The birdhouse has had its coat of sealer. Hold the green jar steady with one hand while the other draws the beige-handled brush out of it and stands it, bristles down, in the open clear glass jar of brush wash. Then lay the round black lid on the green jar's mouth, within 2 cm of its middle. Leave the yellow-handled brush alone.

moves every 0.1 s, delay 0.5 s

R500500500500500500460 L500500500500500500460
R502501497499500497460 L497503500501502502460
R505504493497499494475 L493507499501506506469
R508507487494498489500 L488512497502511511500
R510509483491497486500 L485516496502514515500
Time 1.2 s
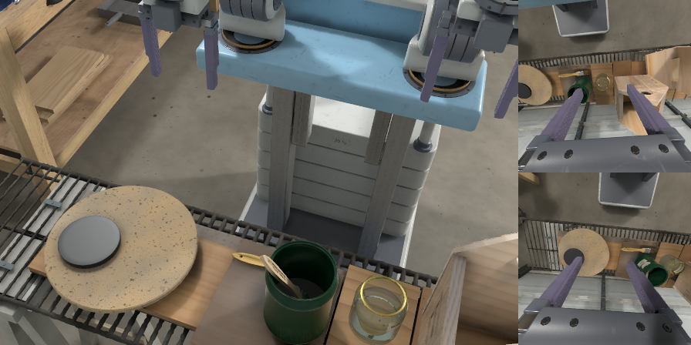C549 R475634413500600500594500466080e499551480 L567617380500600500594500466080e587551450

R512510480489497484500 L482518495501516518500
R513510479488497483500 L481520495500516519500
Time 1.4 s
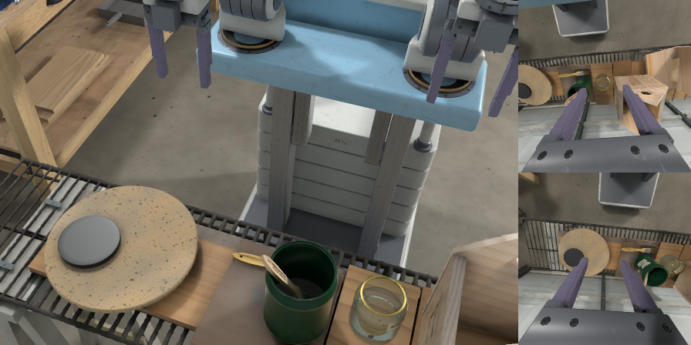C549 R475634413500600500594500466040e499551480 L566617380500600500594500466040e587551450

R513511477487498483500 L480521495499516519500
R513511476487498484500 L479521495498515520500
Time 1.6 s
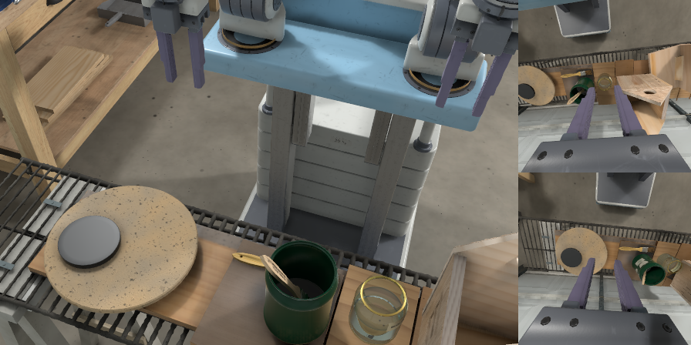C549 R477635411507600496594492468034e499551479 L564620379493600502591507459034e587551449

R513511475486498485500 L479521494496514520500
R513511475485499486500 L478521494494514520500
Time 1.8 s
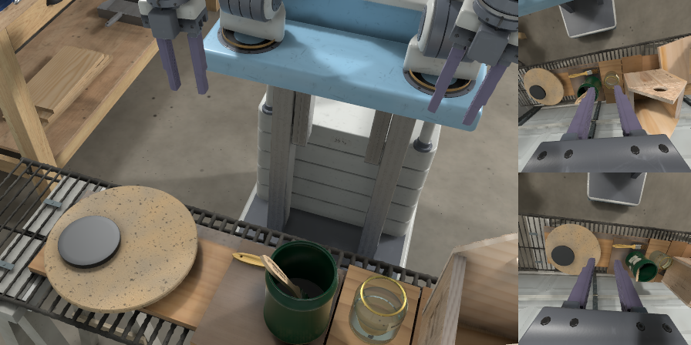C549 R478636408514599492594484469034e498551477 L562622379485599504587514453034e587551448

R513511474483500486500 L478522493493513520500
R513512472482501487500 L477523493491513520500
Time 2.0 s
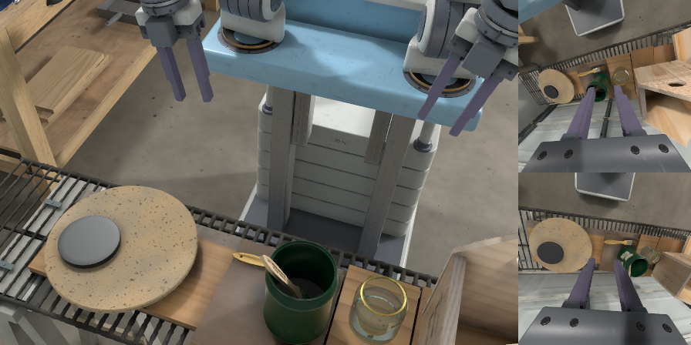C549 R481639404526595484592470473034e497551475 L558626378473596506579526444034e586551446

R513513470482501489500 L477524492489512520500
R514514468481502491500 L476525491487511519500
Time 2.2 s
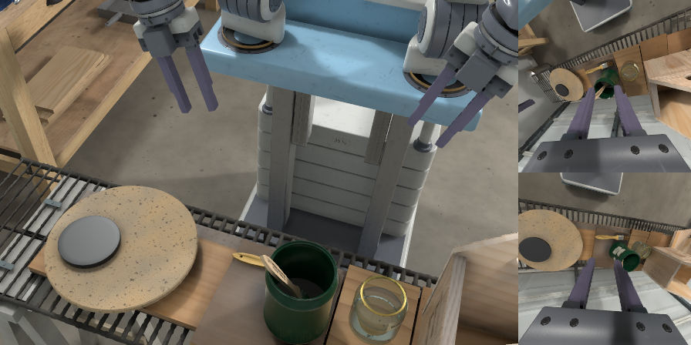C549 R482640400532592479590463476034e495552473 L555629377465593507573532439034e586551444

R514515466481502494500 L475527490485510517500
R515517464481503496500 L475529490483509516500
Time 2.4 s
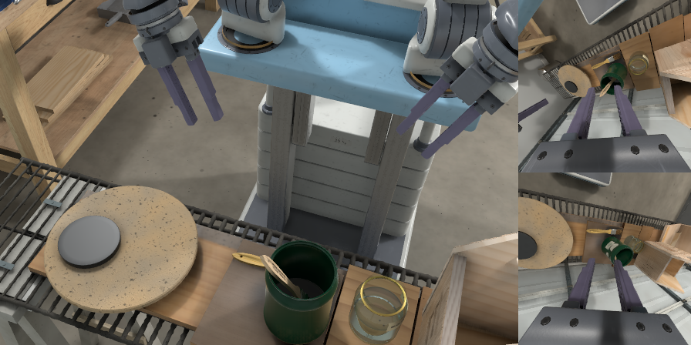C549 R484642396539587471587454480034e493552470 L552632376455589506564537433034e586551441

R514518463481503500500 L474531490481509514500
R514520463482504503500 L474532490480509511500
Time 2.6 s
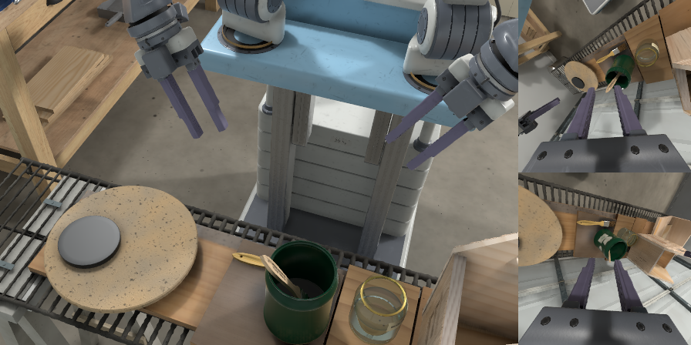C549 R487644392545581462583446484034e491553468 L548636375446584506555540426034e586552438

R515523466484503505500 L474534490479509507500
R515527470487503507500 L474537493479508504500
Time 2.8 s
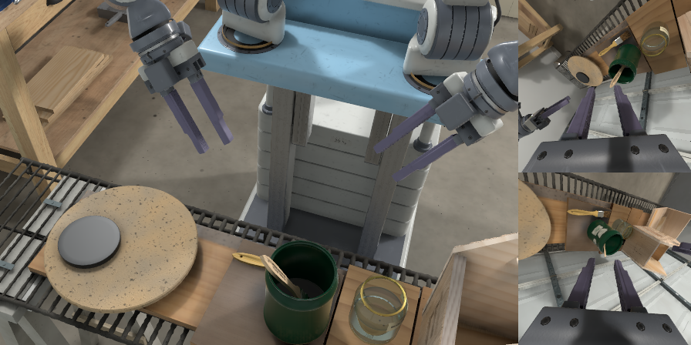C549 R489646386548574453580442490034e489554465 L544641373437578503546540420034e586553434

R517533476491502507500 L476542498481507502500
R518538482493502507500 L477547504484506500500
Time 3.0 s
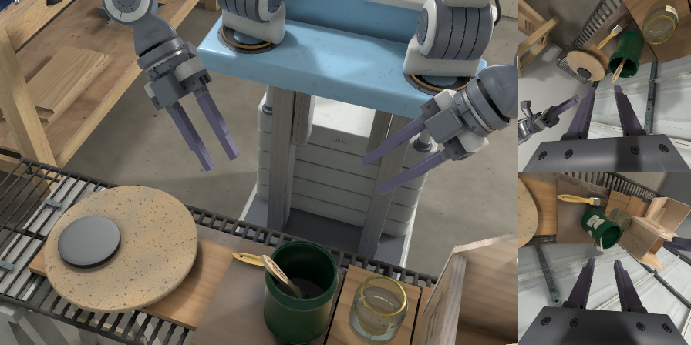C549 R491649380548568445580440495034e488555461 L540646372431572499539535415034e586554430

R517538490496501506500 L481546508489504499500
R514532496 L485541511493503498500
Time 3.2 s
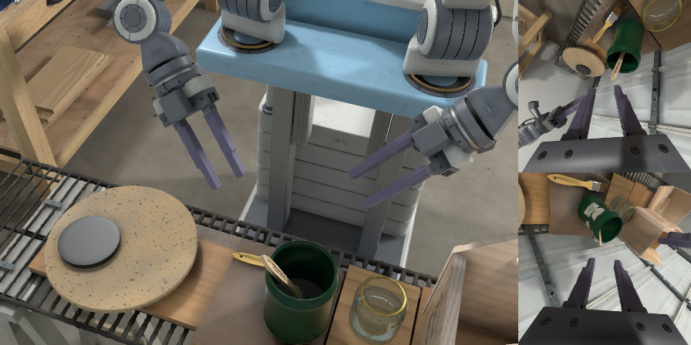C549 R494653374545564438581441499034e487556456 L535651370427568494532527409034e585555425

R509521499 L491529509496501498500
R505511500
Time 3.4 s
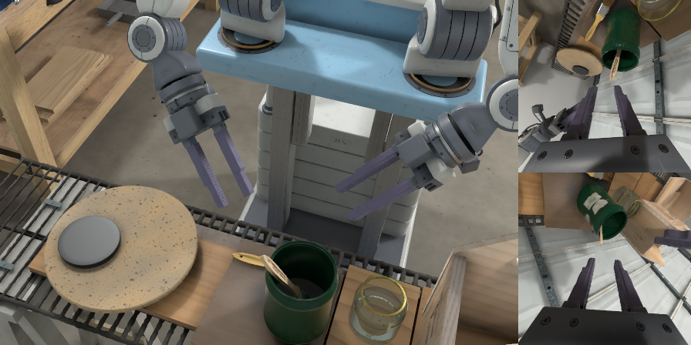C549 R496658370542562434583445501034e486558451 L531657370426566490528517406034e584557420

hold
R501501500 L500501501
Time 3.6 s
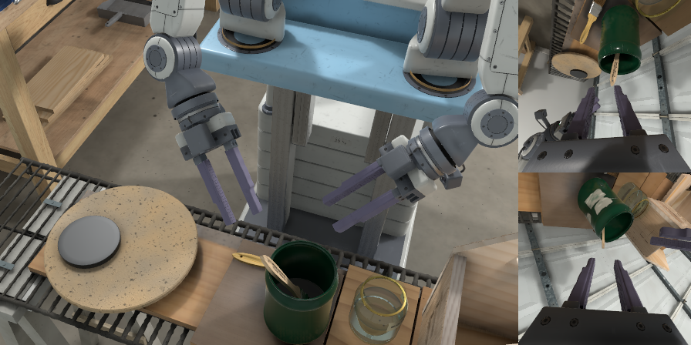C549 R499664367540561432585448502034e487561445 L527665371425565487525511404034e581560414

hold
hold
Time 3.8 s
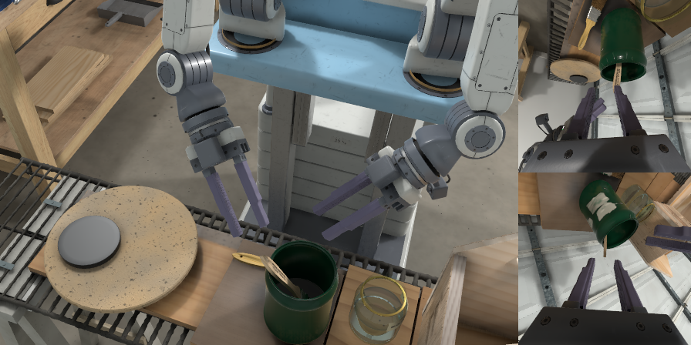C549 R501669367538562431586449502034e487563441 L526671373426566487524508403034e579562410

R504505494500500500496 L493506499500500500496
R507511488 L486512498
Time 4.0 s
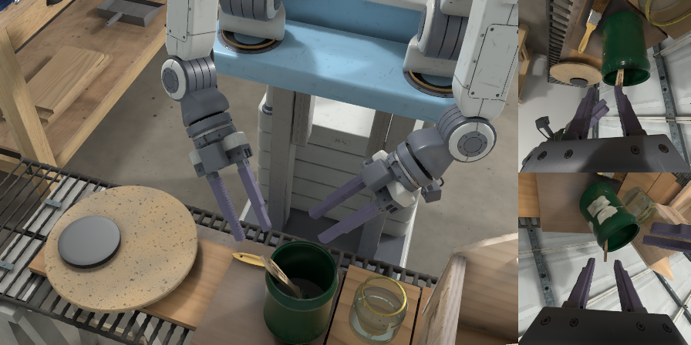C549 R502670367538562431586449502034e487564440 L525673373426566486525507403034e578563409

R511518481 L479520496
R513521478 L476523496
R513519480 L478521496
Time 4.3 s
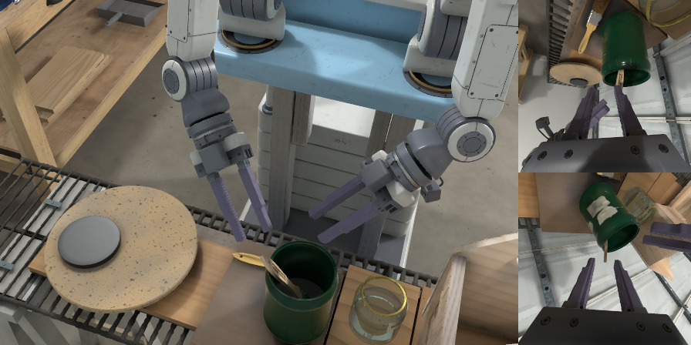C549 R502670367538562431586449502034e487564440 L525673373426566486525507403034e578563409

R510515484 L482516497
R506509490 L490509498
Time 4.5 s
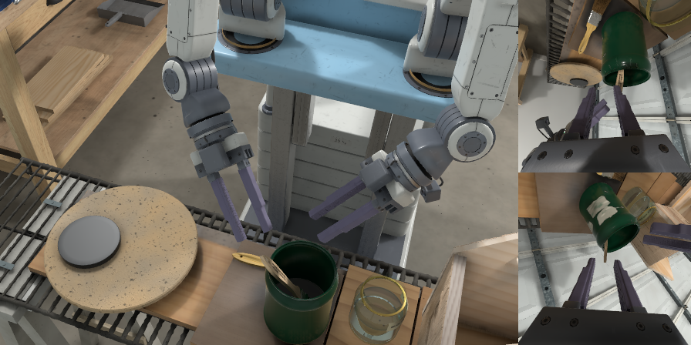C549 R502670366538562431586449502030e487565438 L524673373426566486525507403030e577564408

R503504495
hold
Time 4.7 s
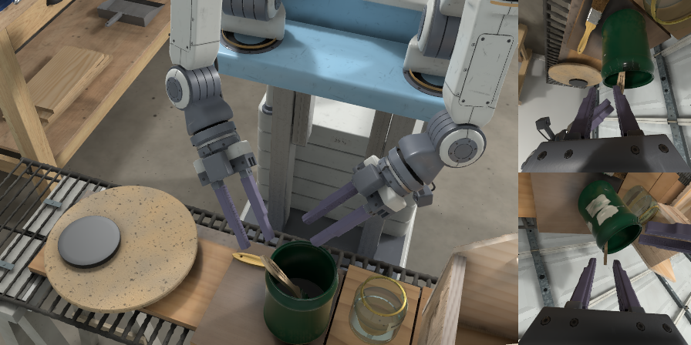C549 R504673363538562431586449502030e487568434 L521677372426566486525507403030e574566404

R500500500500500501470 L499500500500500500470
hold
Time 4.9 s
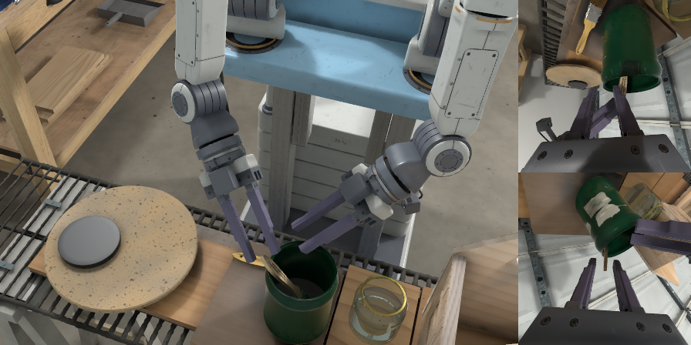C549 R506677360538562431586449502030e488570430 L517680372426566486525507403030e571569402

hold
R500500501500500500500
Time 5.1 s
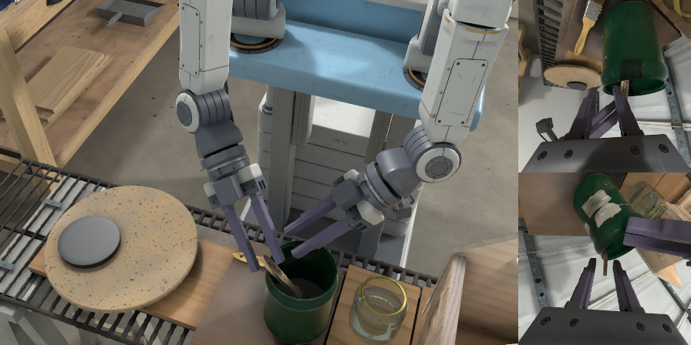C549 R507678358538562431586449502030e489571429 L515682371426566486525507403030e570570401

R500499500
R499492499500499500500
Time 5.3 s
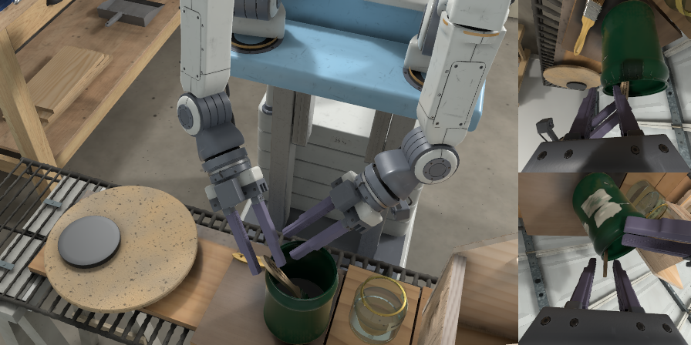C549 R507678358538562431586449502029e489571429 L515682371426566486525507403030e570570401

R498483498500497501500
R497471497500496503500
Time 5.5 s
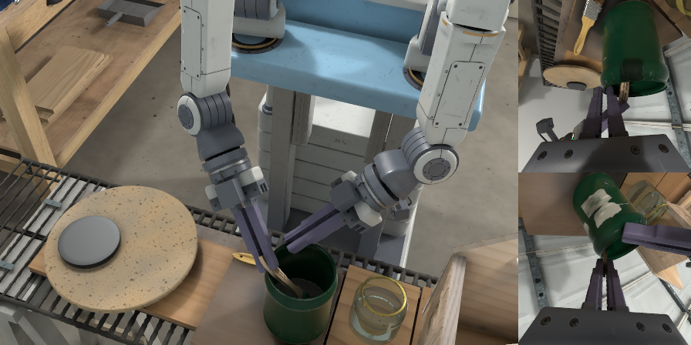C549 R507678358538562431586450502005e489571429 L515682371426566486524506403005e569570401

R497462497500494504500
R497453495500493504500
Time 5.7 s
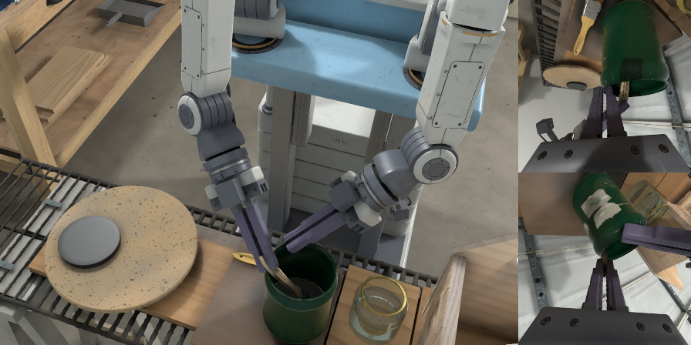C549 R507678358538562431586450502005e489571429 L515682371426566486524506403005e569570401

R497448495500492504500
R496445494501492505500
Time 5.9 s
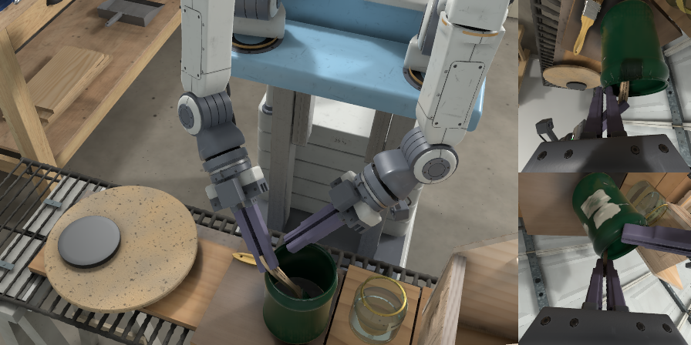C549 R507677358538562431586450503005e489570431 L515682371426566486524506403005e569570401

R496444495501492506500
R495445495501492506500
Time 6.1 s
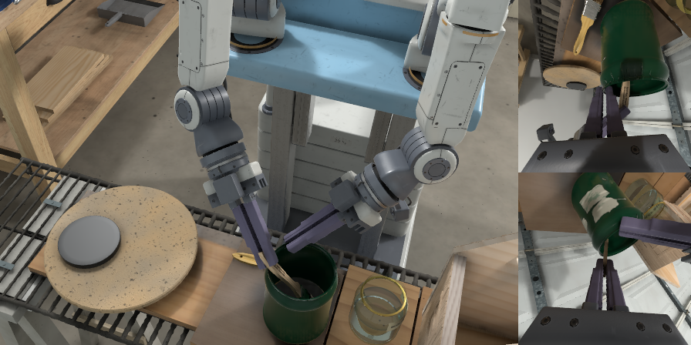C549 R507673357539563432587451505005e489567435 L515682371426566486524506403005e569570401

R495447495500493505500
R496455496500494504500
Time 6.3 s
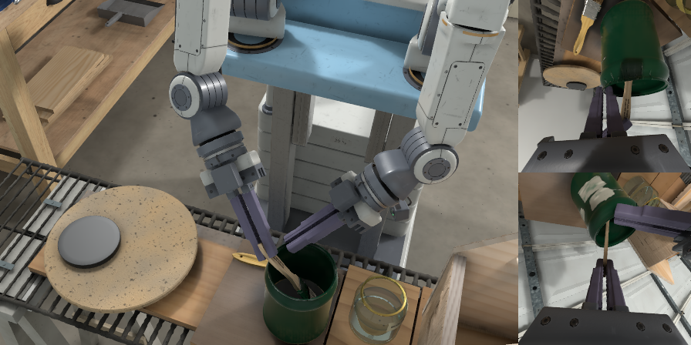C549 R506665357540563434588453509005e490563440 L515682371426566486524506403005e569570401

R497466497500495503500
R498479498501497502500
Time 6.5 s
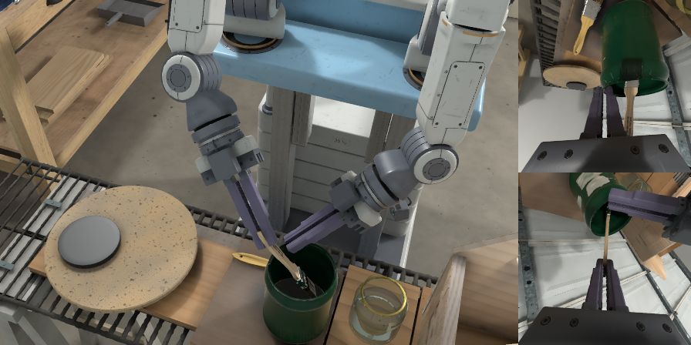C549 R506656356542565436589455513005e491560446 L515682371426566486524506403005e569570401

hold
hold
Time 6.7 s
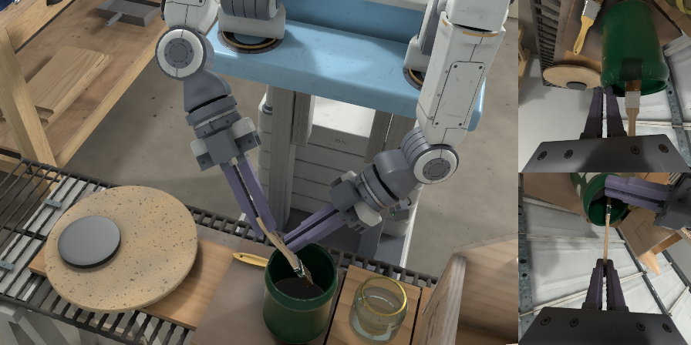C549 R505647355542566438589458517005e492558450 L515682371426566486524506403005e569570401

hold
hold
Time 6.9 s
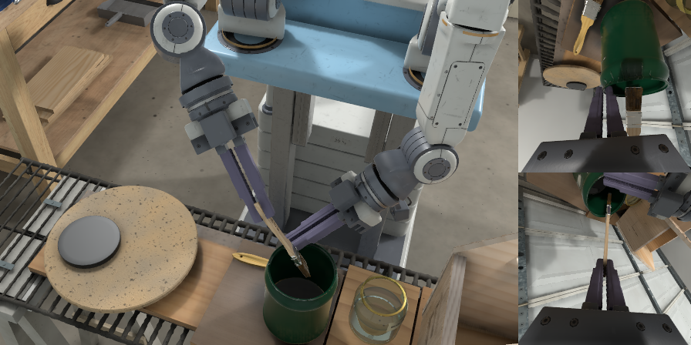C549 R504638354543567440590461520005e493557453 L515682371426566486524506403005e569570401

R511501498500497501500
R522501495500493502500
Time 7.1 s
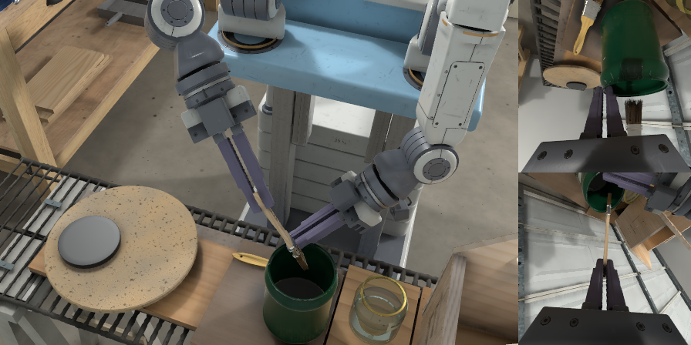C549 R504636354543568441590461521005e493556453 L515682371426566486524506403005e569570401

R537502490500489504500
R548503487501485505500
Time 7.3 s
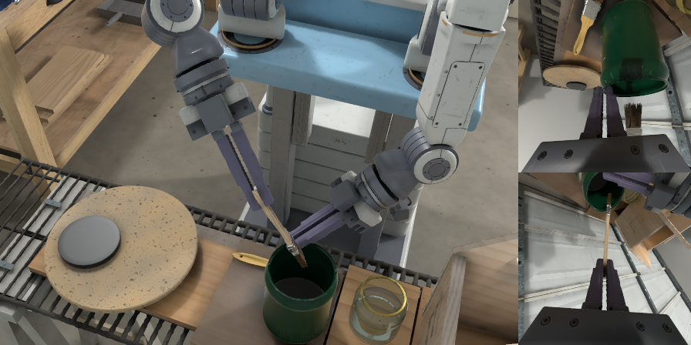C549 R504636354543568441590461521005e493556453 L515682371426566486524506403005e569570401

R556503485501483505500
R559504484501481506500
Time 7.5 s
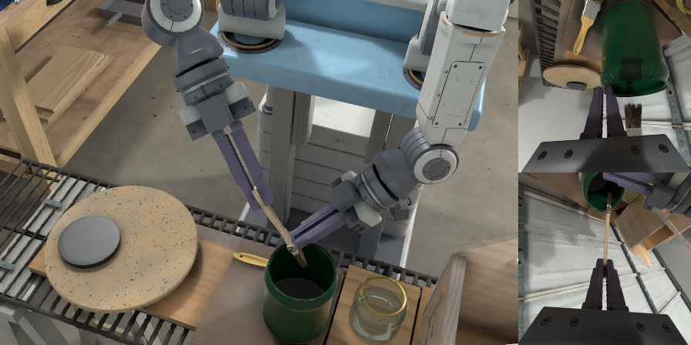C549 R504636354543568441590461521005e493556453 L515682371426566486524506403005e569570401

R560503484501481506500
R560504484501481506500
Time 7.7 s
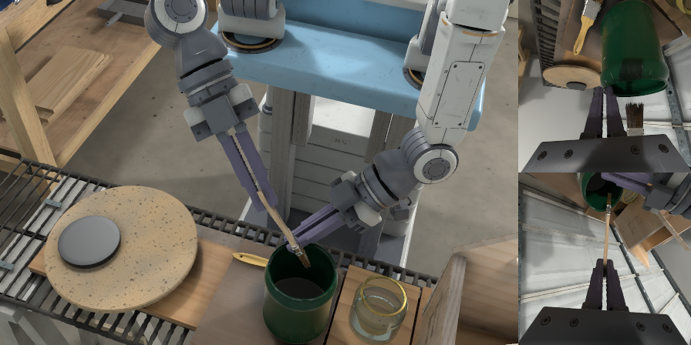C549 R509636352545569444589463526005e494557451 L515682371426566486524506403005e569570401

R557509486501483505500
R550516488501485504500
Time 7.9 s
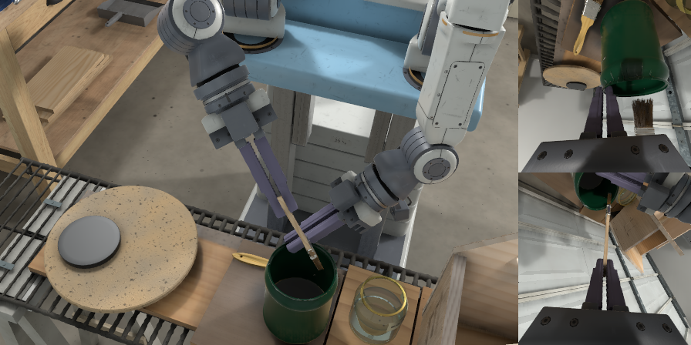C549 R516636350547571447588465532005e496559448 L515682371426566486524506403005e569570401

R536528493500489503500
R521537498
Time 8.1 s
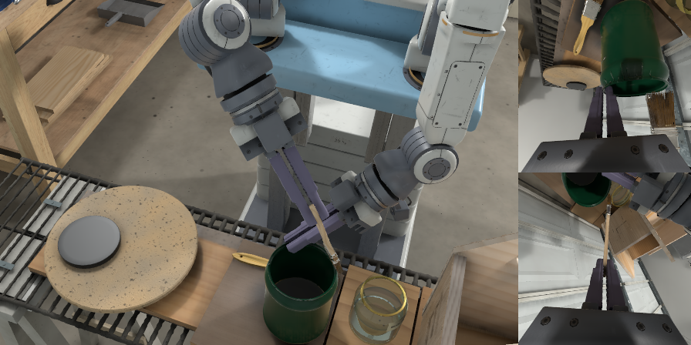C549 R525637348550573453585468541005e498561443 L515682371426566486524506403005e569570401

R510543501500497500500
R504545503501499499500
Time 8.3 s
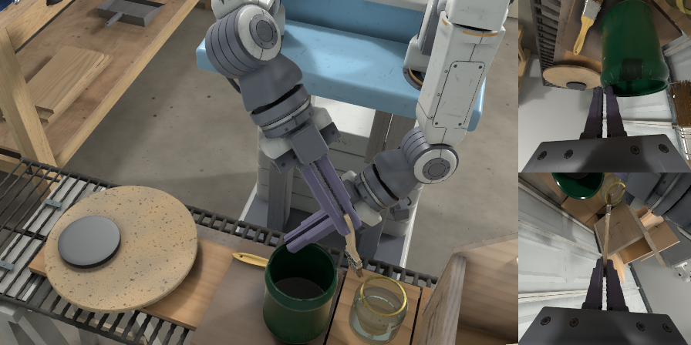C549 R535638345552575459582471550005e502564438 L515682371426566486524506403005e569570401

R502544503503499498500
R501542503505500498500
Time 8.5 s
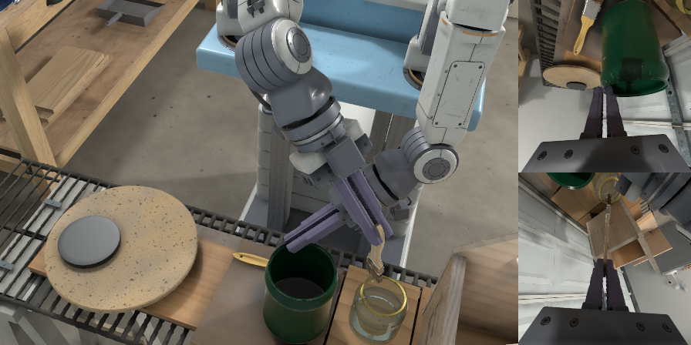C549 R543641343553576464578472556005e504567433 L515682371426566486524506403005e569570401

R501540502506500497500
R501539502506500497500
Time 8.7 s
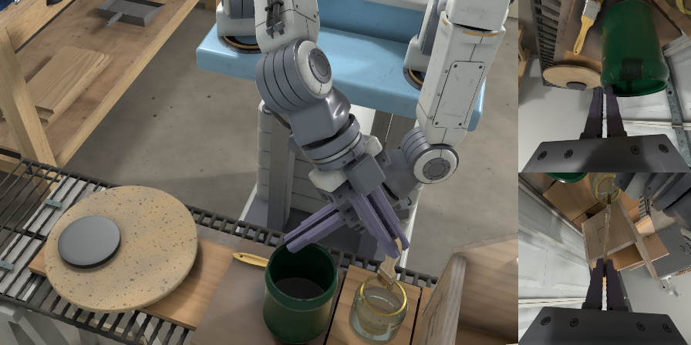C549 R546647342554577466576473559005e505569431 L515682371426566486524506403005e569570401

R501536502505499497500
R501531502505499497500
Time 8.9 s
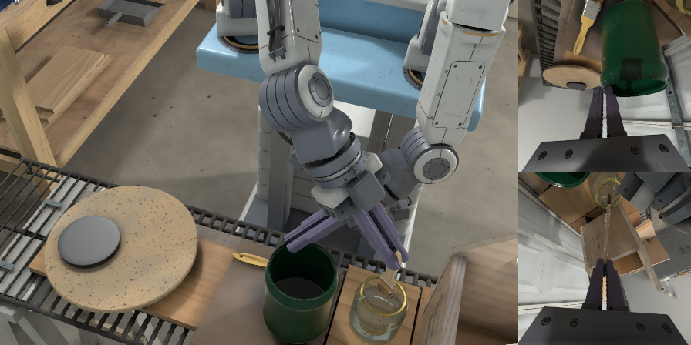C549 R547654343555577466576472559005e506571428 L515682371426566486524506403005e569570401

R500525501504499497500
R500519501503499498500
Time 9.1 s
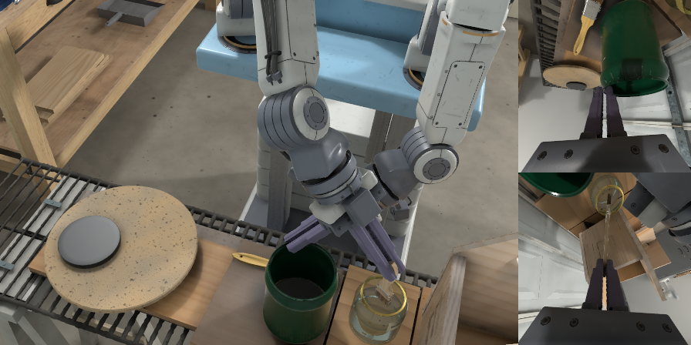C549 R547661343556577469575469559005e506574425 L515682371426566486524506403005e569570401

R500512501502500499500
hold
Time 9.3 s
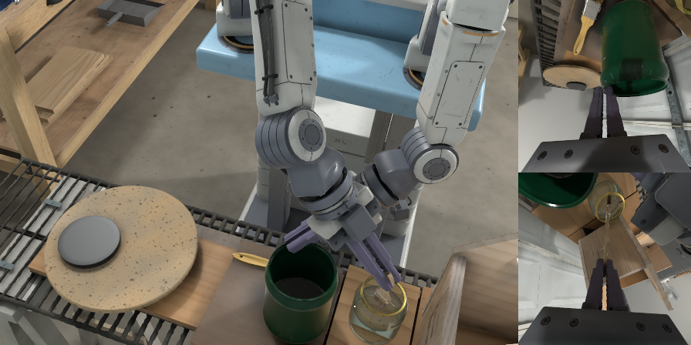C549 R548667344557577472574466557005e505578421 L515682371426566486524506403005e569570401

R500502500
hold
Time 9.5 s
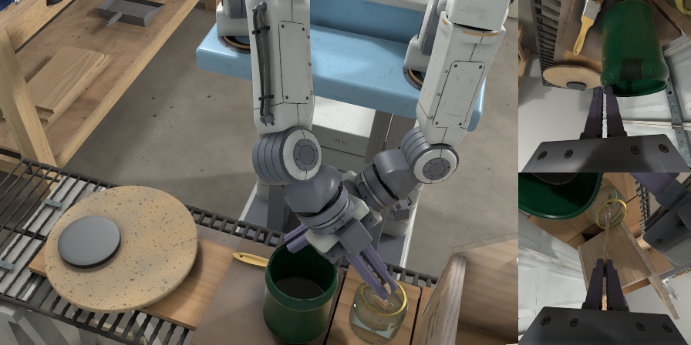C549 R548672344559577474573463557005e505581419 L515682371426566486524506403005e569570401

hold
hold
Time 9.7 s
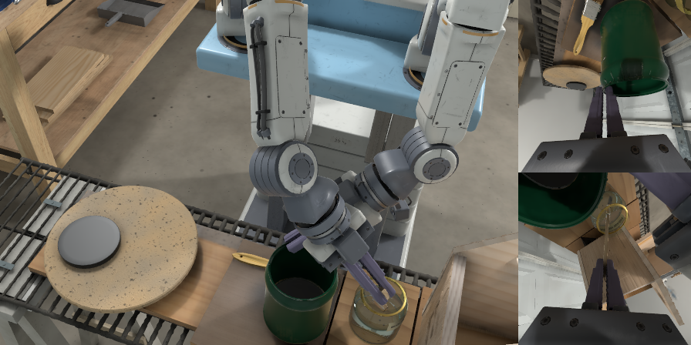C549 R548676344560576476573461557005e505582417 L515682371426566486525506403005e569570401

R500500500500500500520
hold
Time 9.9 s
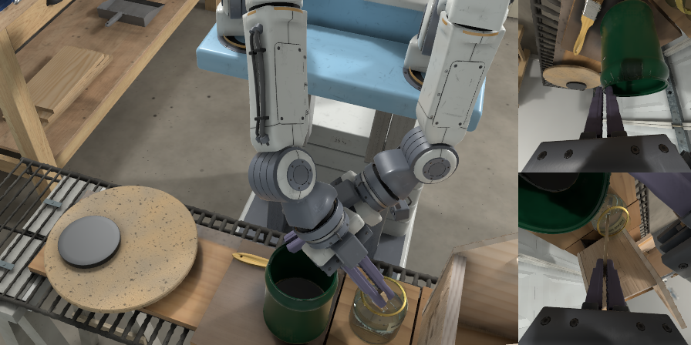C549 R548676344560576476573461556005e505582417 L515682371426566486524506403005e569570401

hold
hold
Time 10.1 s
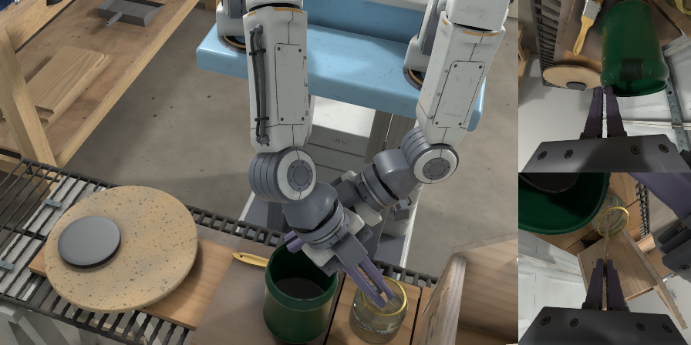C549 R548677344560576476573461556005e505583417 L515682371426566486525506403005e569570401

R497495501
R490487504
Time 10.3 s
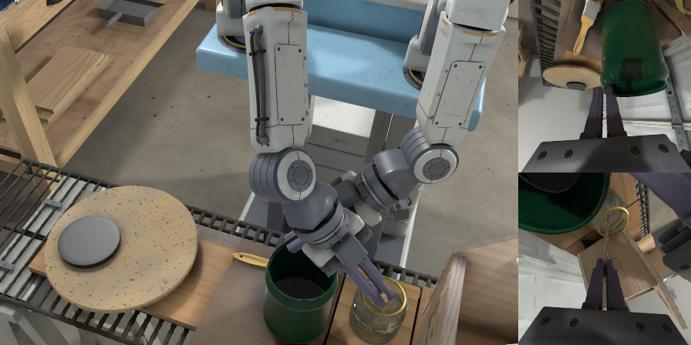C549 R548677344560576476573461556005e505583417 L515682371426566486525506403005e569570401

R483473506
R478459508500500499500
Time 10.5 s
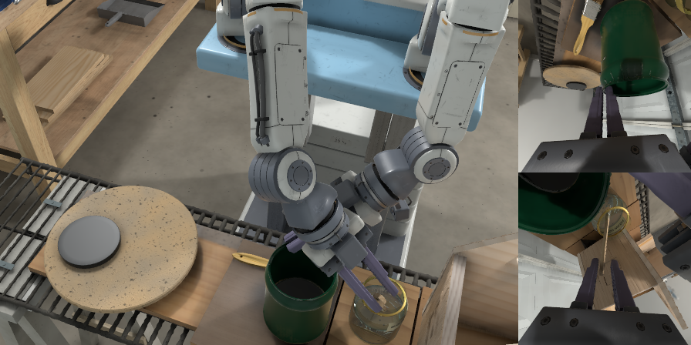C549 R548677344560576476573461556025e505583417 L515682371426566486524506403005e569570401

R475450511501501499500 L500501500501500500523
R472445512501502500500
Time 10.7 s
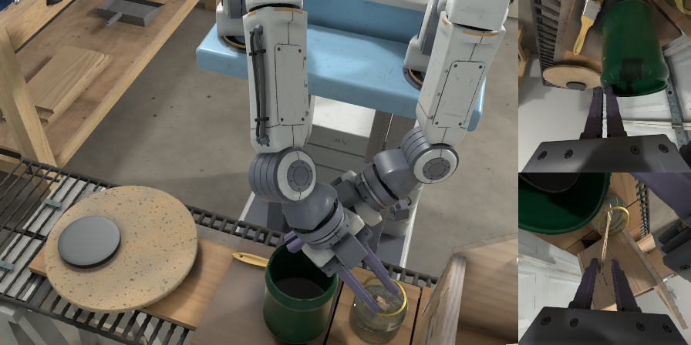C549 R548677344560576476573461556025e505582417 L515682371426566486524506403005e569570401

R468454516502507501500 L503498501
R462470519504513501500 L507493502
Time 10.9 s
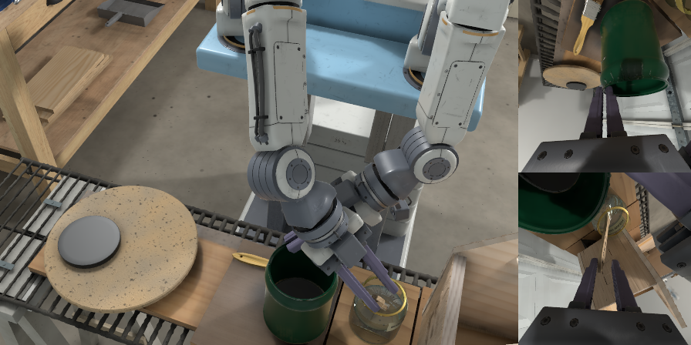C549 R546674345560576476573461556025e504580419 L515682371426566486524506403005e569570401

R459489522505519502500 L514485504
R458502523505522502500 L520477504501500501500
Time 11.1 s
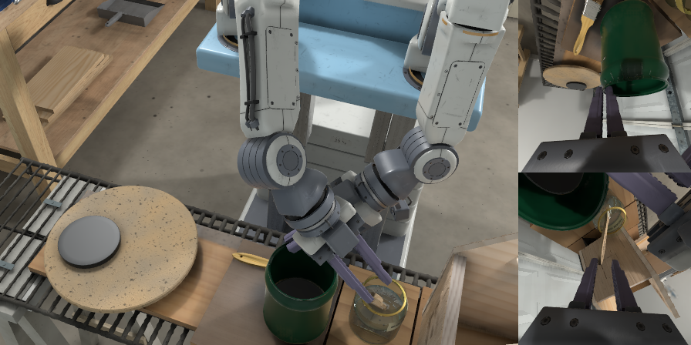C549 R543668346560576476573461556025e501576423 L515682371426566486524506403005e569570401

R459508524505524502500 L524469505
R459511524505525502500 L525463506
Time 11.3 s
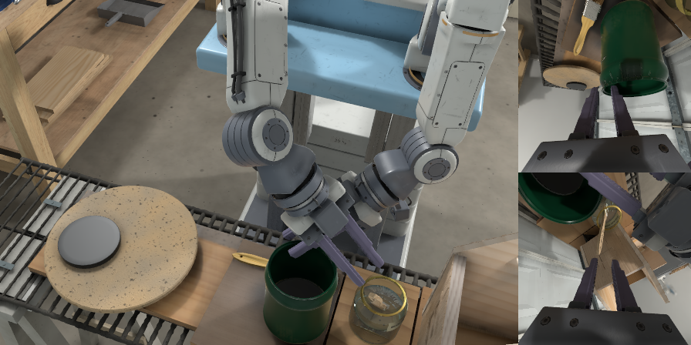C549 R538659348560576475573460555025e499571428 L515682371426566486525507403028e570570401

R458512524505525503500 L518462506500501500500
R457512524504525503500 L505466506500504498500
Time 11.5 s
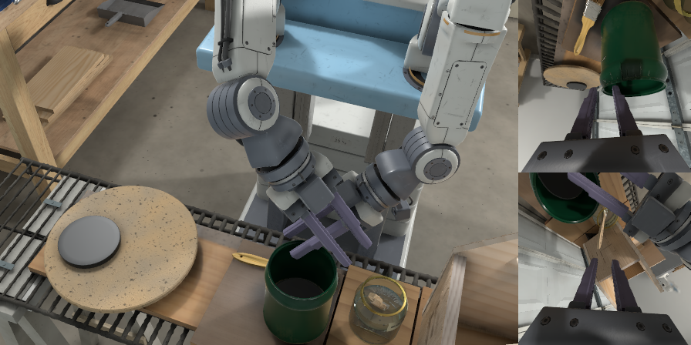C549 R532654351557577472578460548025e497567433 L516681372426566486524507403028e571568402

R457512524504524504475 L486477505500506496500
R456512525503524504500 L467491504500508496500
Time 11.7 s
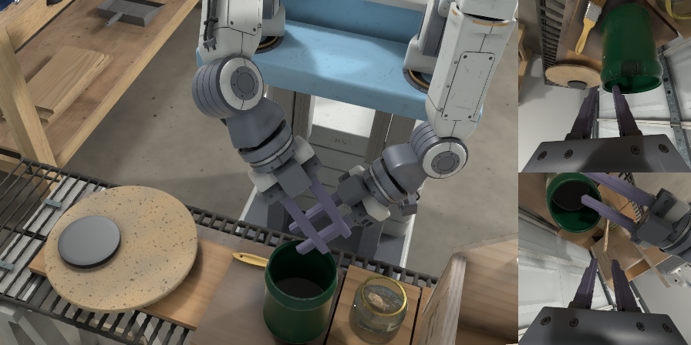C549 R525654355553578467584459537025e496564438 L520677372426566486525507403028e575565406

R457512525503524505500 L455503503500508496500
R456513526503525505500 L449509502500507497500
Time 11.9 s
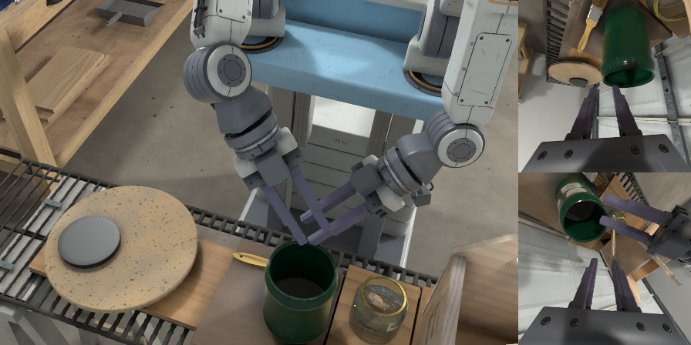C549 R518656359547580462588459524025e495561442 L524671373426566486525508403028e579561412

R456513526503525505500 L446511501500506497472
R455512526503525505500 L446512501499505497500
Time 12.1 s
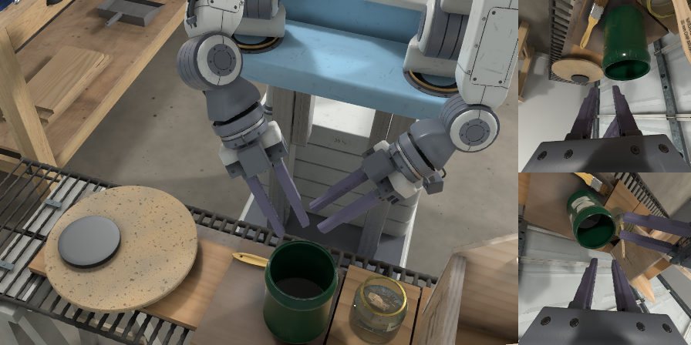C549 R512658363540581458591460510025e494559446 L525666374426566488523507403028e579558417

R455512526503524505500 L446512501499504498500
R455512527503524506500 L446512501499503498500
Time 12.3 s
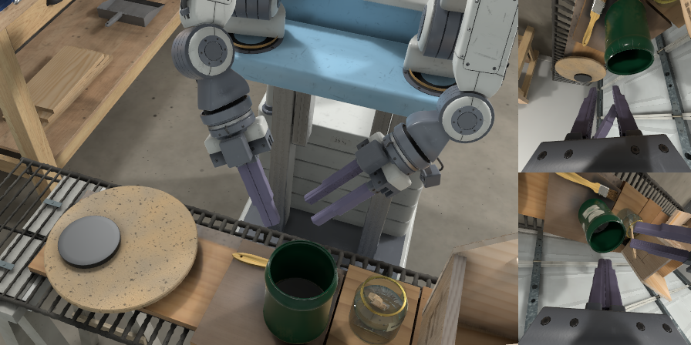C549 R504660367533583455592462497000e494558450 L519664375427568491519507402028e576559417

R455513528502524506500 L446512501499502499500
R455513528502524507500 L446512501498502499500
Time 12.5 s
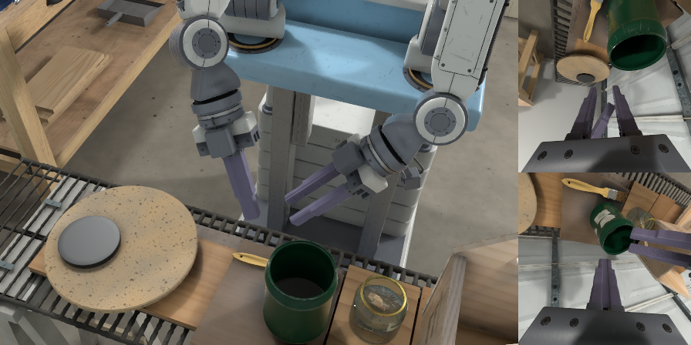C549 R497662371524584452592465484000e493556453 L511666375429570494515507401027e571561415

R455513529503524507500 L446511500
R454513529503524507500 L446511500498500500500
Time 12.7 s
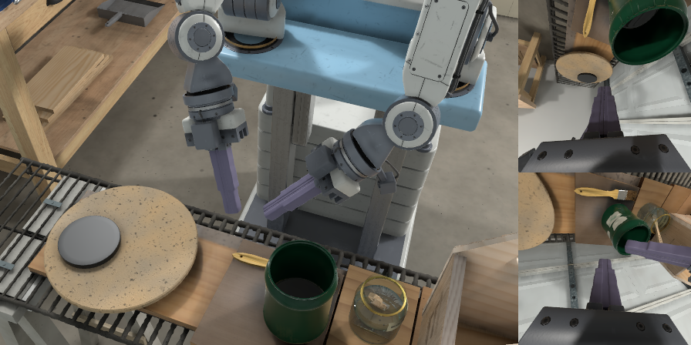C549 R490664375515586451590467470000e493555456 L502668375430571496512506401000e566563414

R454512529503524507500 L446511500498499500500
R454513530503524508500 L446511500498498501500
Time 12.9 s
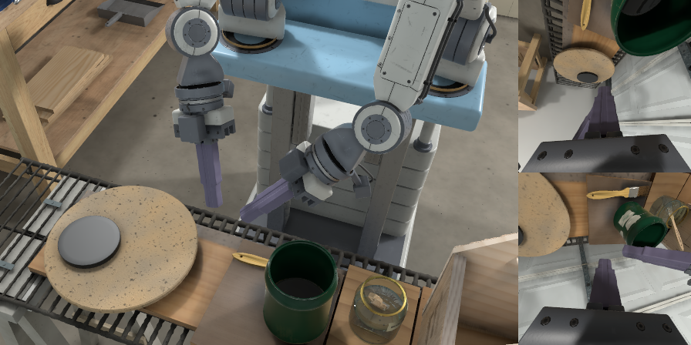C549 R483666380506587451586471458000e493555458 L493670375430572497510505401000e560565413

R454513530504524508500 L446511500498498501500
R454513531504524509500 L446511499498497502500
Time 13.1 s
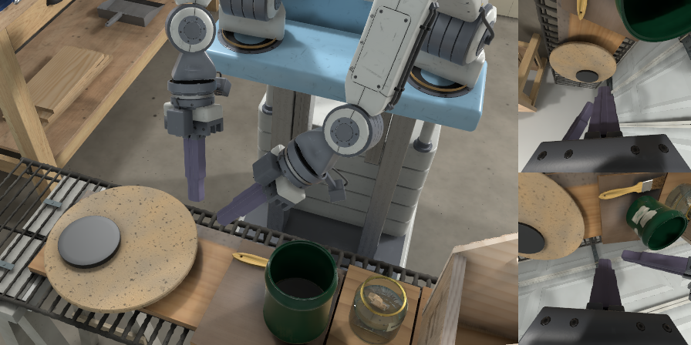C549 R474668385493587452579475444000e492555459 L482672376431572497509504400000e555568412

R454512531504524509500 L446511499498497502500
R455512532504523509500 L446511499498496503500
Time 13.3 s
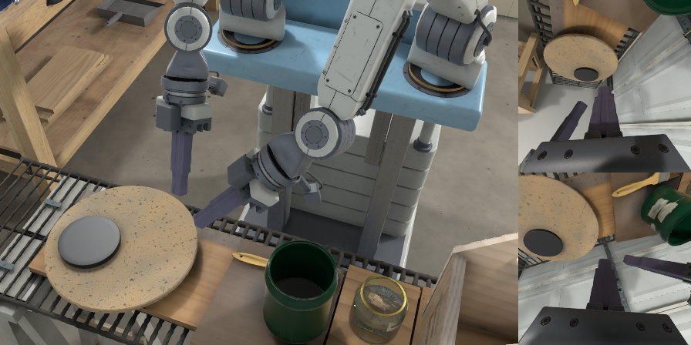C549 R468670389486588454573478436000e492555459 L476674376431572496509504400000e550571411

R455512532504523509500 L447514499498496503500
R454514531505523510500 L450519499499496503500
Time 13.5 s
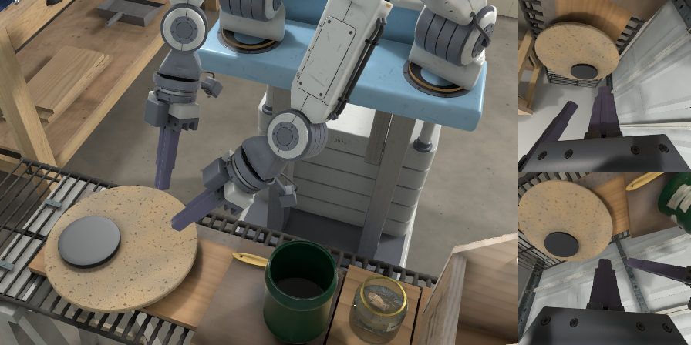C549 R461672394477588458565482426000e491555458 L467676376431572495510503401000e544575411

R454520529505522510500 L456526498499497502500
R455530526506519510500 L463533497
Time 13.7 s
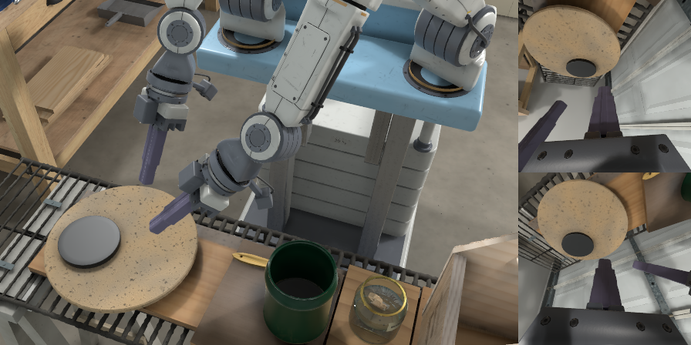C549 R451674400465587465553487416000e489556457 L456678376430571493512501401000e539579412

R460542519505514508500 L471538497
R466552510503509505500 L477541497500499501500
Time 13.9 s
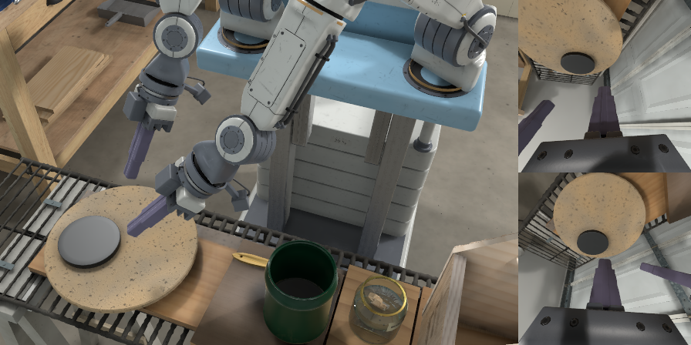C549 R444676405457586472542492410000e487557454 L447680376429570490514501401000e534583412

R475553503500504502500 L483538497
R483547499 L488531497
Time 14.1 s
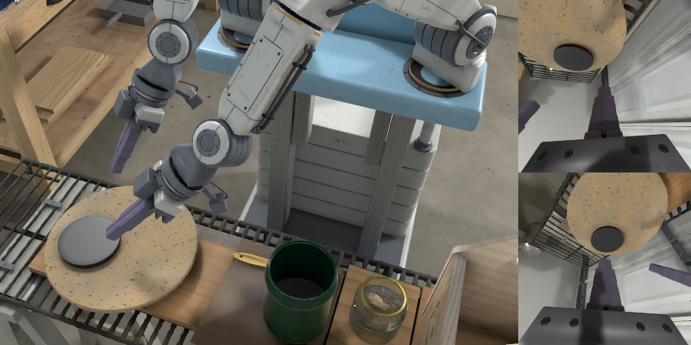C549 R437679410449584481530496405000e484559451 L439684375429569489516500401000e529589412

R490533498498500500500 L492521498499500501500
R495519499
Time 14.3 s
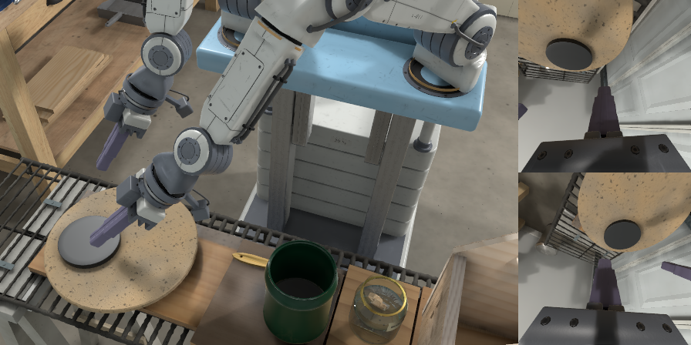C549 R431683413445582487523500403000e478564444 L435688375429569488516500401000e525596411

hold
hold
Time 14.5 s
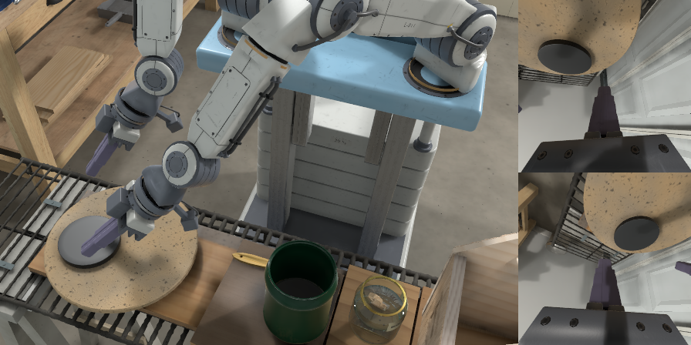C549 R426691415442581491518502402000e472571436 L432695375429569488517500401000e522602410

hold
hold
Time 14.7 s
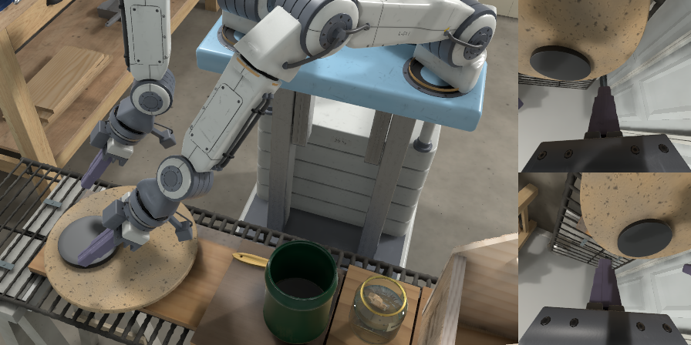C549 R423700415442581491518501402000e467577432 L429701374428569488517500401000e521606410

R500508499 L500509501
R501517497 L500517503
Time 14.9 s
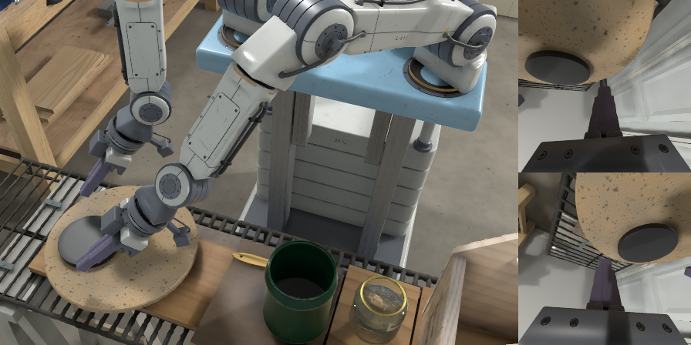C549 R422702414442581490518500402000e466578431 L429702374428568487517500401000e520608410

R501526495 L499526505
R501528494 L499527506
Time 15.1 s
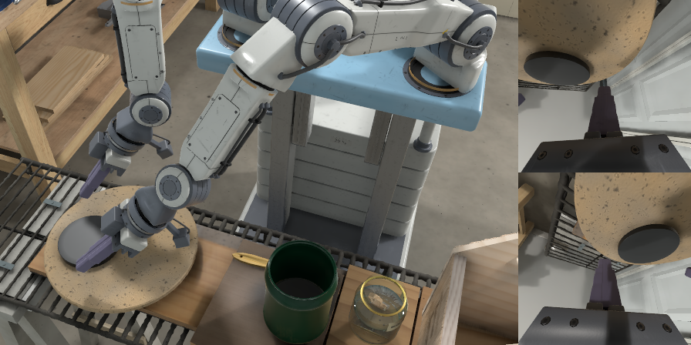C549 R422702414442581490518500402000e466578431 L429702374428568487517500401000e520608410

R501521493 L499521508
R502512491 L498513509
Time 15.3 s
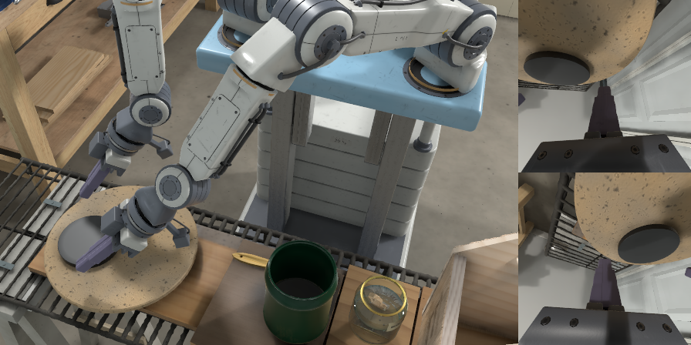C549 R422702414442581490518500402000e466579431 L429702374428568487517500401000e520608410

R502504490 L498505510
R502500490 L498500509
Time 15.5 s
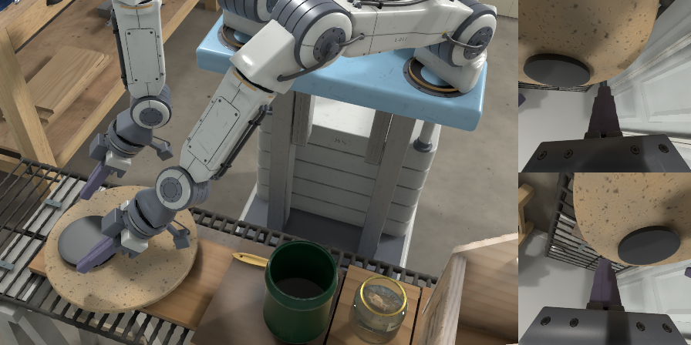C549 R422705414442581490518500402000e464582428 L429705375428568487517500401000e519611410

R502495493 L499494506
R502487495 L500486504
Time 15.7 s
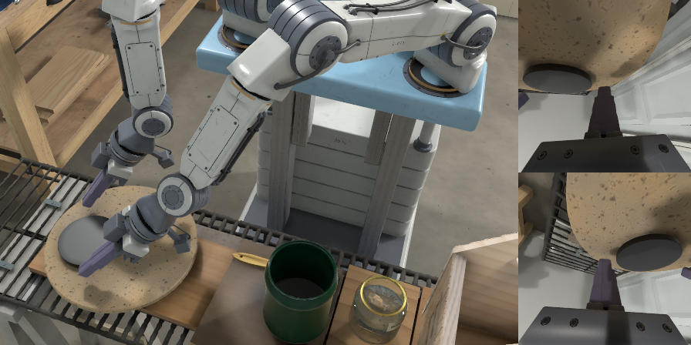C549 R422710413442581490518500402000e463586425 L429710376428568487517500401000e518614410

R504475495 L502476503
R506467494 L505469503
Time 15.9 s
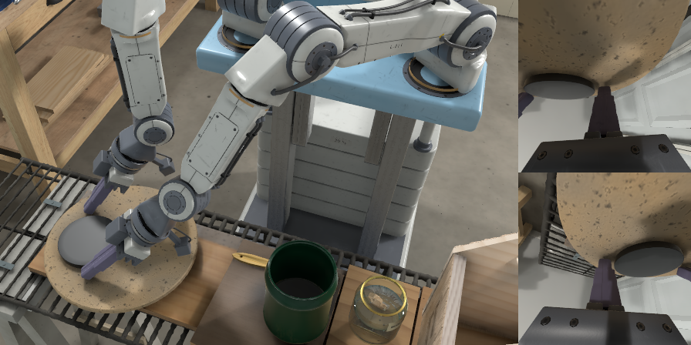C549 R422712411442581490518500402000e464587424 L428712377428568487517500401000e517614410

R508465493 L507467502
R508470494 L507471502
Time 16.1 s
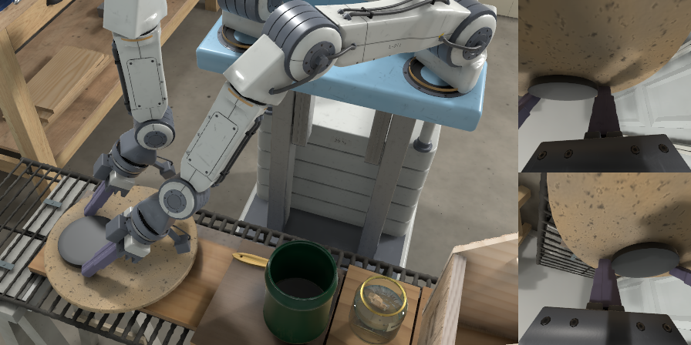C549 R423712410442581490517501401000e464587424 L428711378428568487518499402000e517614411

R506479494 L505481503
hold
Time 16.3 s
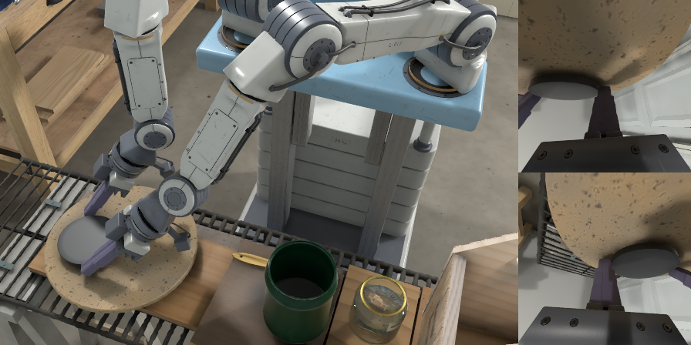C549 R423709410442581491517501401000e466585425 L429708378428568486518499402000e518611411

hold
hold
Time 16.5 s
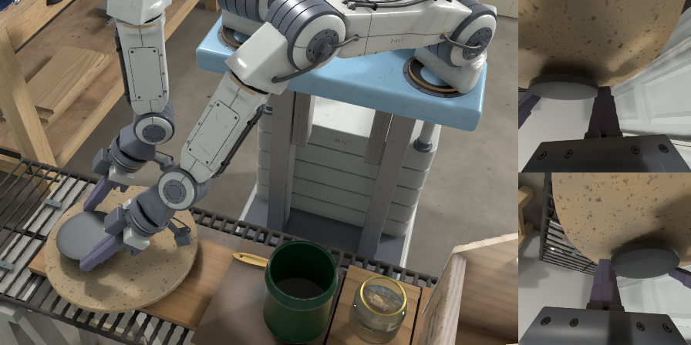C549 R424705410442581491517501401000e468580428 L429704378428568486518499402000e519606412

hold
R508494493499498500500 L509495501501499500500
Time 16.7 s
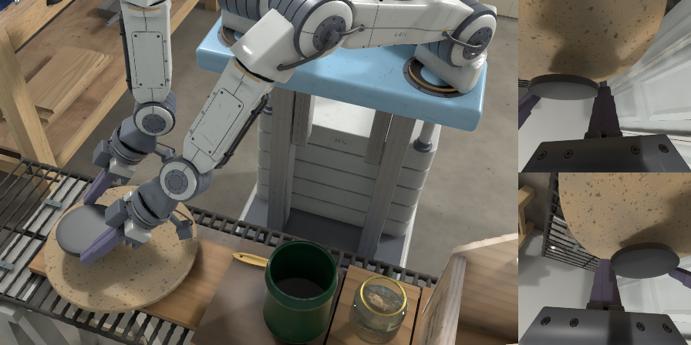C549 R425700409442581491517501401000e471577430 L431700377428568486518499402000e521603412

R518488489499496500500 L521489498501497501500
R532480483499493500500 L537482492501495501500
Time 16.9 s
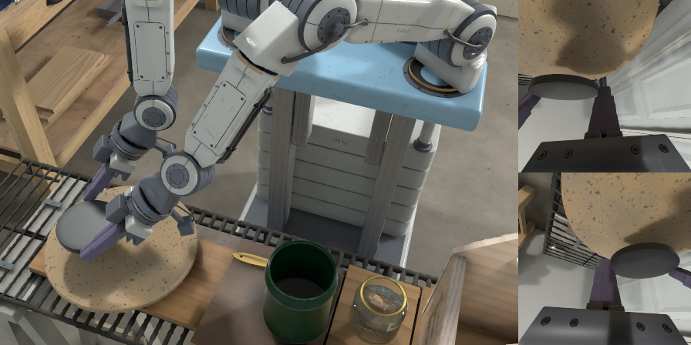C549 R426699409442581491517501401000e471576430 L431698377428568486518499402000e521602412

R542475478499490500500 L549477489501493500500
R548472475499489500500 L556473486501491500500
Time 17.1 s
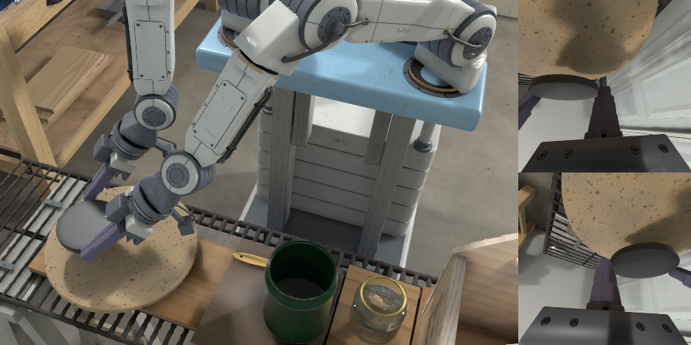C549 R426699409442581491517501401000e471576430 L431698377428568486518499402000e521602412

R551470474499488500500 L560471486501490500500
R552469473499488500500 L561471485500490500500
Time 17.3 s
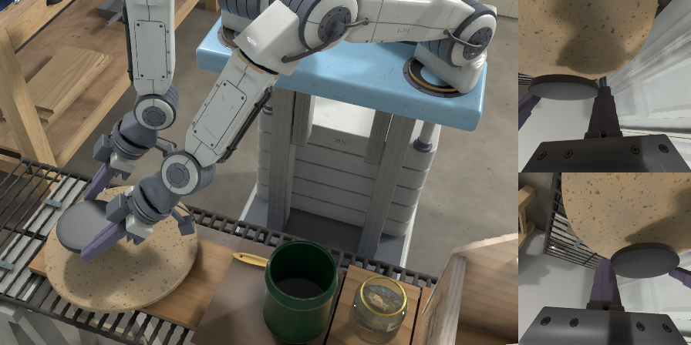C549 R427698409442581491517501402000e473575431 L432698377428568486519499402000e522600412

R553469473499488499500 L562471485500490500500
R554470473498488499500 L562472485501490500500
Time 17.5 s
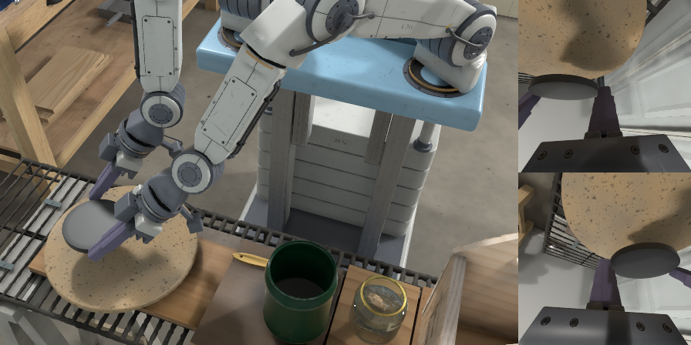C549 R432695407442581489521501402000e478572432 L438695375429568483522499403000e526594411

R555471473498488499500 L562473485501490500500
R556474472498488499500 L563475485501490500500
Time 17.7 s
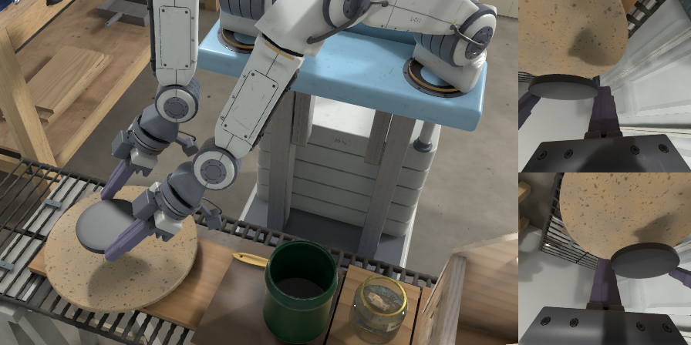C549 R439691403443581486526501403000e485568434 L448690372430568479528500404000e531587411

R556476472499488499500 L564478485501490500500
R557479471499488499500 L564481485501490500500
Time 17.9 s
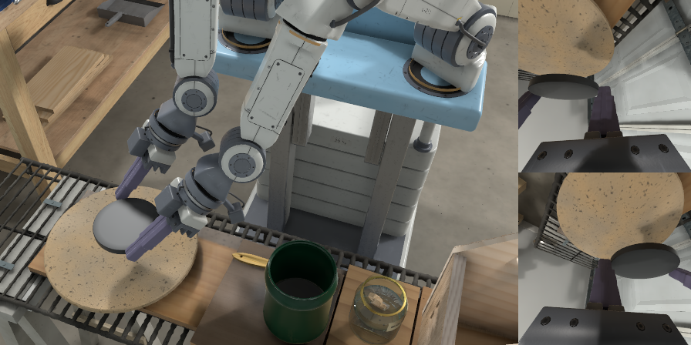C549 R447686399444581483532502405000e491565437 L458685368431568475534499406000e537581411

R558482471499487499500 L565484485501490500500
R559486470499487499500 L565488485501490500500
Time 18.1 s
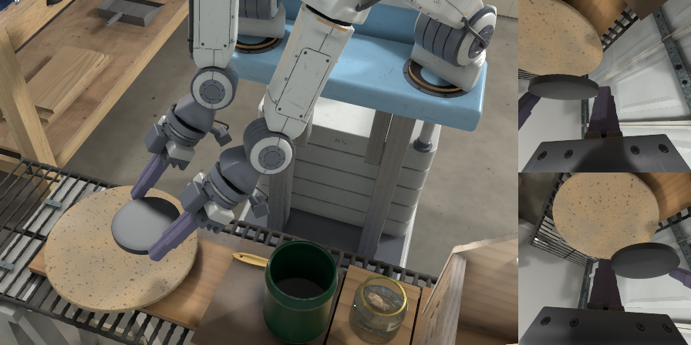C549 R455681396445581479537501407000e496562440 L468681365432568471539499408000e543576411

R560490470499487499500 L566492485500490500500
R560494470499487499500 L566496485501489500500
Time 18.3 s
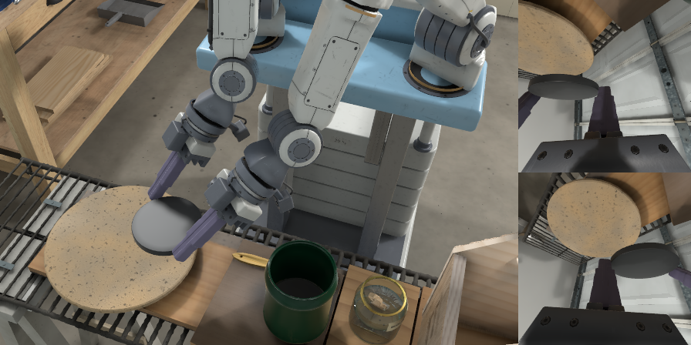C549 R464677392446581476543501410000e500561443 L478677362434568467545499411000e550571412

R560496470498487499500 L565499485501489500500
R559500471498487499500 L563502485501489500500
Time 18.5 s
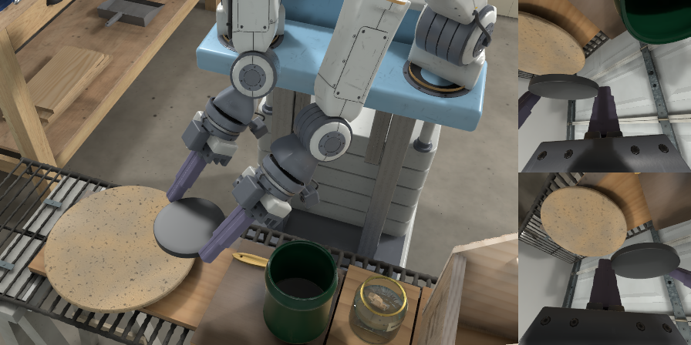C549 R472674388448581473548501412000e504560444 L488674359437568463550500414000e556567412

R555504473498488499500 L558506487501491500500
R542510479499491499500 L543512491500493500500
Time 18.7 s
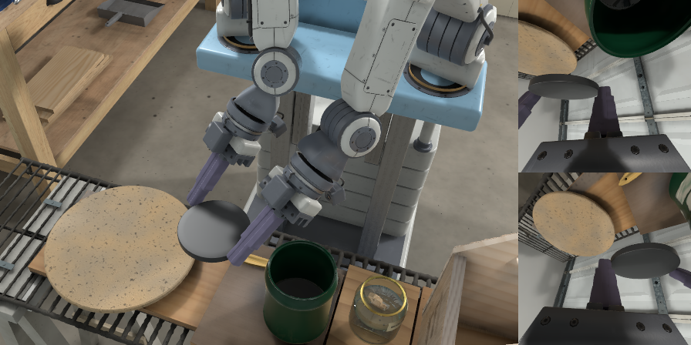C549 R481672384450581470554502416000e507560444 L499671356439568459555500417000e561565413

R528515485499494499500 L526517496
R515513491 L511515500
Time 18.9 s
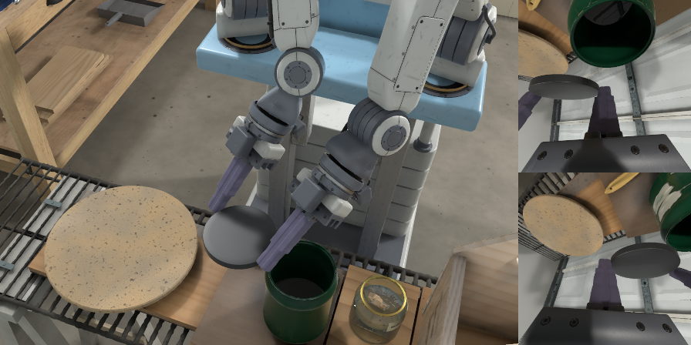C549 R490672379452581467559502419000e511562443 L510671353442568455561500421000e566563412

R509508494 L503509501501500500500
L500504502
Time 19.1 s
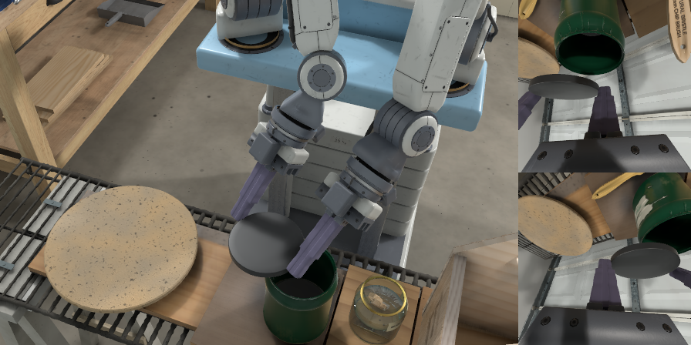C549 R499672375454581463564501423000e515563441 L520671350445568451566500425000e570563411

hold
hold
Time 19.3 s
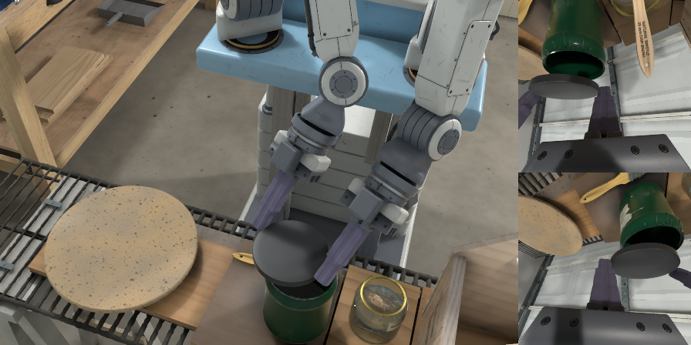C549 R505674372456581461567502426000e517565439 L528673348447568449569500427000e572564409

hold
hold
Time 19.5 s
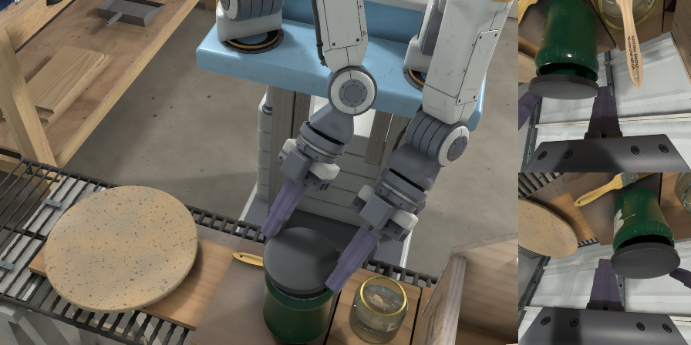C549 R507676371456581461568502427000e518566437 L530676347447568448570499428000e572565407

R503502497499499500500 L498505504502501501500
R503504498500499501500 L498509504502501502500
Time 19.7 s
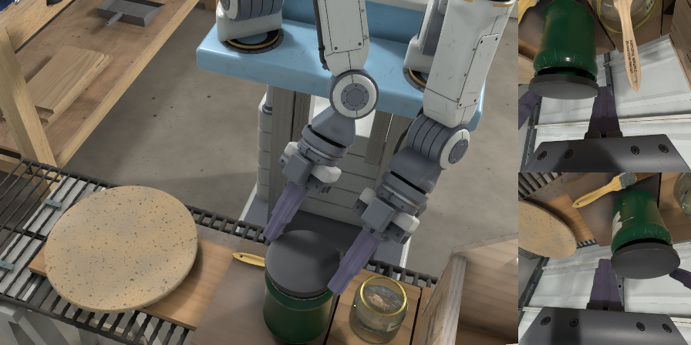C549 R507677371456581461568502427000e518567437 L530676347448568448570499428000e572565407

R504507498 L498512504502501503500
R504507497 L498512504
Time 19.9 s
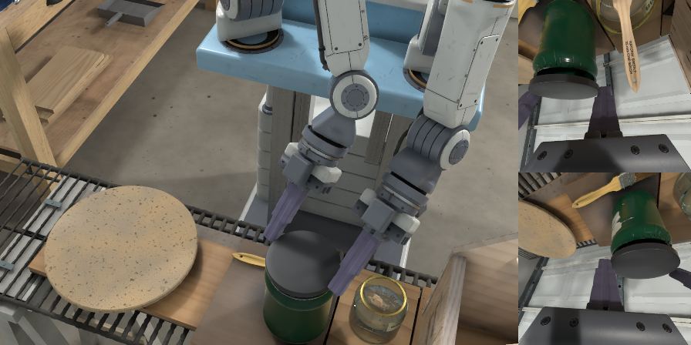C549 R508677371456581461569502427000e518567437 L530676347448568448570499428000e572565407

R504508497 L498511503
R503507497 L497509503
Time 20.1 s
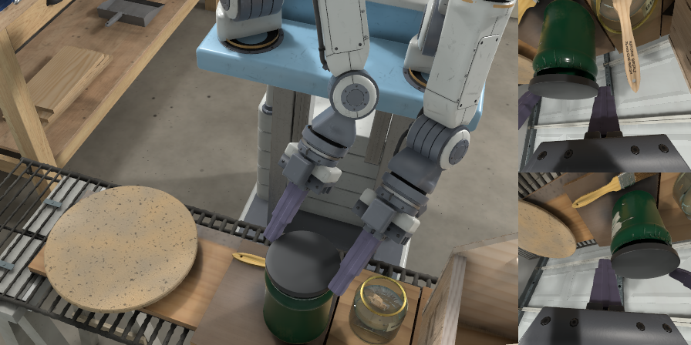C549 R508677371457581461569502427000e518567437 L530676347448568448570499428000e572565407

R503505497 L497507503
R503502497
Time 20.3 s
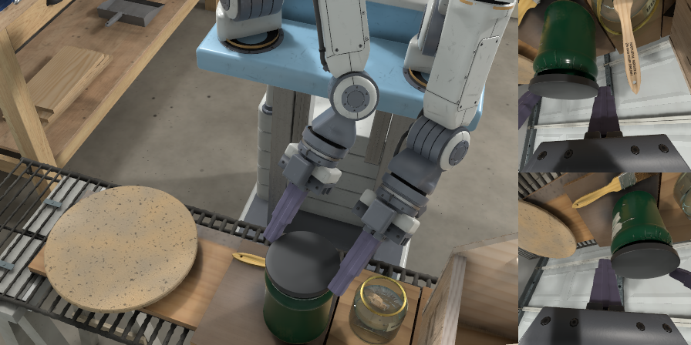C549 R507678371456581461569503427000e519568436 L530677347447568449570501428000e572566405

hold
L497501503501501500500
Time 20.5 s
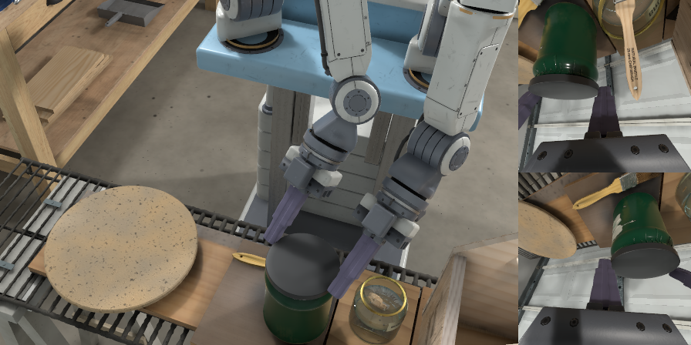C549 R508679371455581462568503427000e520568435 L530679347446567449570502429000e572567403

hold
hold
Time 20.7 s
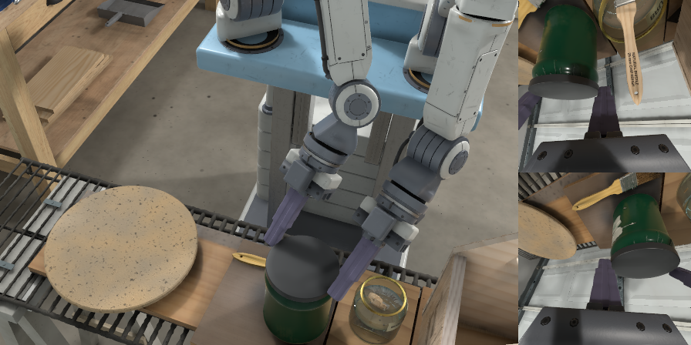C549 R508681371455581462569504427000e520569434 L530681347446567449570502429000e572568402

hold
R500499500 L501501500
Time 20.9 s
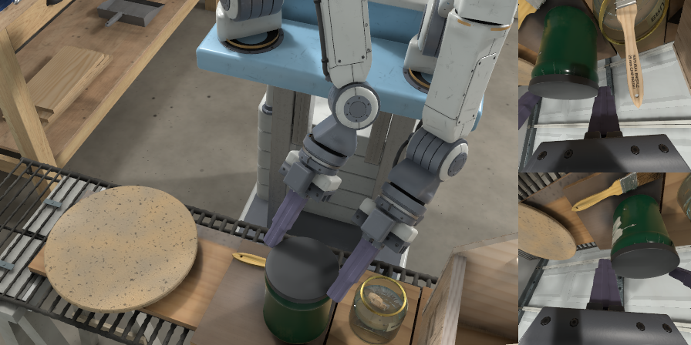C549 R508681371455581462568503427000e520569434 L530681347446567449570502429000e571569402

R497496504 L505498497
R498485507 L508487498
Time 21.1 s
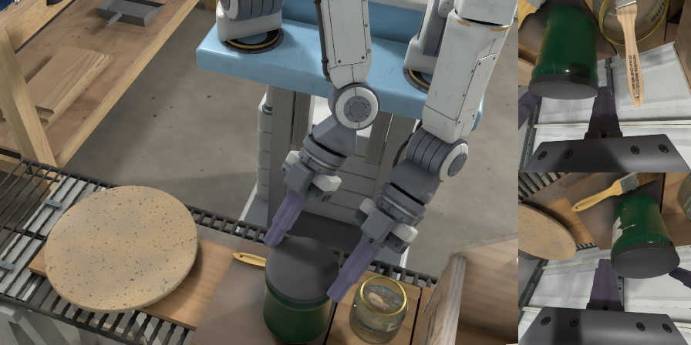C549 R508681371455581462568503427000e520569434 L530681347446567449570502429000e571568402

R499471510 L510471500
R503455512 L511455503
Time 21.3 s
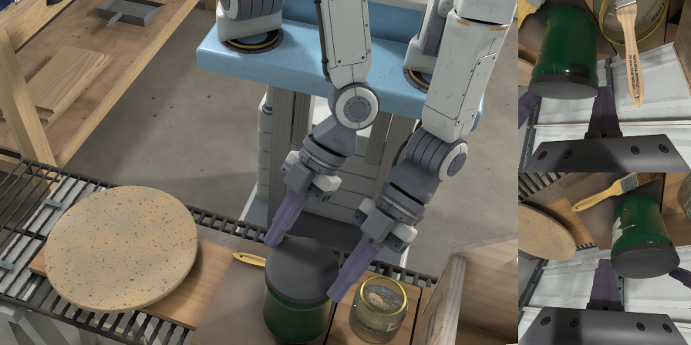C549 R508681371455581462568503427000e520569434 L530681347447567449570502429000e571568402

R505444513500500500540 L513444506500500500540
R506439514500500501540 L514439506500500500540
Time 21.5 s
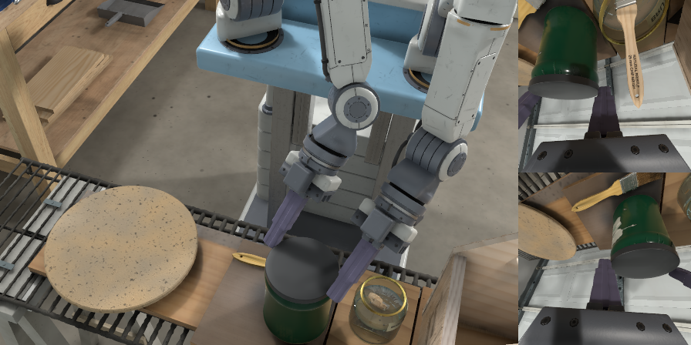C549 R508681371455581461569503427000e520569435 L530681347446568449570502428000e572568402

R506439514500500501540 L515439506500500500540
R505448512501500500540 L513448505500500500540
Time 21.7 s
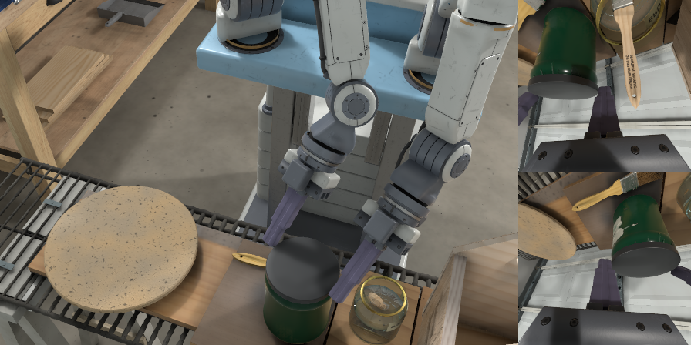C549 R507679372456581461569502428000e519566438 L531679347446568450569502428000e574566404

R504460510501500500540 L510460504500500500537
R502476506 L506476502
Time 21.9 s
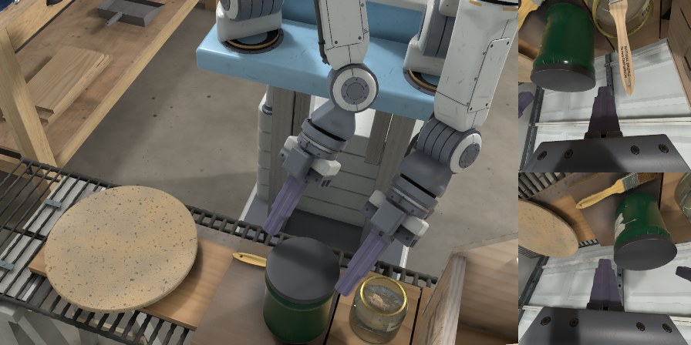C549 R508671374456581460569502428000e517562444 L533672347446568450569503428000e577561412

hold
hold
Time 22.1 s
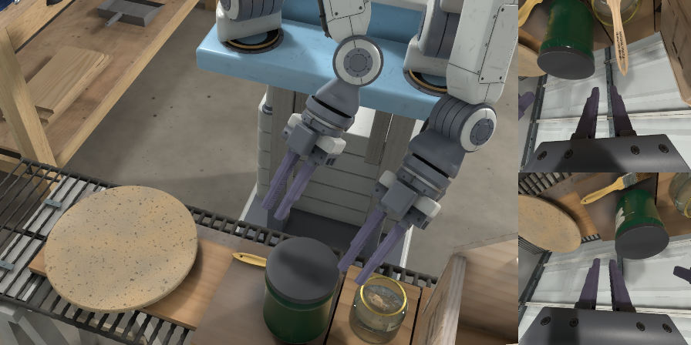C549 R509661377456580460569502428040e514558452 L535662348446567450569503428043e580556422

hold
hold
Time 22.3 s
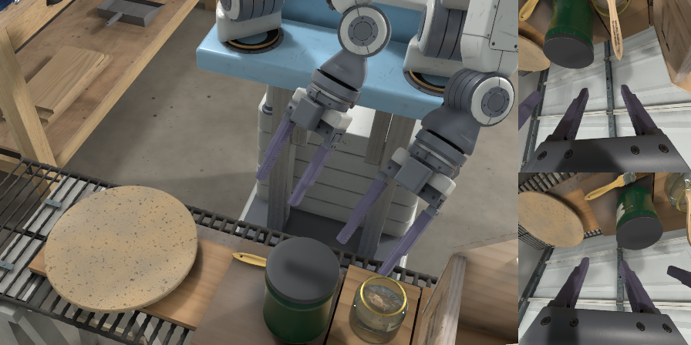C549 R510653378456581460569502428080e512556457 L538653349446567450569502428080e583554429

hold
hold
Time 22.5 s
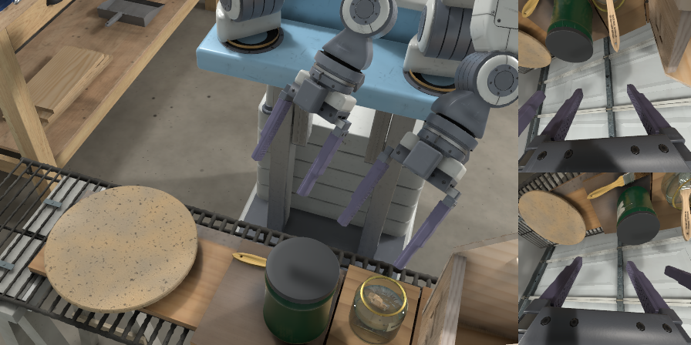C549 R510649380456581461569503428080e512555459 L538649349446567450569502428080e583553431

hold
hold
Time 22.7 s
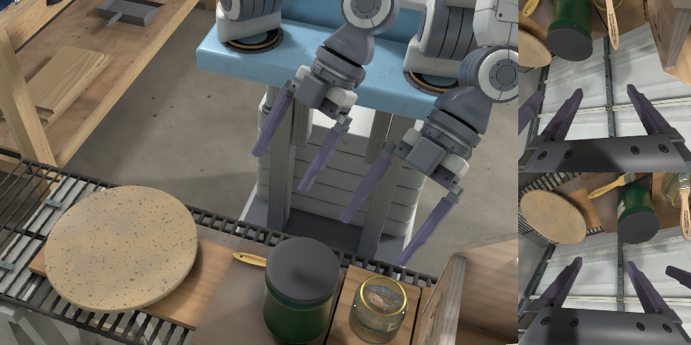C549 R510648380456581461569503428080e512555459 L539649349446567450569503428080e583553432

hold
hold
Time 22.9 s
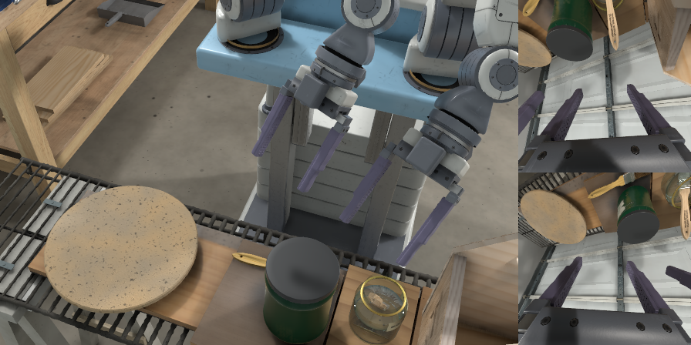C549 R510648380456581461569503428080e512555459 L539649349446567450569503428080e583553432

hold
hold
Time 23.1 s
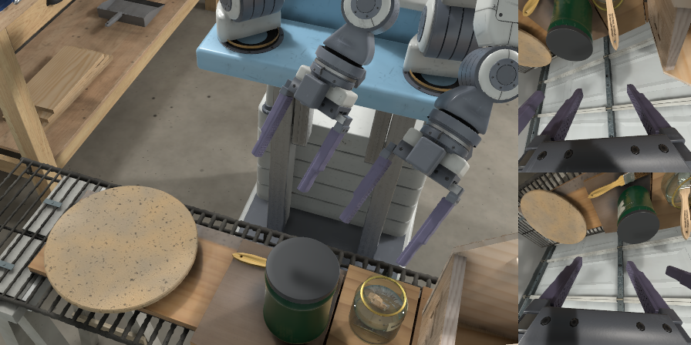C549 R510648380456581461569503428080e512555459 L539649349446567450569502428080e583553432

hold
hold
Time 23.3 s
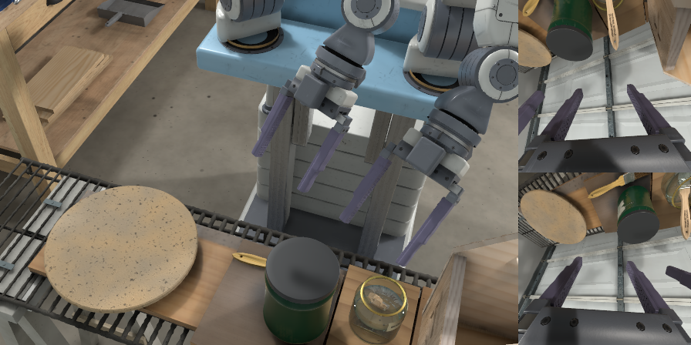C549 R510648380456581461569503428080e512555459 L539649349446567450569503428080e583553431

hold
hold
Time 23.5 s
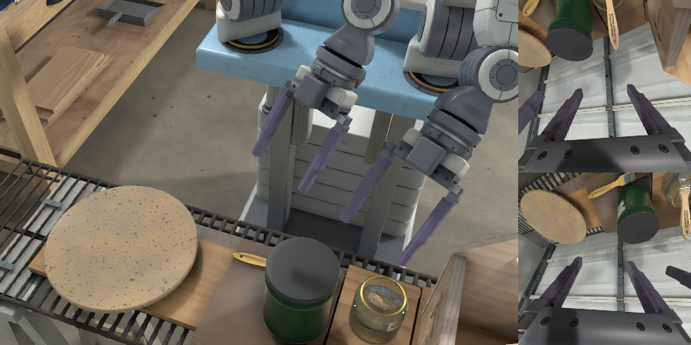C549 R510648380456581461569503428080e512555459 L539649349446567450569503428080e583553431

hold
hold
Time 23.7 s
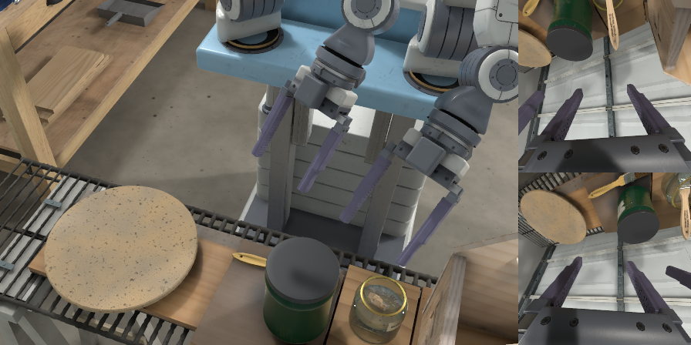C549 R510648380456581461569503428080e512555459 L539649349446567450569503428080e583553431

hold
hold
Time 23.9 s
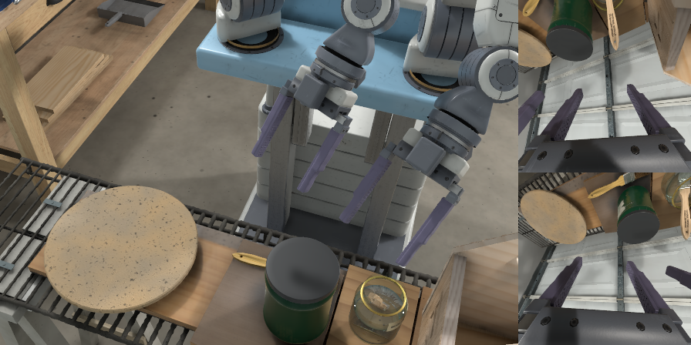C549 R510648380456581461569503428080e512555459 L539649349446567450569503428080e583553431

hold
hold
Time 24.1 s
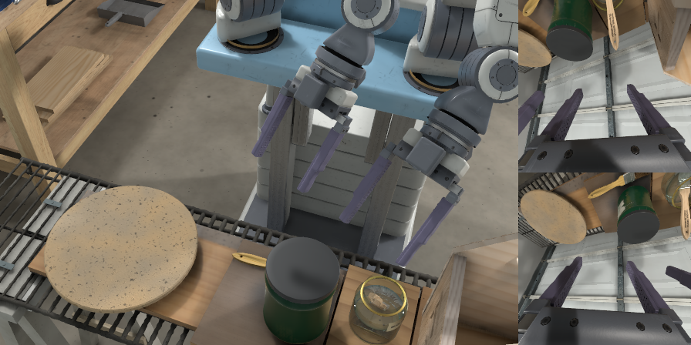C549 R510648380456581461569503428080e512555459 L539649349446567450569503428080e583553431

done
